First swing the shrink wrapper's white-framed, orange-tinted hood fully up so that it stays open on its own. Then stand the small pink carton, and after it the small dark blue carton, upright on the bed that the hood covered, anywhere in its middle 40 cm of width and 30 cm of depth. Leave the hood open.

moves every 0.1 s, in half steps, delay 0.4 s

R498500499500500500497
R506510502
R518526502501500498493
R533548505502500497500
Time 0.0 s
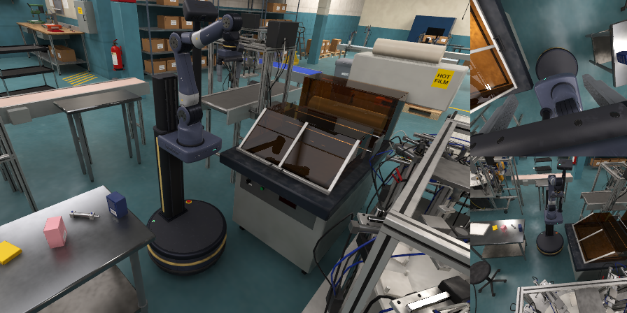C530 R498569560499600500432499427110e437538609

R545566509505500496493
R554578510506500495500
R558584511506500495494
R560584512506500495500
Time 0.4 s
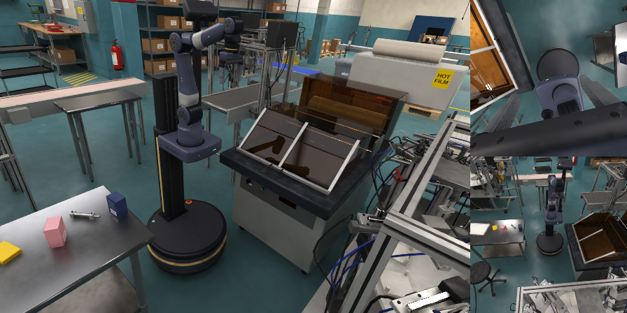C530 R501573561500600500432500427101e437538609

R559584513507500493493
R557582512506500492500
R557584512506500492493
R557586512507500493500
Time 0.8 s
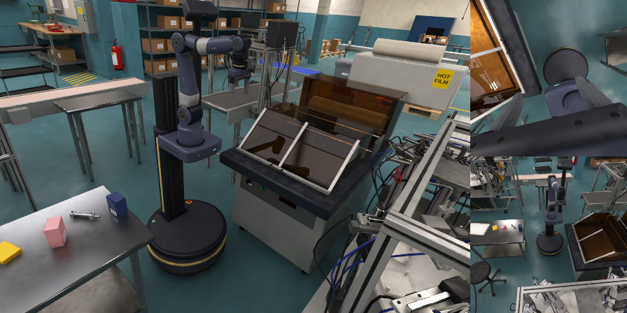C530 R513590563503600504432505426088e440537606

R557586512507500493493
R556586514508500491500
R554586513507500490494
R554586513506500492500
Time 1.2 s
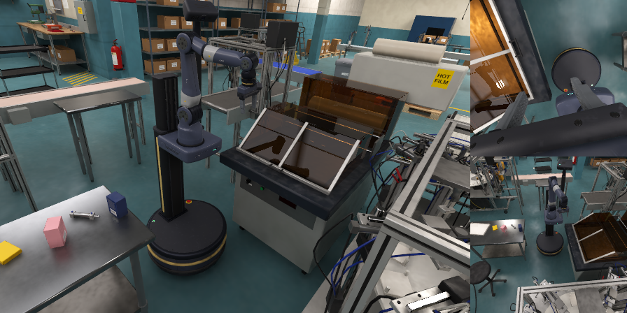C530 R526609566507599509433512427074e447537601

R553586514507500493493
R551586513507502493500
R550588515506502492493
R549588517506500492500
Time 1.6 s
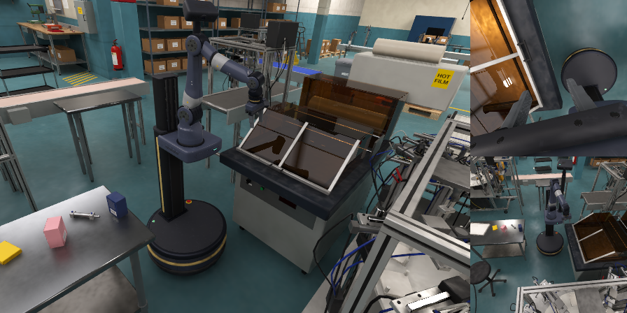C530 R538628569513598515434519428061e459538595

R548588516506500492494
R546590517506500495500
R544588518506500495494
R538588519505500493500
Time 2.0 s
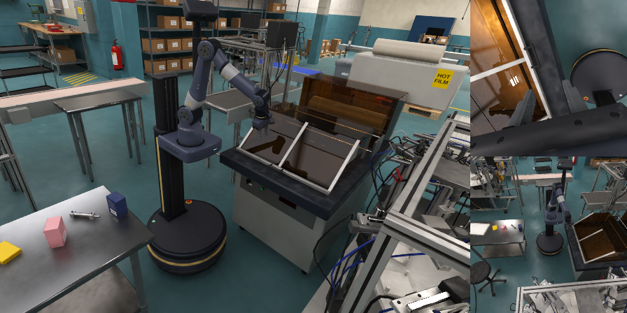C530 R549647573517597520435526429047e474542589

R533586520503500495497
R525572517
R517554511
R507530507499500497500
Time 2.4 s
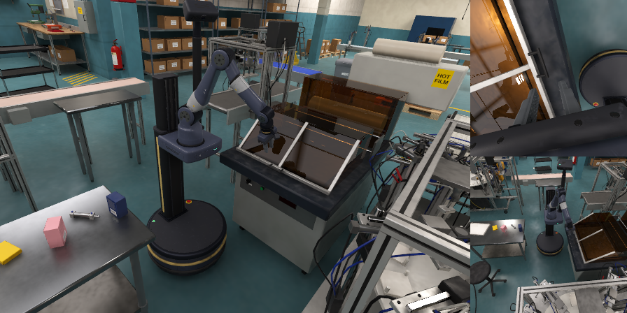C530 R560667577521595524436532430036e490550584

R501510503
R497500501
hold
hold
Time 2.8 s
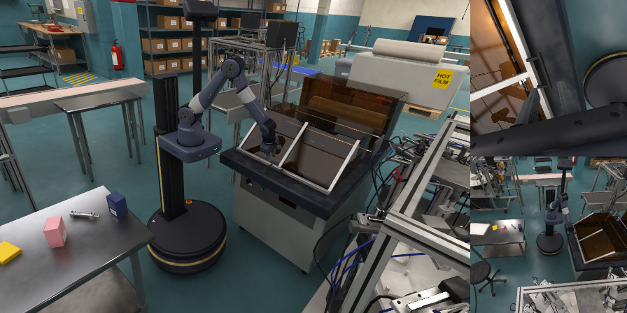C530 R565682581522594525436534431033e503558582

hold
hold
R496496499
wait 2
R499502502
R505518506
R513540513
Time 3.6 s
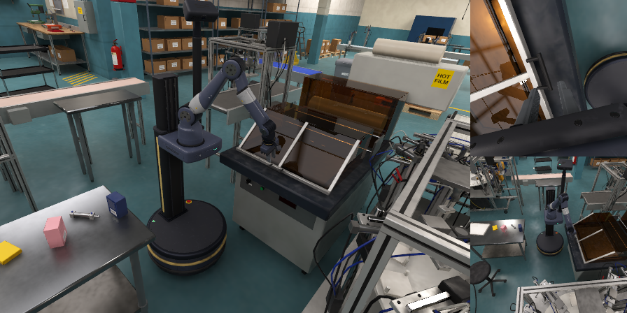C530 R565682581523594525437534431033e504559581

R521564522
R528578526
R526578525
R518566520
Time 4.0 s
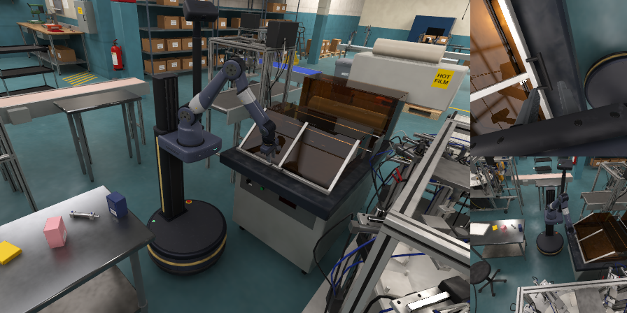C530 R565684581523594525437534431033e505560582

R510550514
R506536509
R504518505
hold
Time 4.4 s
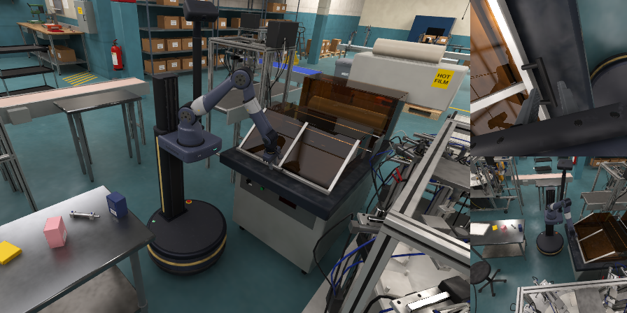C530 R571700587523594525437534431033e516572582

hold
R499502502500500500468
hold
hold
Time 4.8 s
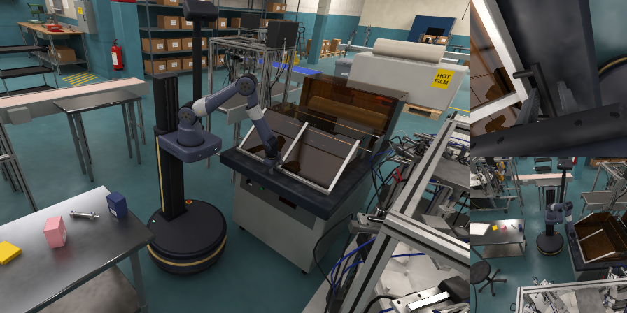C530 R573708589523594525436534431033e521578583

R500498500501500498500
hold
hold
hold
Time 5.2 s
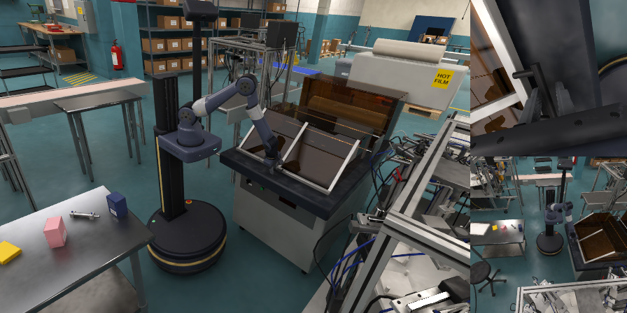C530 R573708589522594525436533430021e521578583

hold
R497486498501500498500
R498468499504500498500
R500442500506500495500
R502420504508502491500
R504396505510502490500
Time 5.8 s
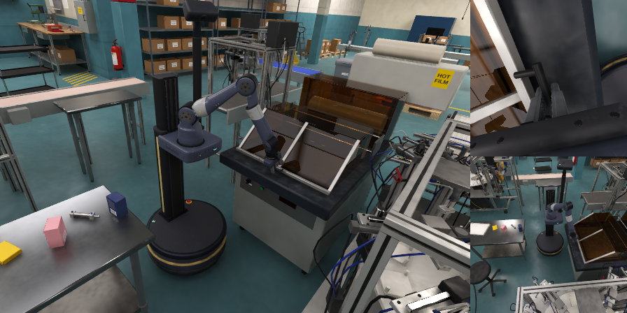C530 R573708589523594525437534430012e521578583

R509384508510502490500
R511384512511502488500
R518390517512502486500
R518384520512502486500
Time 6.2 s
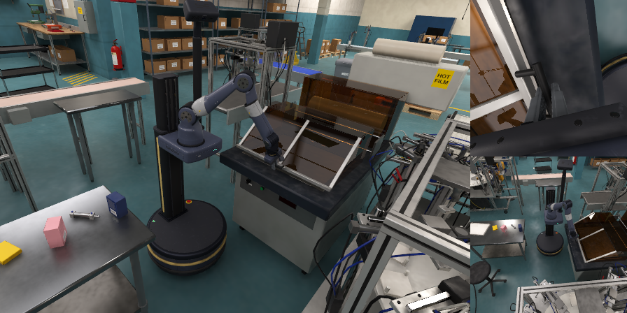C530 R574699590525592529438538432012e517572583

R523380523511502488500
R525386527511502488500
R529396532512502486500
R531392533512502486500
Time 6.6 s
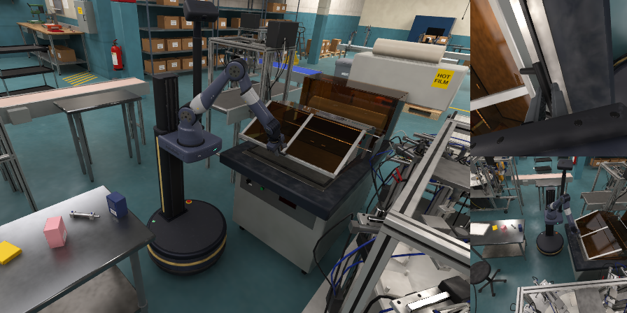C530 R576677593532588536441548435012e506560585

R535388538513502487500
R538392540513502487500
R538400543512502486500
R543402547512502486500
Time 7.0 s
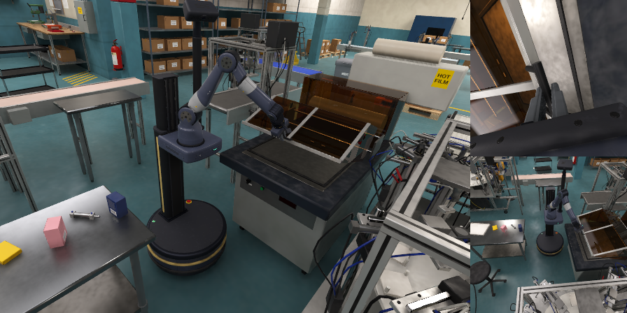C530 R582655599538582542445557439012e496552589

R545404550513500487500
R550406554513500487500
R551410557513500487500
R554414559513502487500
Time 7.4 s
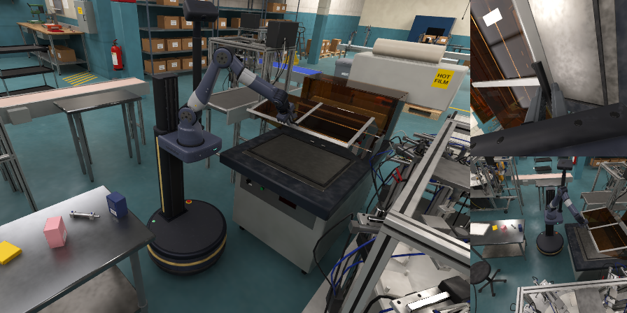C530 R589633607544575549449566444012e491548592

R555418562513502487500
R558424564513502487500
R560428565513500487500
R560432568513500487500
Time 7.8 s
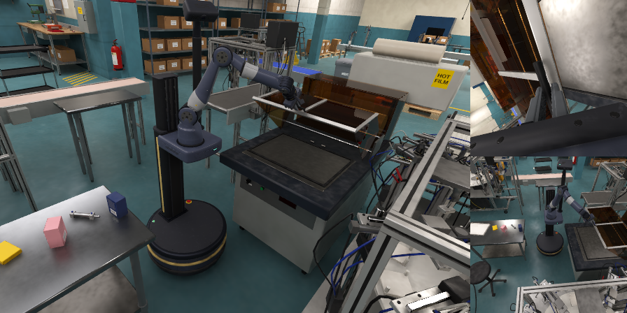C530 R599614618549567555454574450012e491548595

R559438567513502487500
R551452557511502488500
R542462548508500491500
R533472537507500493500
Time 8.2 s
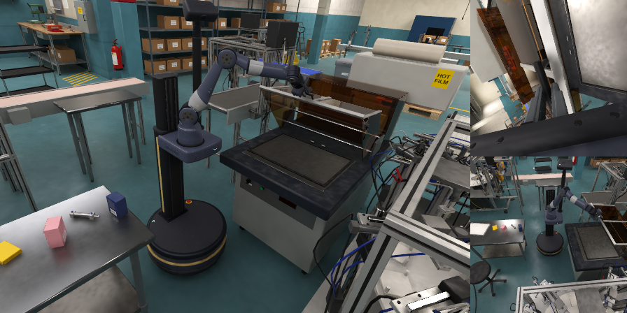C530 R611597631554559560460581457012e496551599

R524480529506500495500
R517486521505500496500
R511490515505500496500
R506496509
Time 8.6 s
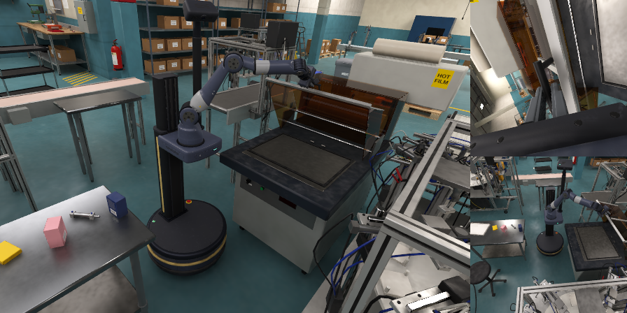C530 R622586642558551563466586463012e504556602

R504496508
hold
hold
R496494499500500500500
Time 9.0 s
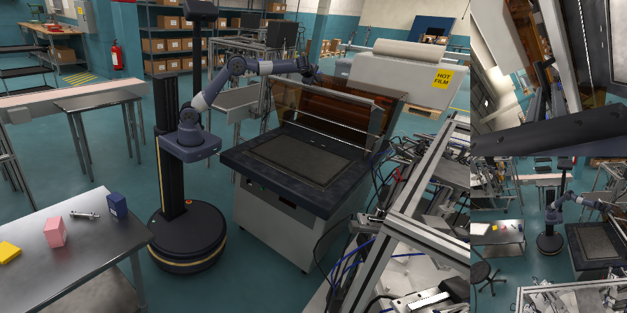C530 R626583647559548565468588465012e507559604

hold
hold
R497494501
R494492498
hold
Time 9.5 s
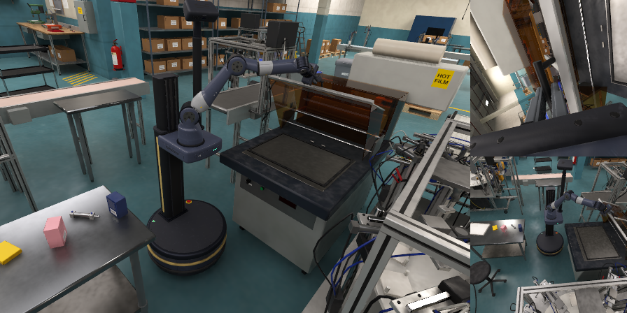C530 R626583647559548565468588465012e507559604

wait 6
R496496499500500500522
hold
hold
hold
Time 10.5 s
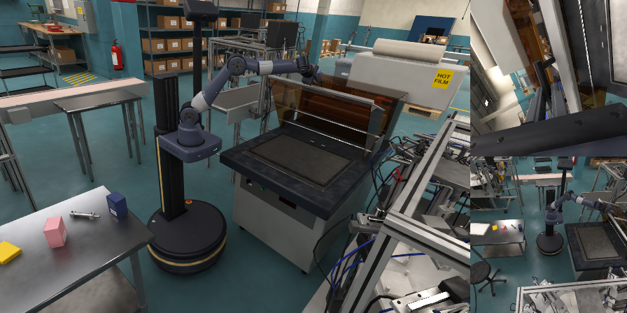C530 R626583647559548565468588465012e507559604

R497504498
R490494490501500498500
R479484478
R455484452498504499500
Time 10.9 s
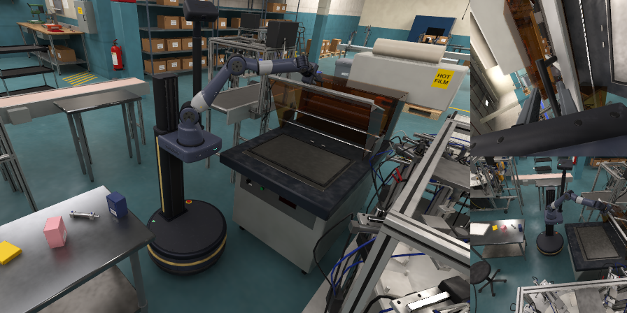C530 R626582646559548565468588465034e507559604

R433492428497508501512
R417502409494514501500
R412516401491518503537
R411526400489520505500
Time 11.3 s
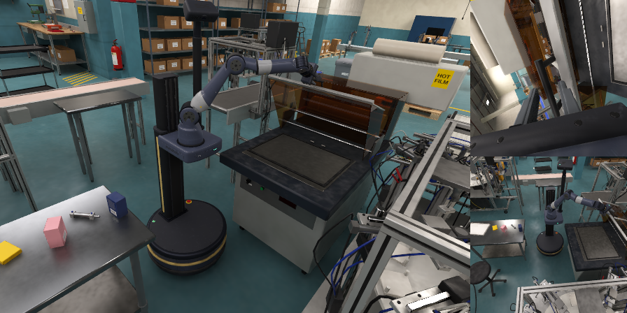C530 R624581644559547565468588465034e505557603

R413534400491522506540
R415538401490522508540
R413540400488522507538
R411540400488524507500
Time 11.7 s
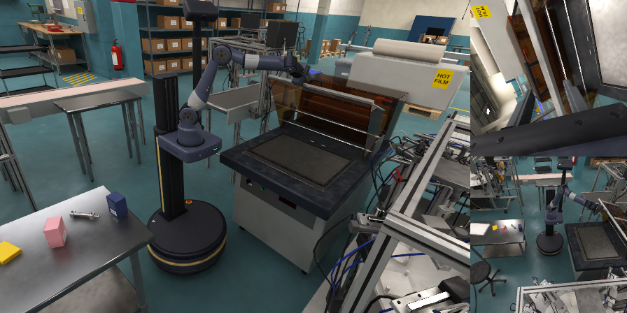C530 R608582626565550557465587465055e486545598

R409540399490526508500
R411540400489526509500
R411540400489526509500
R408542401489526509500
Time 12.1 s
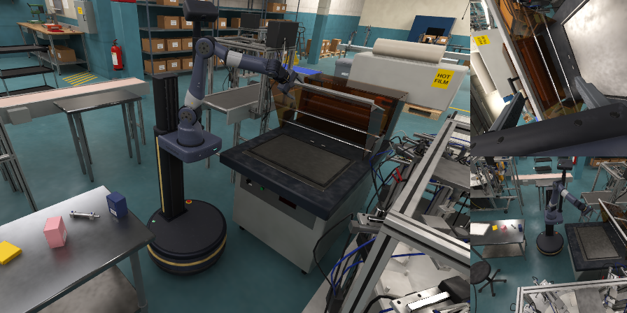C530 R590590605571556543456583466091e467539597

R407542402489526509500
R407540405489528512500
R404540403489528512500
R403540405489528512500
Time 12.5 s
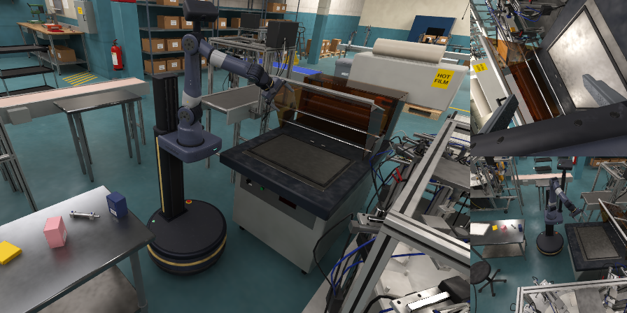C530 R570599583574562524445578469110e452537599

R403540405491530513500
R401540408491530513500
R398540408491530513500
R397540410493530514500
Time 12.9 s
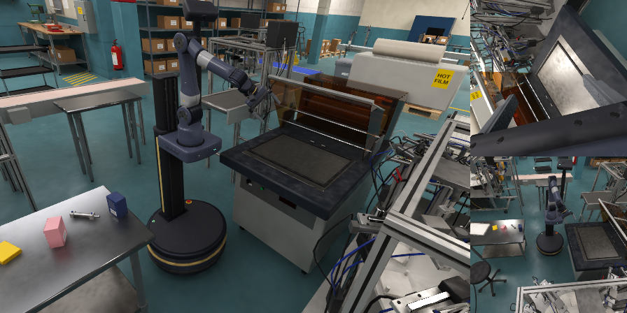C530 R550608563573569505434571476110e442537604

R394540411493530514500
R393540415493530514500
R389542417494530515500
R386542419496530517500
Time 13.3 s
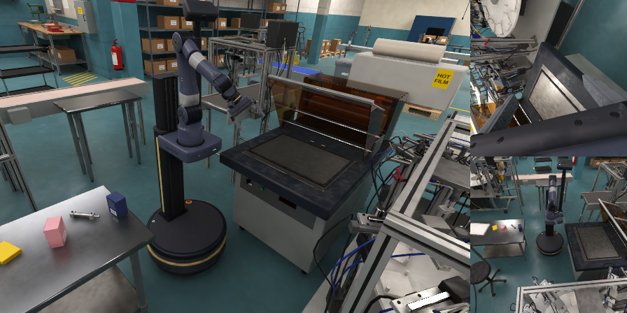C530 R529616543565574485424564486110e440537609

R383540423496532517500
R384540425496532517500
R384540428496530517500
R379540429499530516500
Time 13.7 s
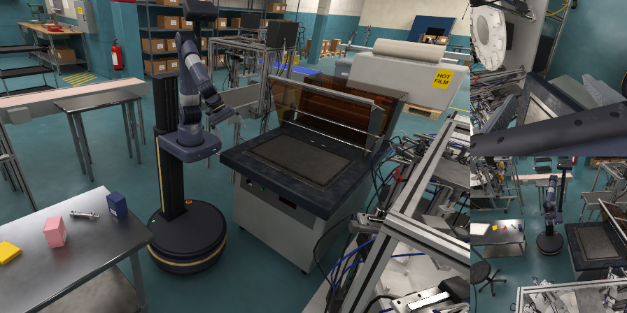C530 R506625525553579469417556501110e443537609

R376540433499530516500
R377540435499530516500
R376540437499532516500
R375540439500530517500
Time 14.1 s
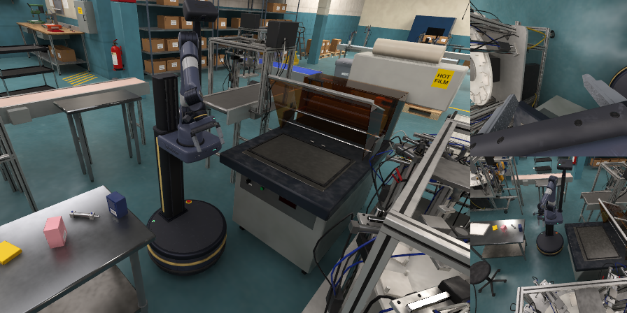C530 R481634510535583457414547519110e447537603

R374540443501530516500
R375540446501530516500
R372540446501530516500
R374538448503528514500
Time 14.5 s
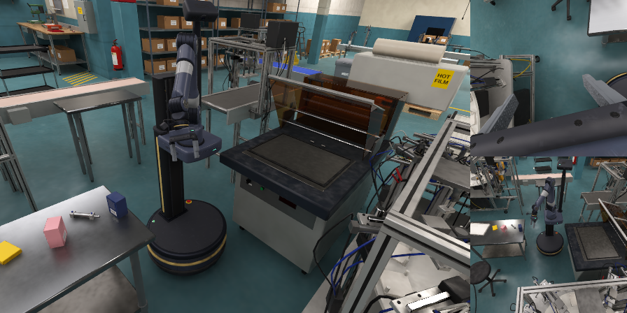C530 R455643496516586451415537538110e447537589

R372538449503528514500
R374540450504526515500
R375540453505526513500
R373538455505526513500
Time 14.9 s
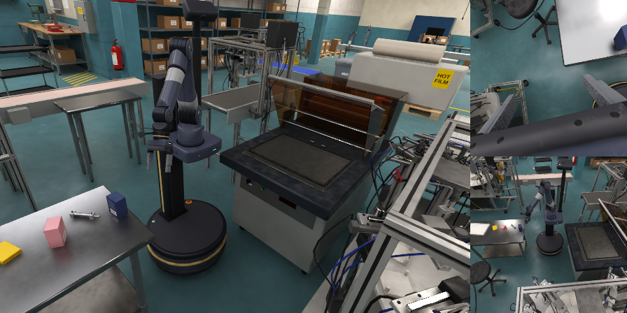C530 R428651485496587451422528556110e441541573

R372538456504526512500
R372540456504526512500
R374540458507524512500
R376542459507524512500
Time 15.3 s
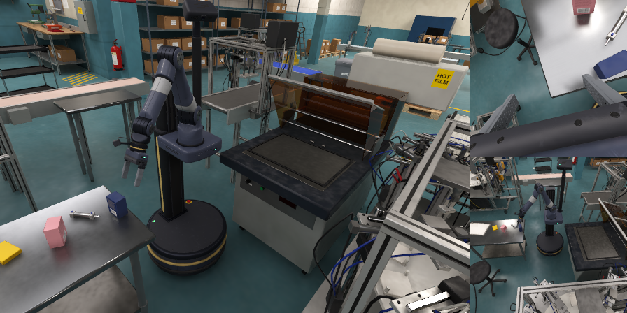C530 R401660474479588457432519571110e432549557

R375546460505522511500
R379548461505522511500
R382554460506522509500
R394558464504518508500
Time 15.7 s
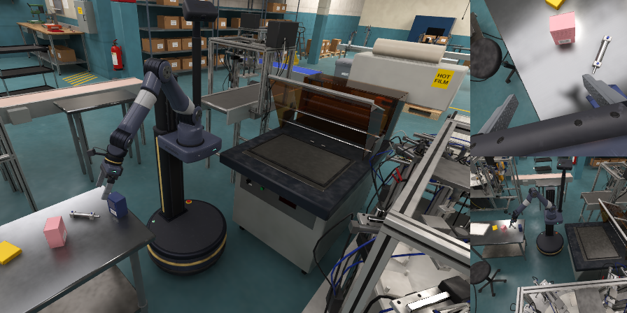C530 R374668465464587466445510583110e421562544

R409560470503514507500
R434554479501508506500
R460544487
R483524493
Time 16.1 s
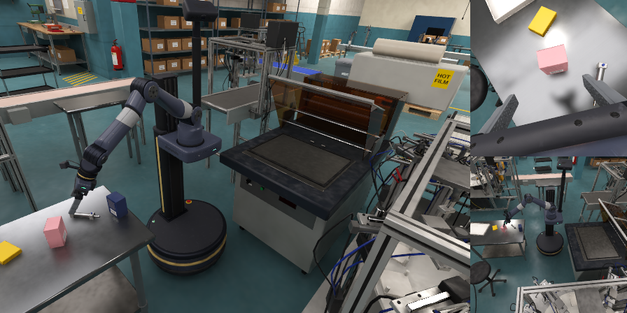C530 R348679457454586477459503591110e409582532

R495510497
hold
hold
hold
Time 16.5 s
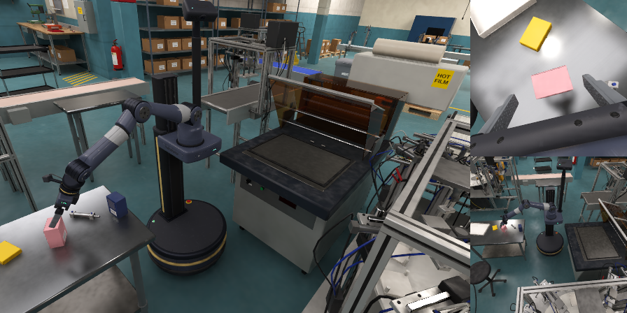C530 R333690452450585481465500594110e401601527

hold
R503498502
R504498501
R504498501
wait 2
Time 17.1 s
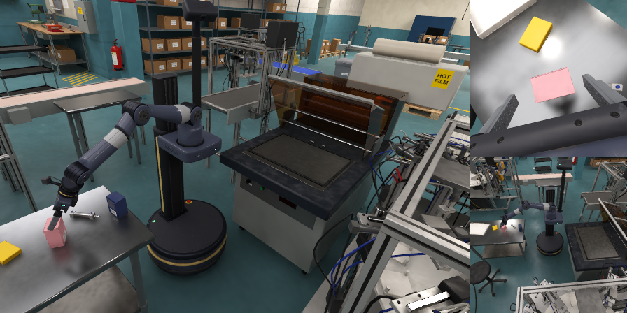C530 R332691451450584481465500594110e401603527

R497512501
R490530500
R486548500
R484554499500498500500
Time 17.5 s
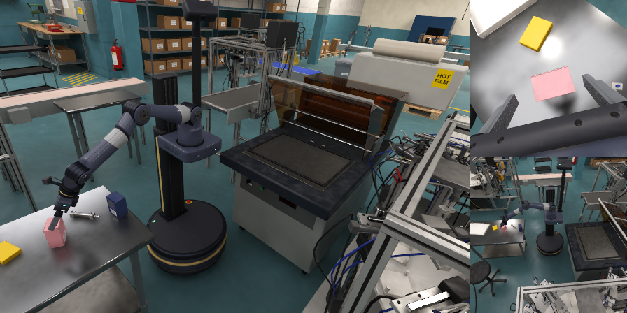C530 R333691451450584481465500594110e401602526

R487550498
R487544498500500500497
R490536500
R492526502500500500497
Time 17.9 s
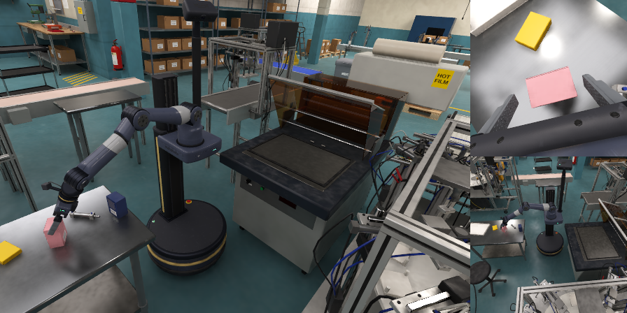C530 R331699451450584481465500594110e399608526

R497512501
R500502500499500502497
hold
R502498501500500500497
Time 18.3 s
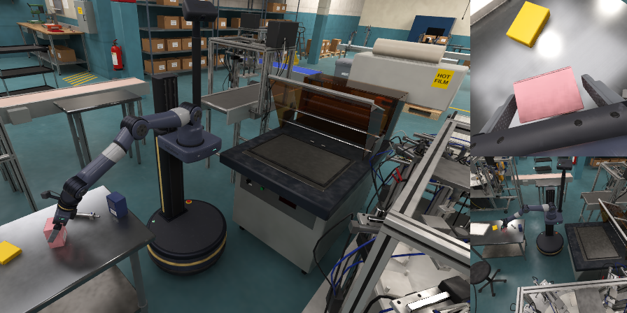C530 R328708450450585481464500593105e397619525

hold
R501498503500500500497
hold
R502498501500500500497
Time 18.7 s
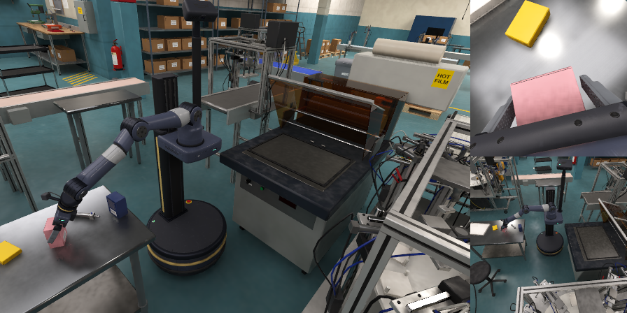C530 R327710450450584481464500593099e397621525

hold
R502498501500500500497
hold
R502498501500500500497
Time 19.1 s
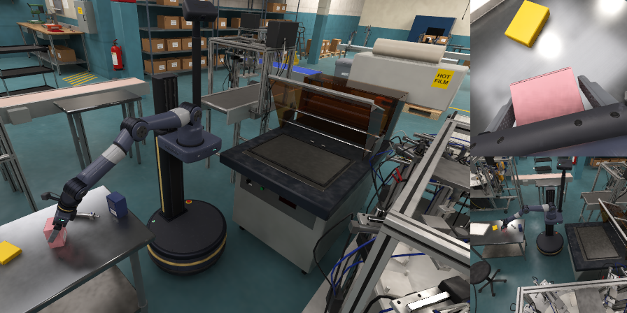C530 R327710450450584481464500593093e397621525

hold
R502498501500500500497
hold
R499498502499500502497
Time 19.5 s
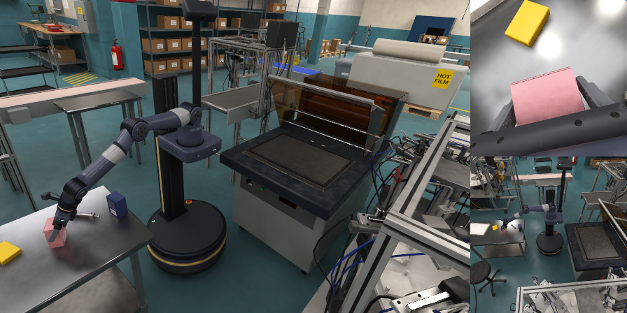C530 R327710450450585481464500593087e397621525

hold
R502498501500500500497
hold
R502498501500500500497
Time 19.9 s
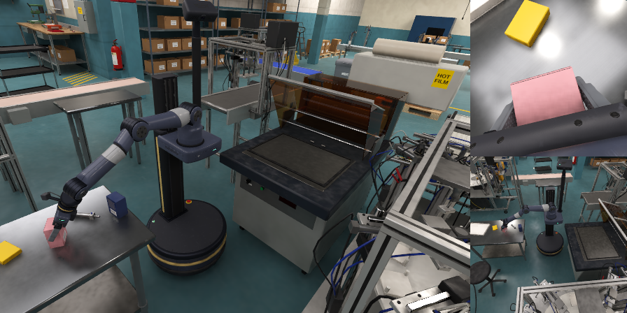C530 R328710450450584481464500593081e397621525

hold
R502498501500500500497
hold
R502498501500500500497
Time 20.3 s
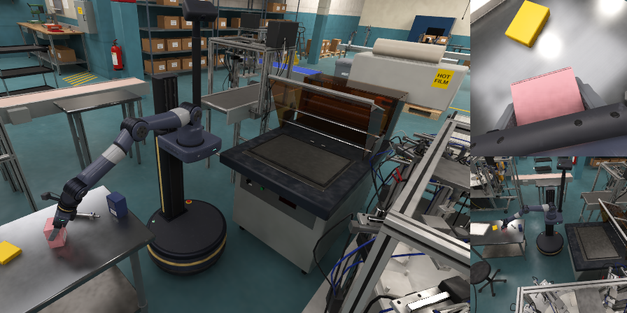C530 R327709450450584481464500593076e397621525

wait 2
R507476505
R515450506
R532420507498492499497
R548404511500484500500
R570398514500478500500
R592406514500472500500
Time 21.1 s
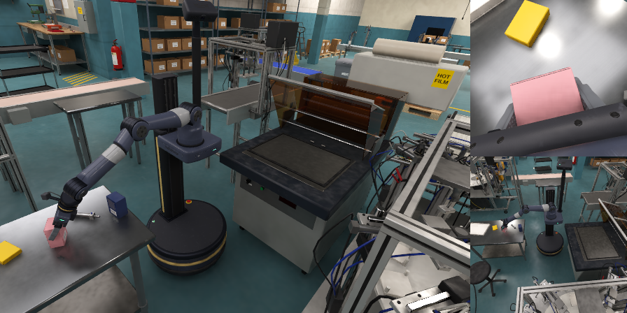C530 R328708451450584481464499593076e397619525

R606418515500468500500
R618432515500468500500
R626446514500466500500
R634456514500464500500
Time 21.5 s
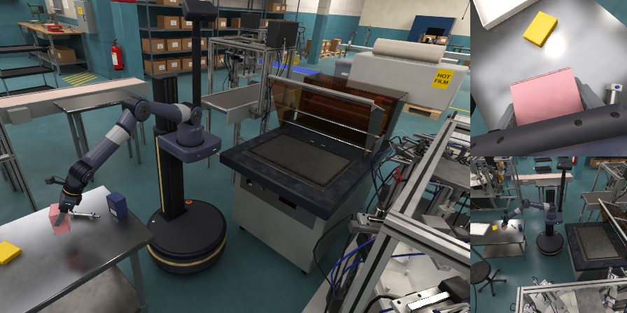C530 R338689453452584476454500589076e403595528

R635466515501464498500
R637470516503462499500
R636474518500460500500
R636476520500460500500
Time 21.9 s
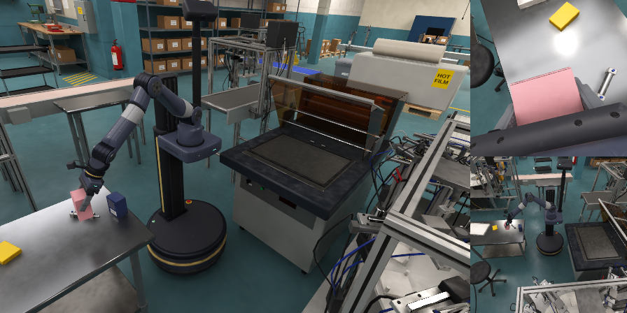C530 R363674456459584464434500575076e415572536

R637478523500460500500
R638480524501458498500
R638482529501458498500
R637482530500458500500
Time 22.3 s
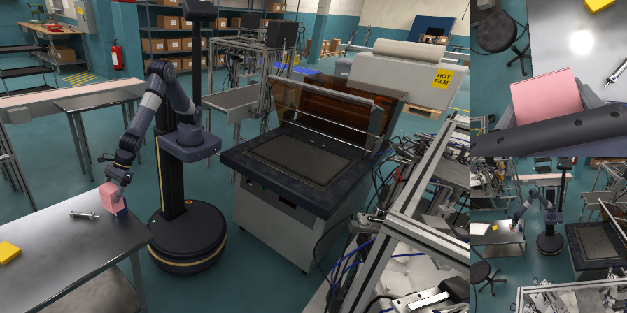C530 R392667460471584454416500553076e428559544

R637484533500456500500
R639484537500454500500
R637486540501454498500
R639488544501454498500
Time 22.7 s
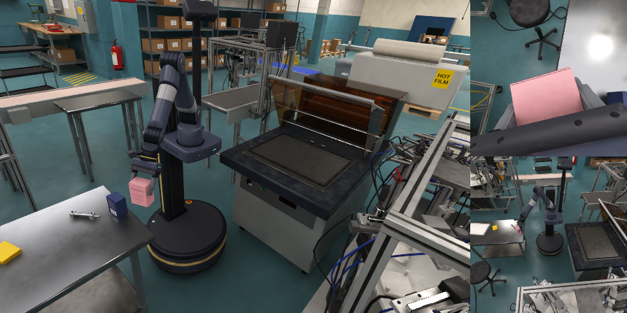C530 R422663466486584448403500526076e439551552

R635490546500454500500
R636490549500454500500
R634492553501454498500
R635494558501452498500
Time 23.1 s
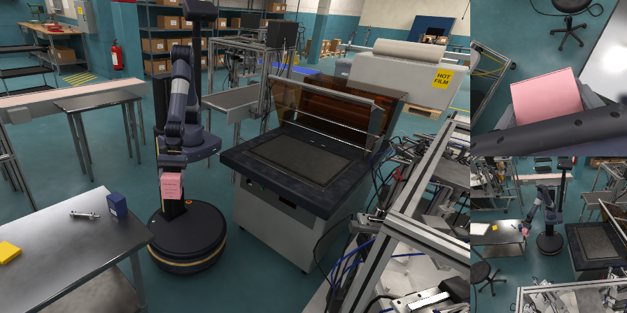C530 R451659474503584447400499493076e447546561

R632496561499452497500
R629498566499454497500
R625498569501454498500
R627500572500452500500
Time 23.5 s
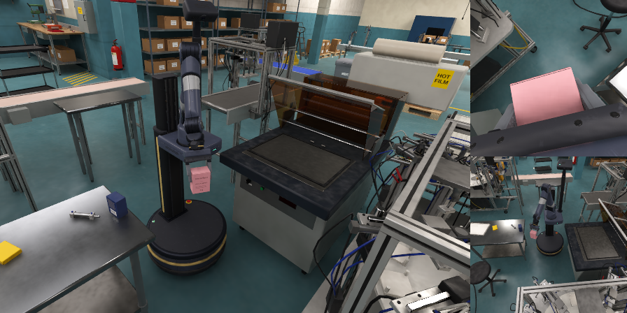C530 R479658486521585451408499460076e455544567

R622502576501452498500
R622504581501452498500
R618504583501454498500
R616506589501454498500
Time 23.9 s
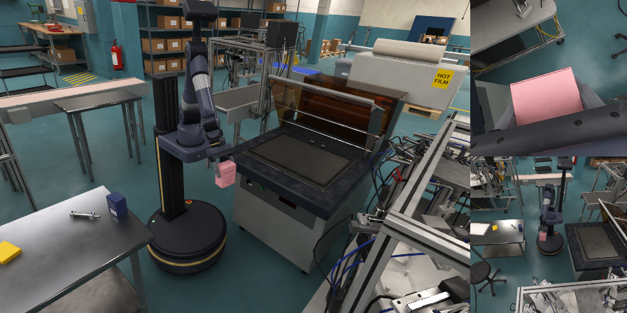C530 R506657500536584461427500431076e461543571

R612508591501454498500
R611510593501454498500
R607512595501456498500
R605514598501456498500
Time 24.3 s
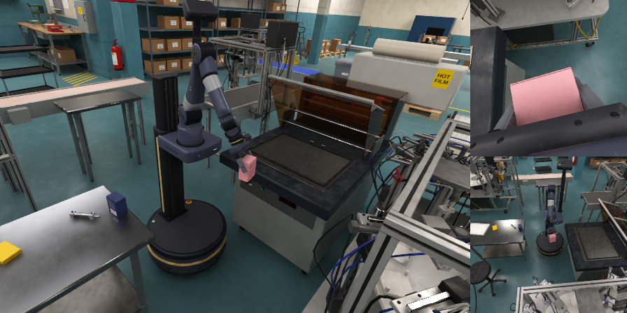C530 R532659518547585476455500411076e469544573

R599514599500458500500
R597516603500458500500
R594518603501458498500
R592520606501458498500
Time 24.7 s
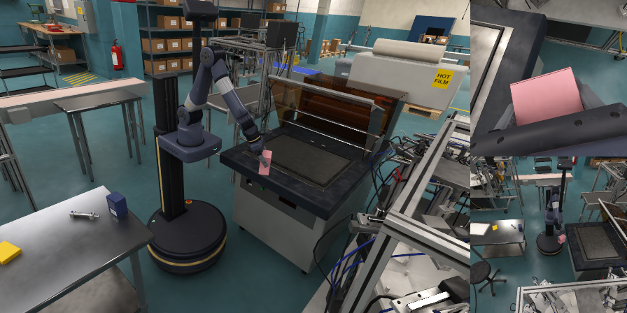C530 R555661538553585493486500401076e480547575

R590520610501460498500
R585522609501462498500
R583526612501462498500
R577528613501464498500
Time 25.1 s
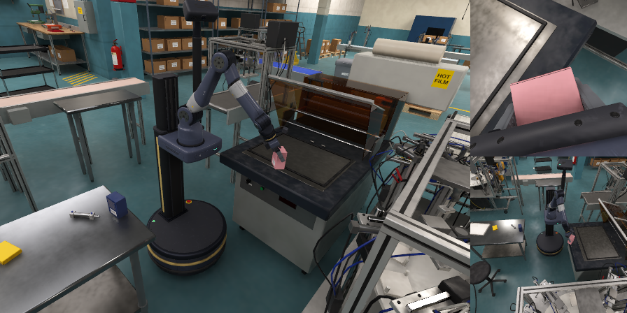C530 R575665559552585509517500401076e493553578

R576532612501464498500
R574538608501466498500
R570548606501468498500
R566556598501470498500
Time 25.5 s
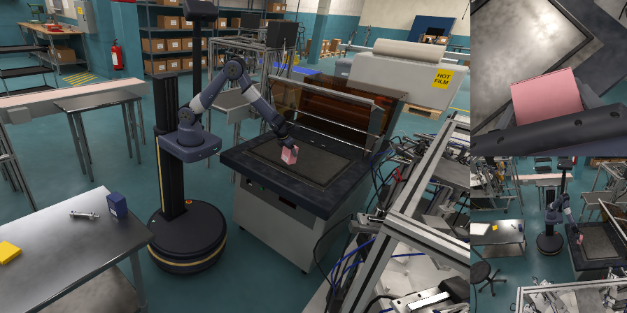C530 R593670583548585524544500410076e507561584

R556564582501478498500
R541566560501488498500
R527558538500494500500
R515544520
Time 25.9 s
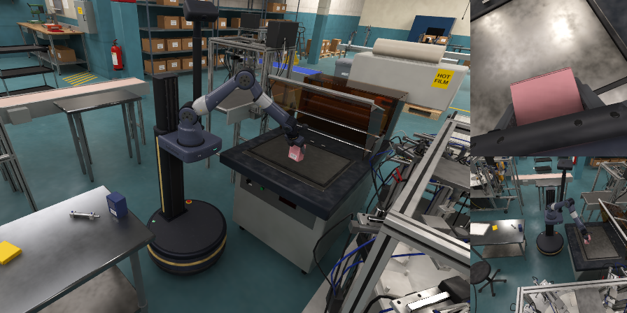C530 R609678607540585535565500424076e521575592

R508530510
R503520507501500498500
R501508503
R497504501
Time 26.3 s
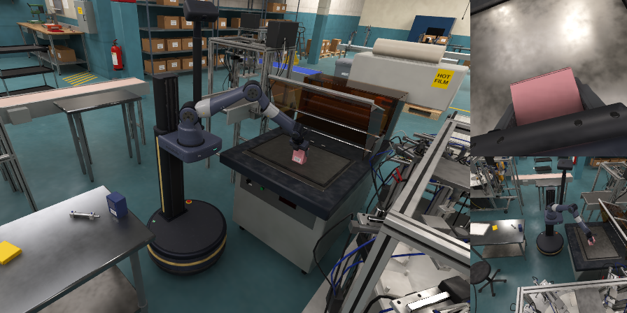C530 R619692620536585539574500432076e530591598

hold
hold
R498498499
hold
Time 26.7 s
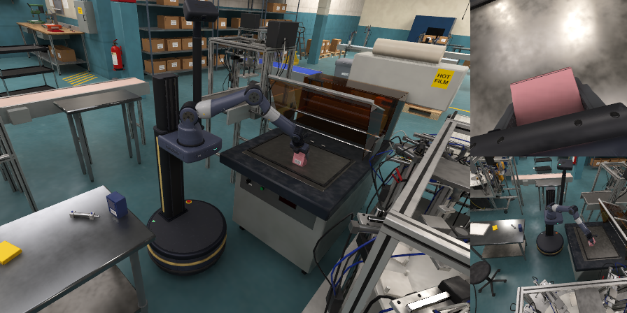C530 R620696622536584540574500432076e532595599

hold
R497498501
R497498501500500500528
hold
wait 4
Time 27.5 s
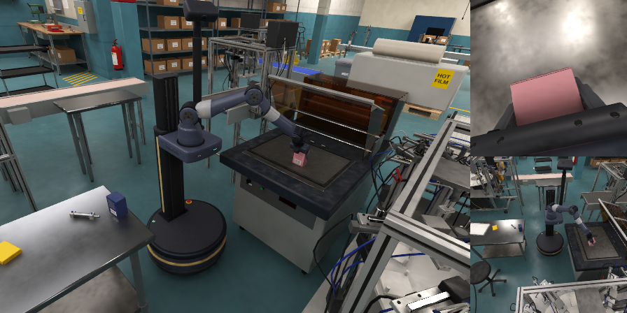C530 R620696622536584540574500432081e532595599

R497490498
R492474494
R486448488
R479418481
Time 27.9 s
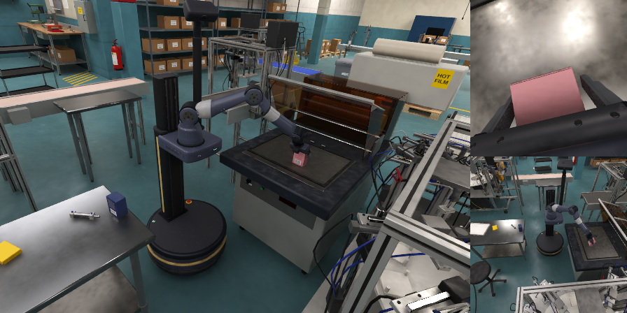C530 R620696622536584540574500432104e532595599

R471398468500506500497
R456398448499518502500
R441412426498530503497
R431434409497542505500
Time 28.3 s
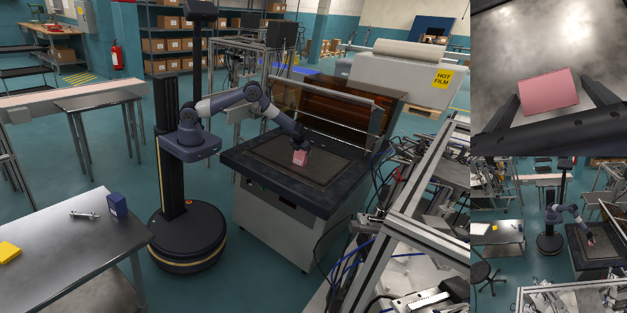C530 R619689620536584540574500432104e530591598

R423454399495548507497
R422468401498548506500
R422478401498550506497
R423484404497550508500
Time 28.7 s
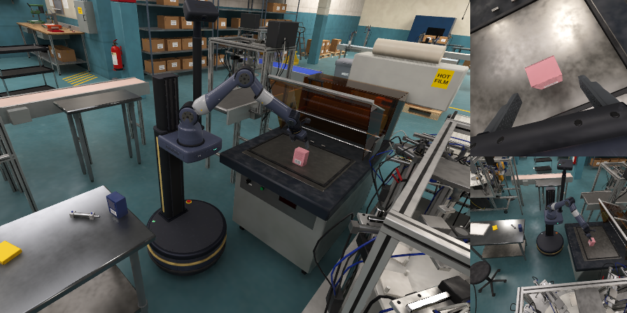C530 R609668607541585532561500421098e518571595

R422486405497550508500
R422486408498550506500
R423488411500550507500
R422490415500550507500
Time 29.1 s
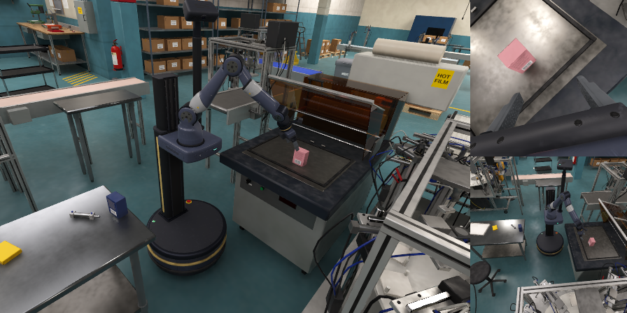C530 R592662585546588514528501404092e504557590

R423492418500550507500
R420492421503550507500
R419492423503552507500
R419494428503552507500
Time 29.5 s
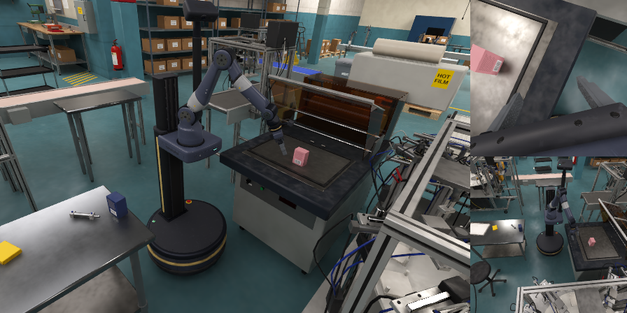C530 R576659566544590497491501400092e492550587

R419494430503550507500
R418496432503550507500
R417496434503550507500
R418498436504550505500
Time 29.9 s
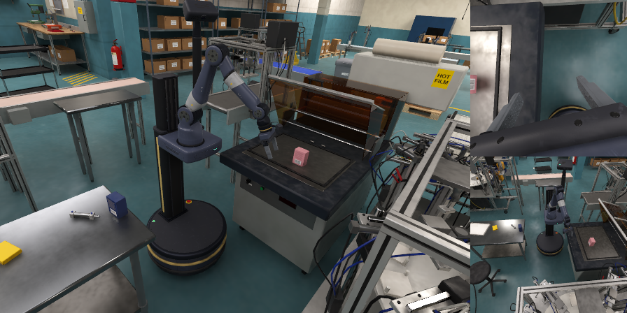C530 R559657549536592483455501411092e483546585

R417498441505550503500
R416500442505550503500
R415500444505550503500
R414500449507550505500
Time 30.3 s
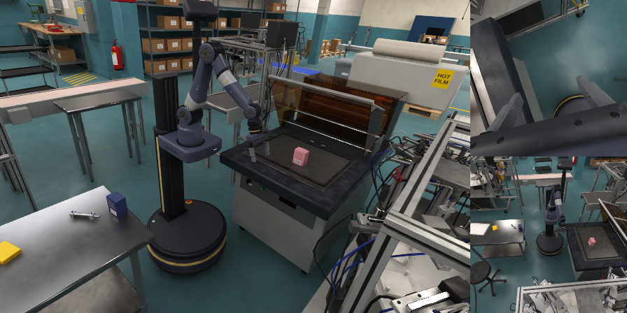C530 R542656535524594474425500433092e477544583

R412500452507550505500
R413502453505548503500
R414504456504548501500
R410504458506550499500
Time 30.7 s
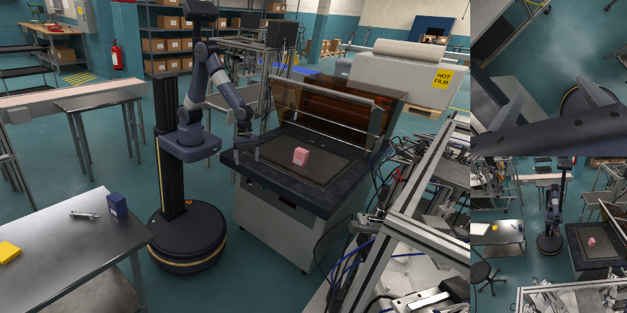C530 R523656523511595471406501466092e471543580

R408504461507550500500
R408504464506550502500
R410506465506550499500
R410508468504548498500
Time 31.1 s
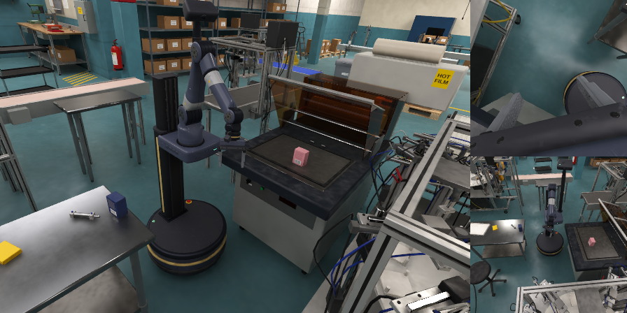C530 R505657513500597474400501502092e467542576

R407508470506548499500
R404508473506550499500
R406510475504548498500
R404512478503548495500
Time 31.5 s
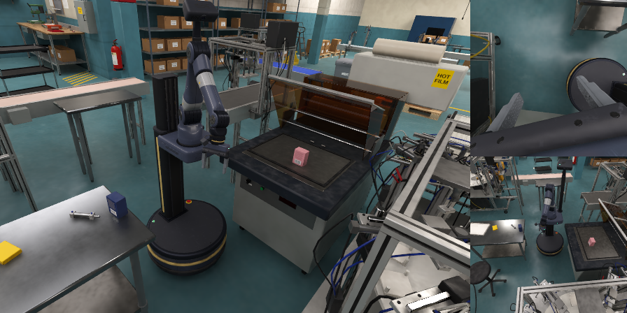C530 R485658505492598480408500540092e463543571

R404512481503548495500
R400512483502550497500
R399514484502550497500
R398514486503548495500
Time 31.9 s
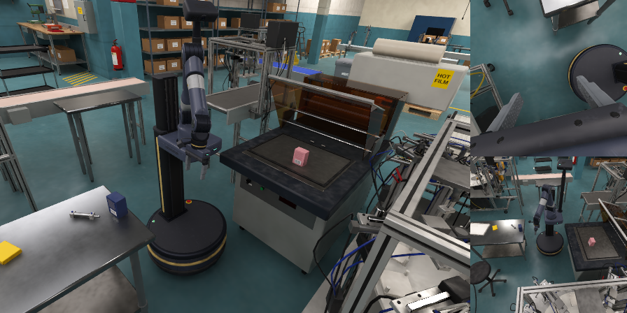C530 R464661499488599488429500570092e457544565

R397516488503548495500
R394518493501550496500
R394518495501548496500
R390520498501548496500
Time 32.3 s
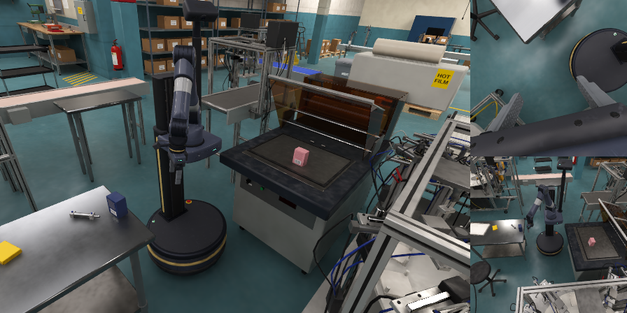C530 R443664495489599495460500592092e449547559

R387522503499550494500
R382526509499550494500
R383530512499548494500
R379538514498548496500
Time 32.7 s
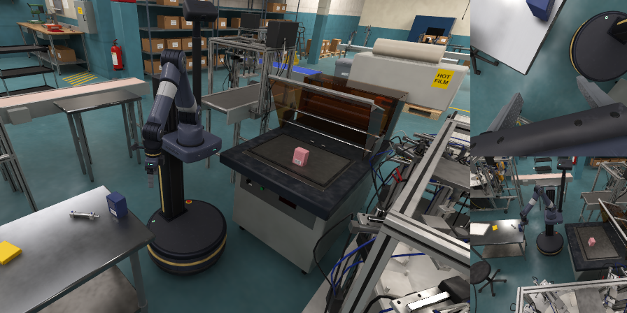C530 R420668493492600500496500600092e438551553

R388546515498544496500
R403558514497538498500
R427564511498528499500
R458558505
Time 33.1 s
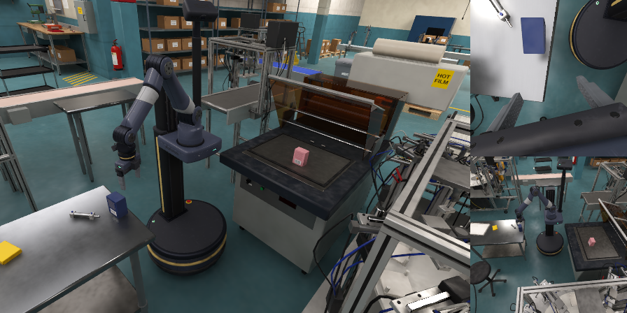C530 R394674494498600502534499594092e423557549

R483542503
R497518501499500502500
R502504501
hold
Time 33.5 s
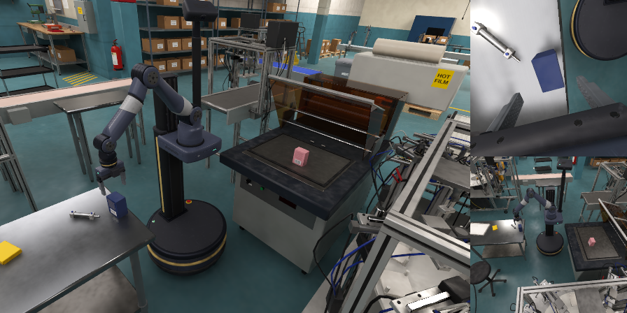C530 R375687497501600501556499583092e409566545

hold
R502514501
R502532504
R504550505500502500500
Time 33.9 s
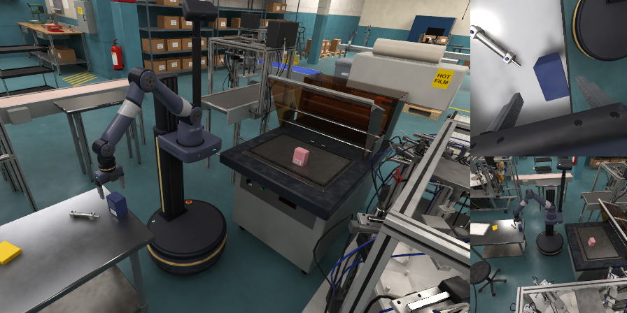C530 R374691497500600500557499582092e406570543

R504562505
R504558505
R504548505499500502497
R502538504
R503530502500500500497
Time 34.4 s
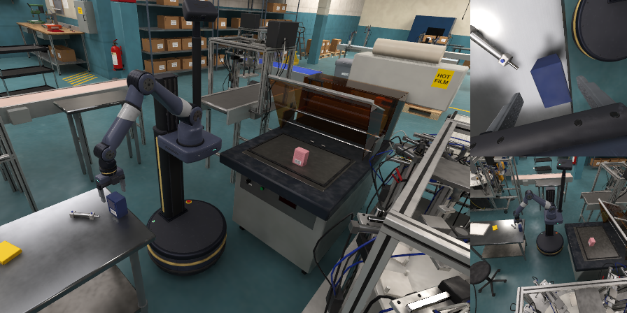C530 R374698497500600500557500582092e404574541

R502516501
R502504501500500500497
hold
R502498501500500500497
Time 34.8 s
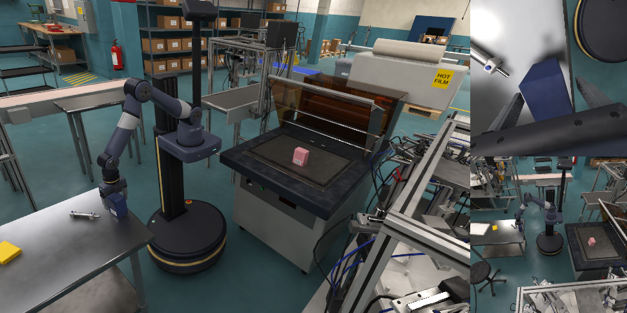C530 R374709498500600500557500582089e402581537

hold
R502498501500500500497
hold
R501498503500500500497
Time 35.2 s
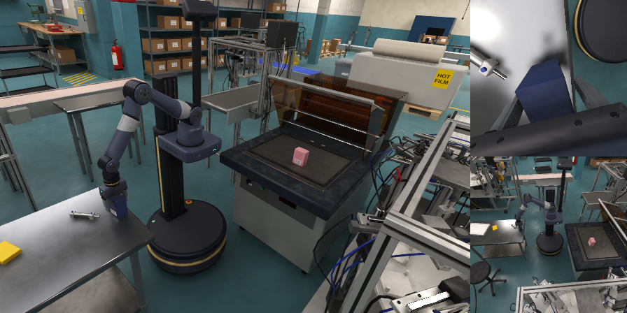C530 R375711498500600500557500582083e401582537

hold
R502498501500500500497
hold
R502500501499500502497
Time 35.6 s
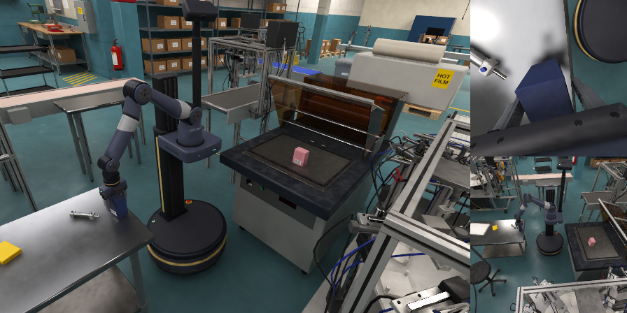C530 R375711498500600500557500582077e401582537

hold
R500498500500500500497
hold
R502498501500500500497
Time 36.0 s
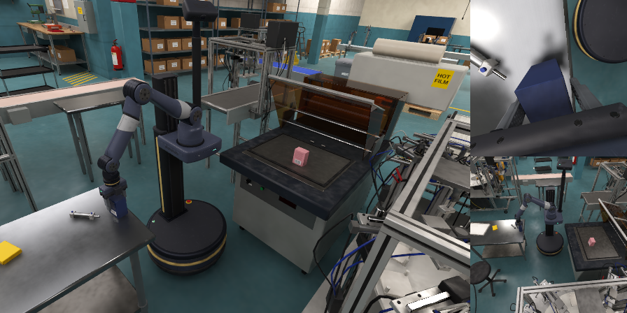C530 R375711498500600501557499582071e401582537

hold
R502500501500500500497
hold
R500498500500500500497
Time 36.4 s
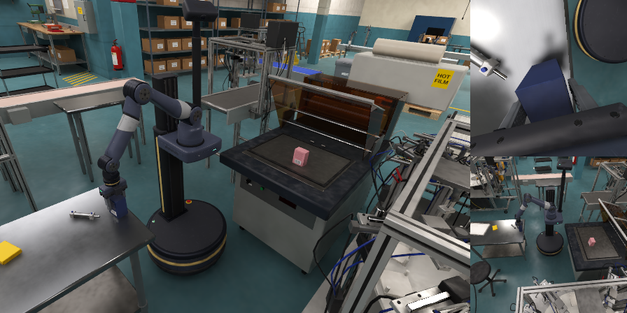C530 R374711498500600500557500582065e401582537

hold
R502498501500500500497
hold
R502500501500500500497
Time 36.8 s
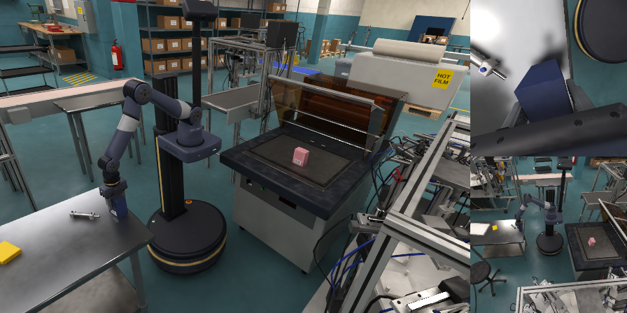C530 R375711498500600500557500582059e401582537

hold
R502500501500500500497
hold
R502500501500500500497
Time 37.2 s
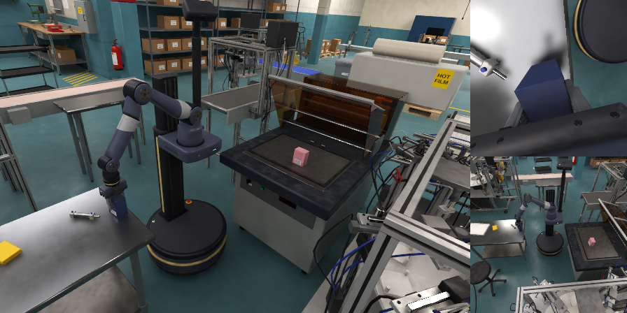C530 R375711498500600501557500582053e401582537

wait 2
R502476501
R502450501499498502500
R510420500499490502500
R523400501500480500500
R550398501500466500500
R579406501500456500500
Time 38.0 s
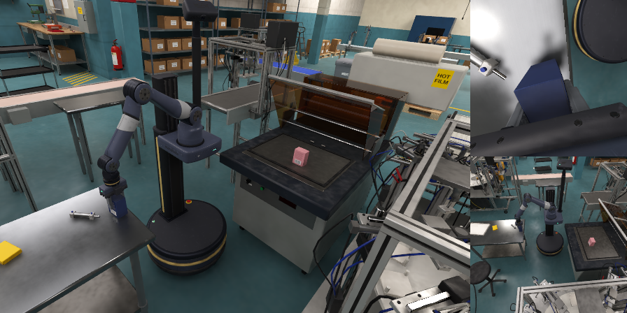C530 R375709498500600501557499582050e402581537

R604434501501454498500
R615460501501452498500
R617482502500452500500
R616492504500452500500
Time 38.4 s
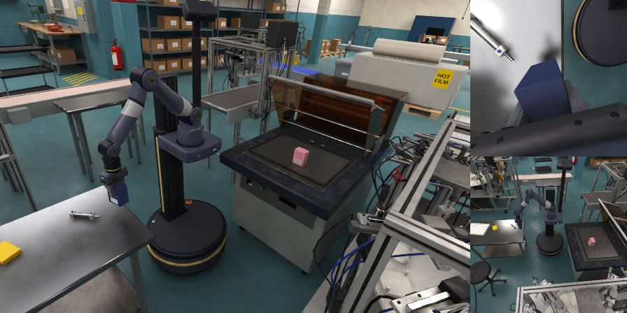C530 R380690498499600500544500590050e410567544

R615498506500450500500
R611500508500450500500
R607500513501452498500
R604500518499452497500
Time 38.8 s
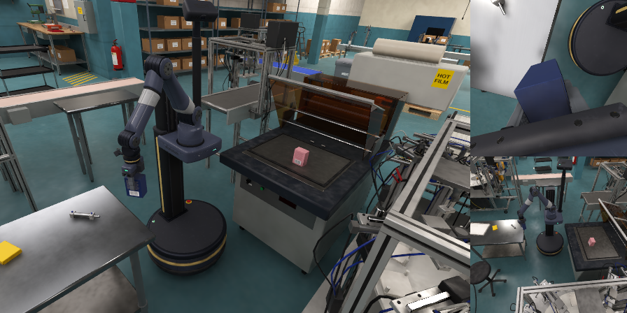C530 R404680499499600500509500600050e425557549

R603500522499452497500
R601498523500452500500
R598498526500450500500
R596498529501450498500
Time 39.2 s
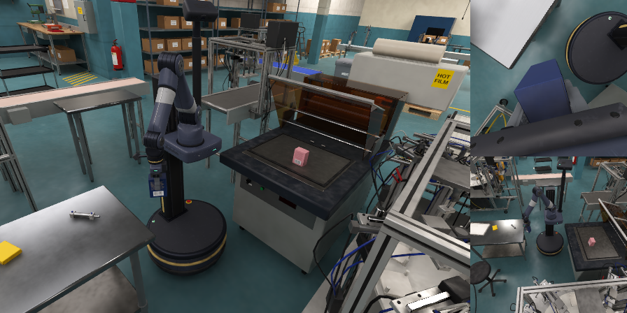C530 R428680501499600501472499596050e437553550

R593500530501452498500
R592500532498452499500
R591498533498452499500
R589498537501452498500
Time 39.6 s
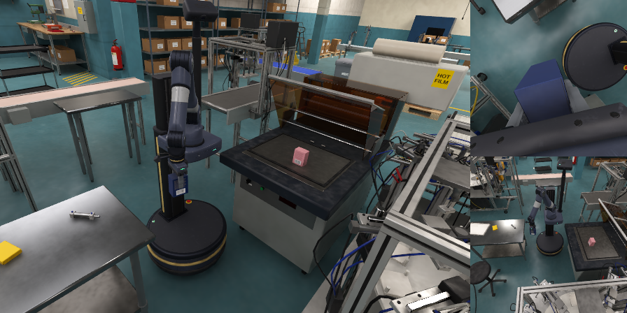C530 R450680506499600500439499579050e448551552

R586500537501452498500
R584500540501452498500
R584498543500450500500
R582498546500450500500
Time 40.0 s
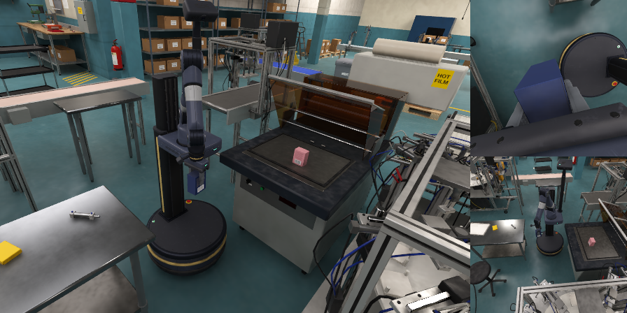C530 R470680513499600500414500552050e459549556

R580500550501452498500
R577500550501452498500
R576498552501452498500
R576498555501452498500
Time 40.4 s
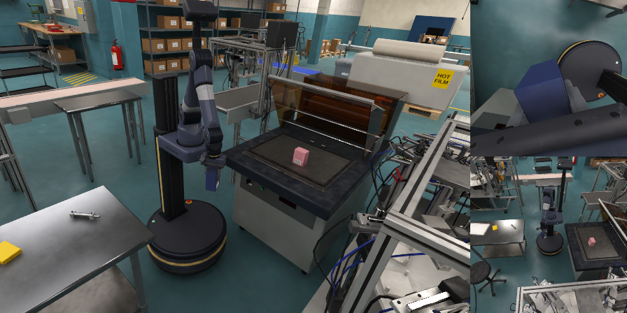C530 R488680521499600500401499517050e468549560

R575500556501452498500
R571500558500452500500
R569498562500450500500
R570498565501450498500
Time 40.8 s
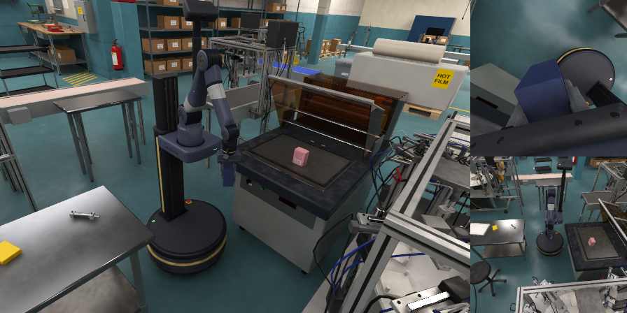C530 R505680532499600500402499480050e477549566

R570498565501452498500
R566498567501452498500
R565498568501452498500
R562498572501452498500
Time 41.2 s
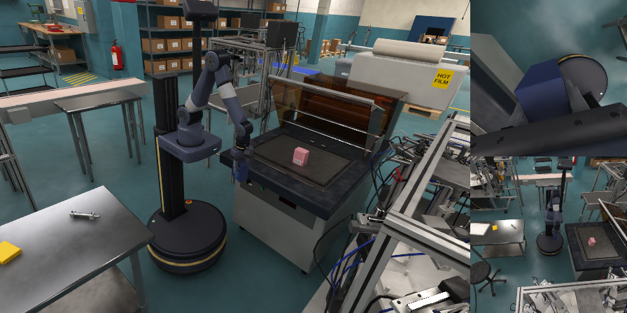C530 R521680545499600500416499445050e485550572

R563498574501452498500
R562498576500452500500
R561498578500452500500
R560500579501452498500
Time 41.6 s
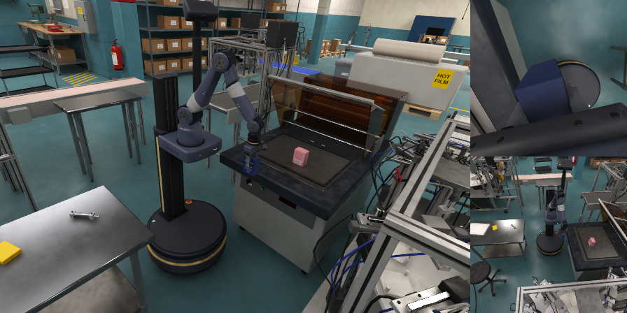C530 R536680560499600500442500419050e493552580

R559498584501450498500
R558498586501452498500
R557498590501452498500
R555498593501452498500
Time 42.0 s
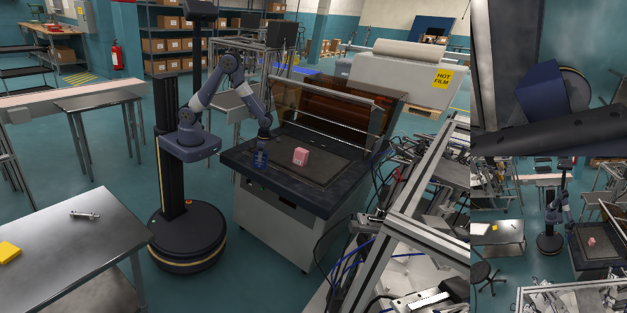C530 R550680577499600500475499403050e500555588

R554498598501452498500
R554500602500450500500
R554502605500452500500
R556508609501452498500
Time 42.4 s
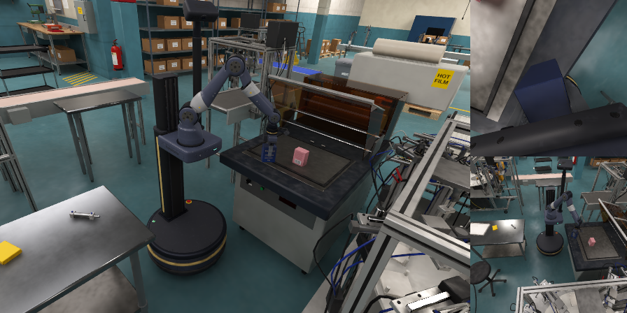C530 R563680596500600500512500401050e507559598

R555520608501454498500
R553532607501456498500
R542548584501470498500
R528556555501484498500
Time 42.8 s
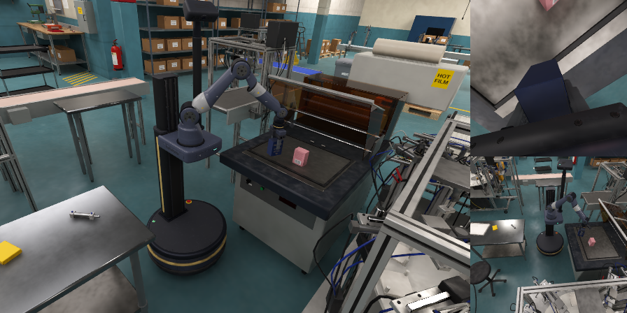C530 R576680618499600500548500412050e513566609

R512552528
R505542511
R502528501
R498518499500500500500
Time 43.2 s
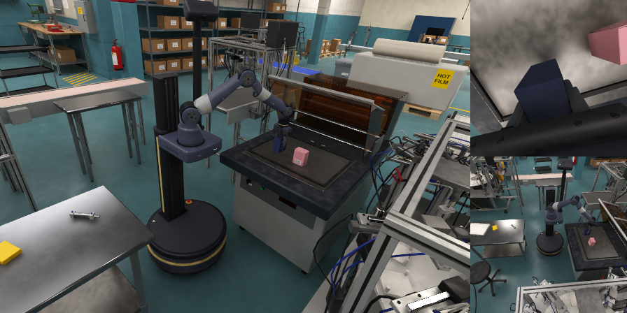C530 R587687640500600500572500430050e522579621

R497508498
hold
hold
R498498499500500500500
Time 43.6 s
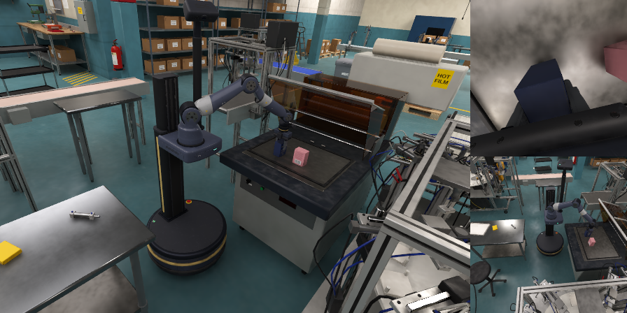C530 R590697644500600500574500432050e525587624

hold
hold
hold
R498498499500500500529
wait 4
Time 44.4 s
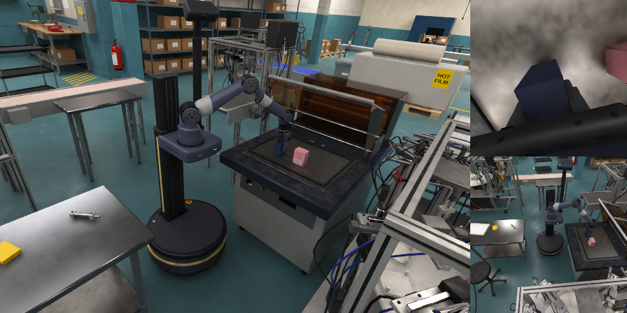C530 R590698644500600500574500433050e526588624

hold
R498494499
R497480498
R497458498
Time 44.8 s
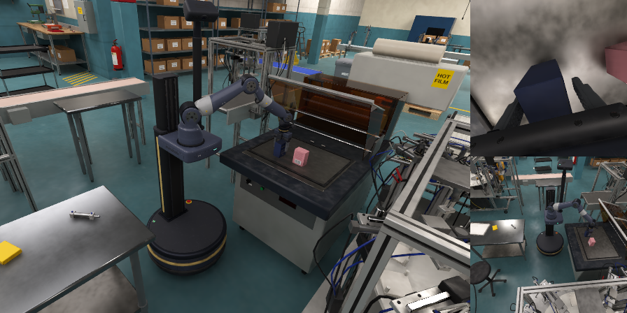C530 R590698644500600500574500433079e526588624

R496434499
R493418495
R488410489
R479414478
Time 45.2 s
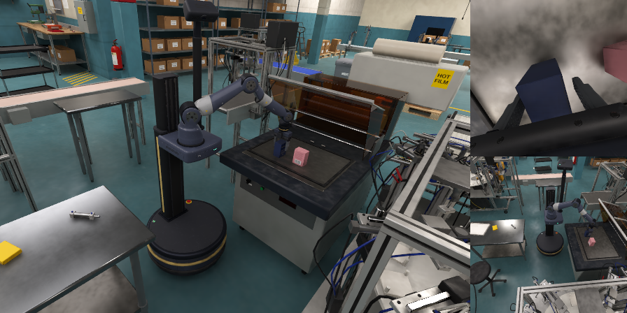C530 R590695644500600500574500433079e525587624

R464422464
R455436450
R447448442
R446460444
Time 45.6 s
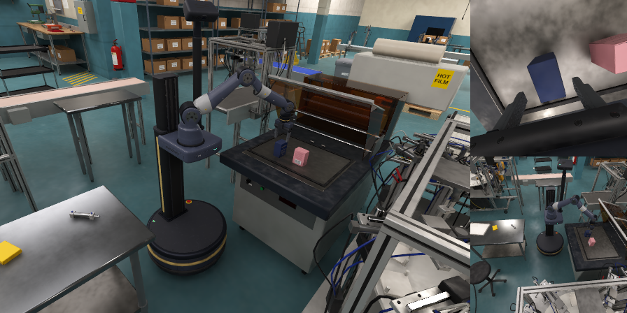C530 R588677642500600500574500433079e520577622

R455470452
R466480465
R482490483
hold
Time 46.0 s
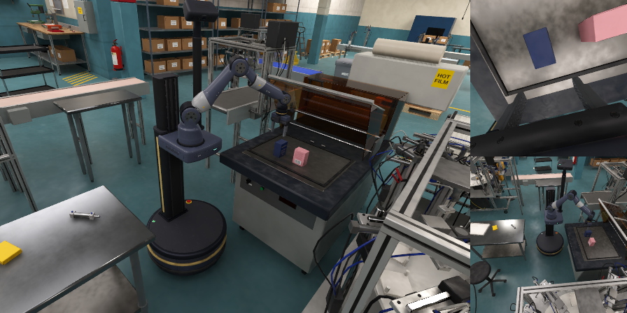C530 R578664631500600500574500433079e509563616

hold
hold
hold
R495498497
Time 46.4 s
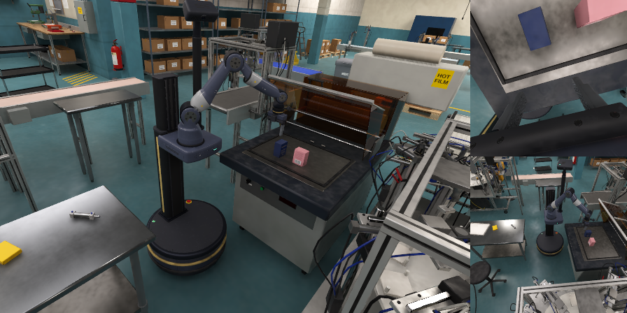C530 R572661626500600500574500433079e503557611

hold
hold
hold
hold
hold
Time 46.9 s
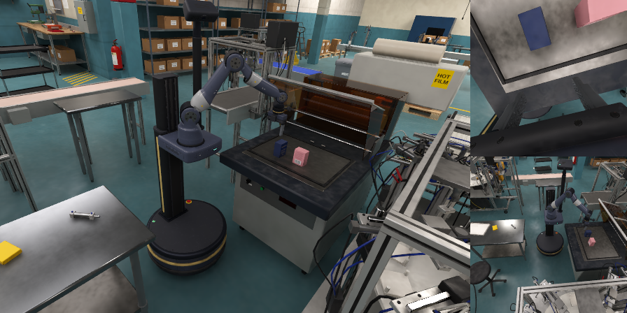C530 R572661625500600500574500433079e503557611

hold
hold
hold
hold
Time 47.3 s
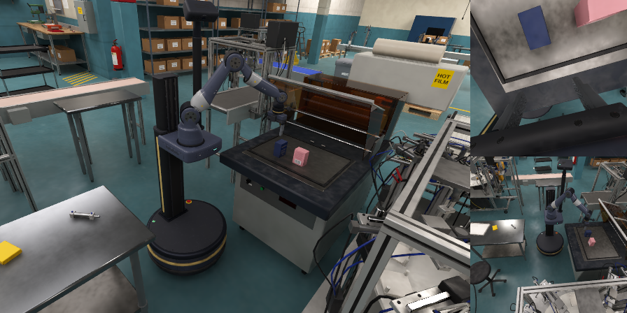C530 R572661625500600500574500433079e503556611

hold
hold
hold
hold
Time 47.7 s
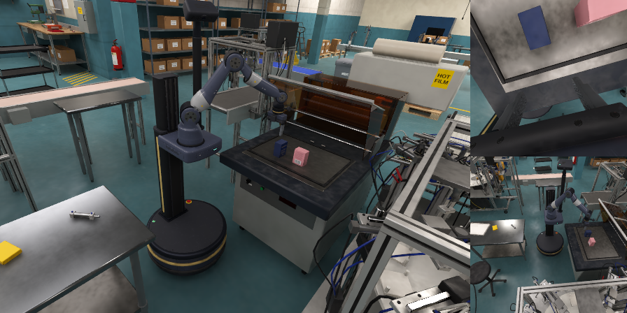C530 R572661625500600500574500433079e503556611

done
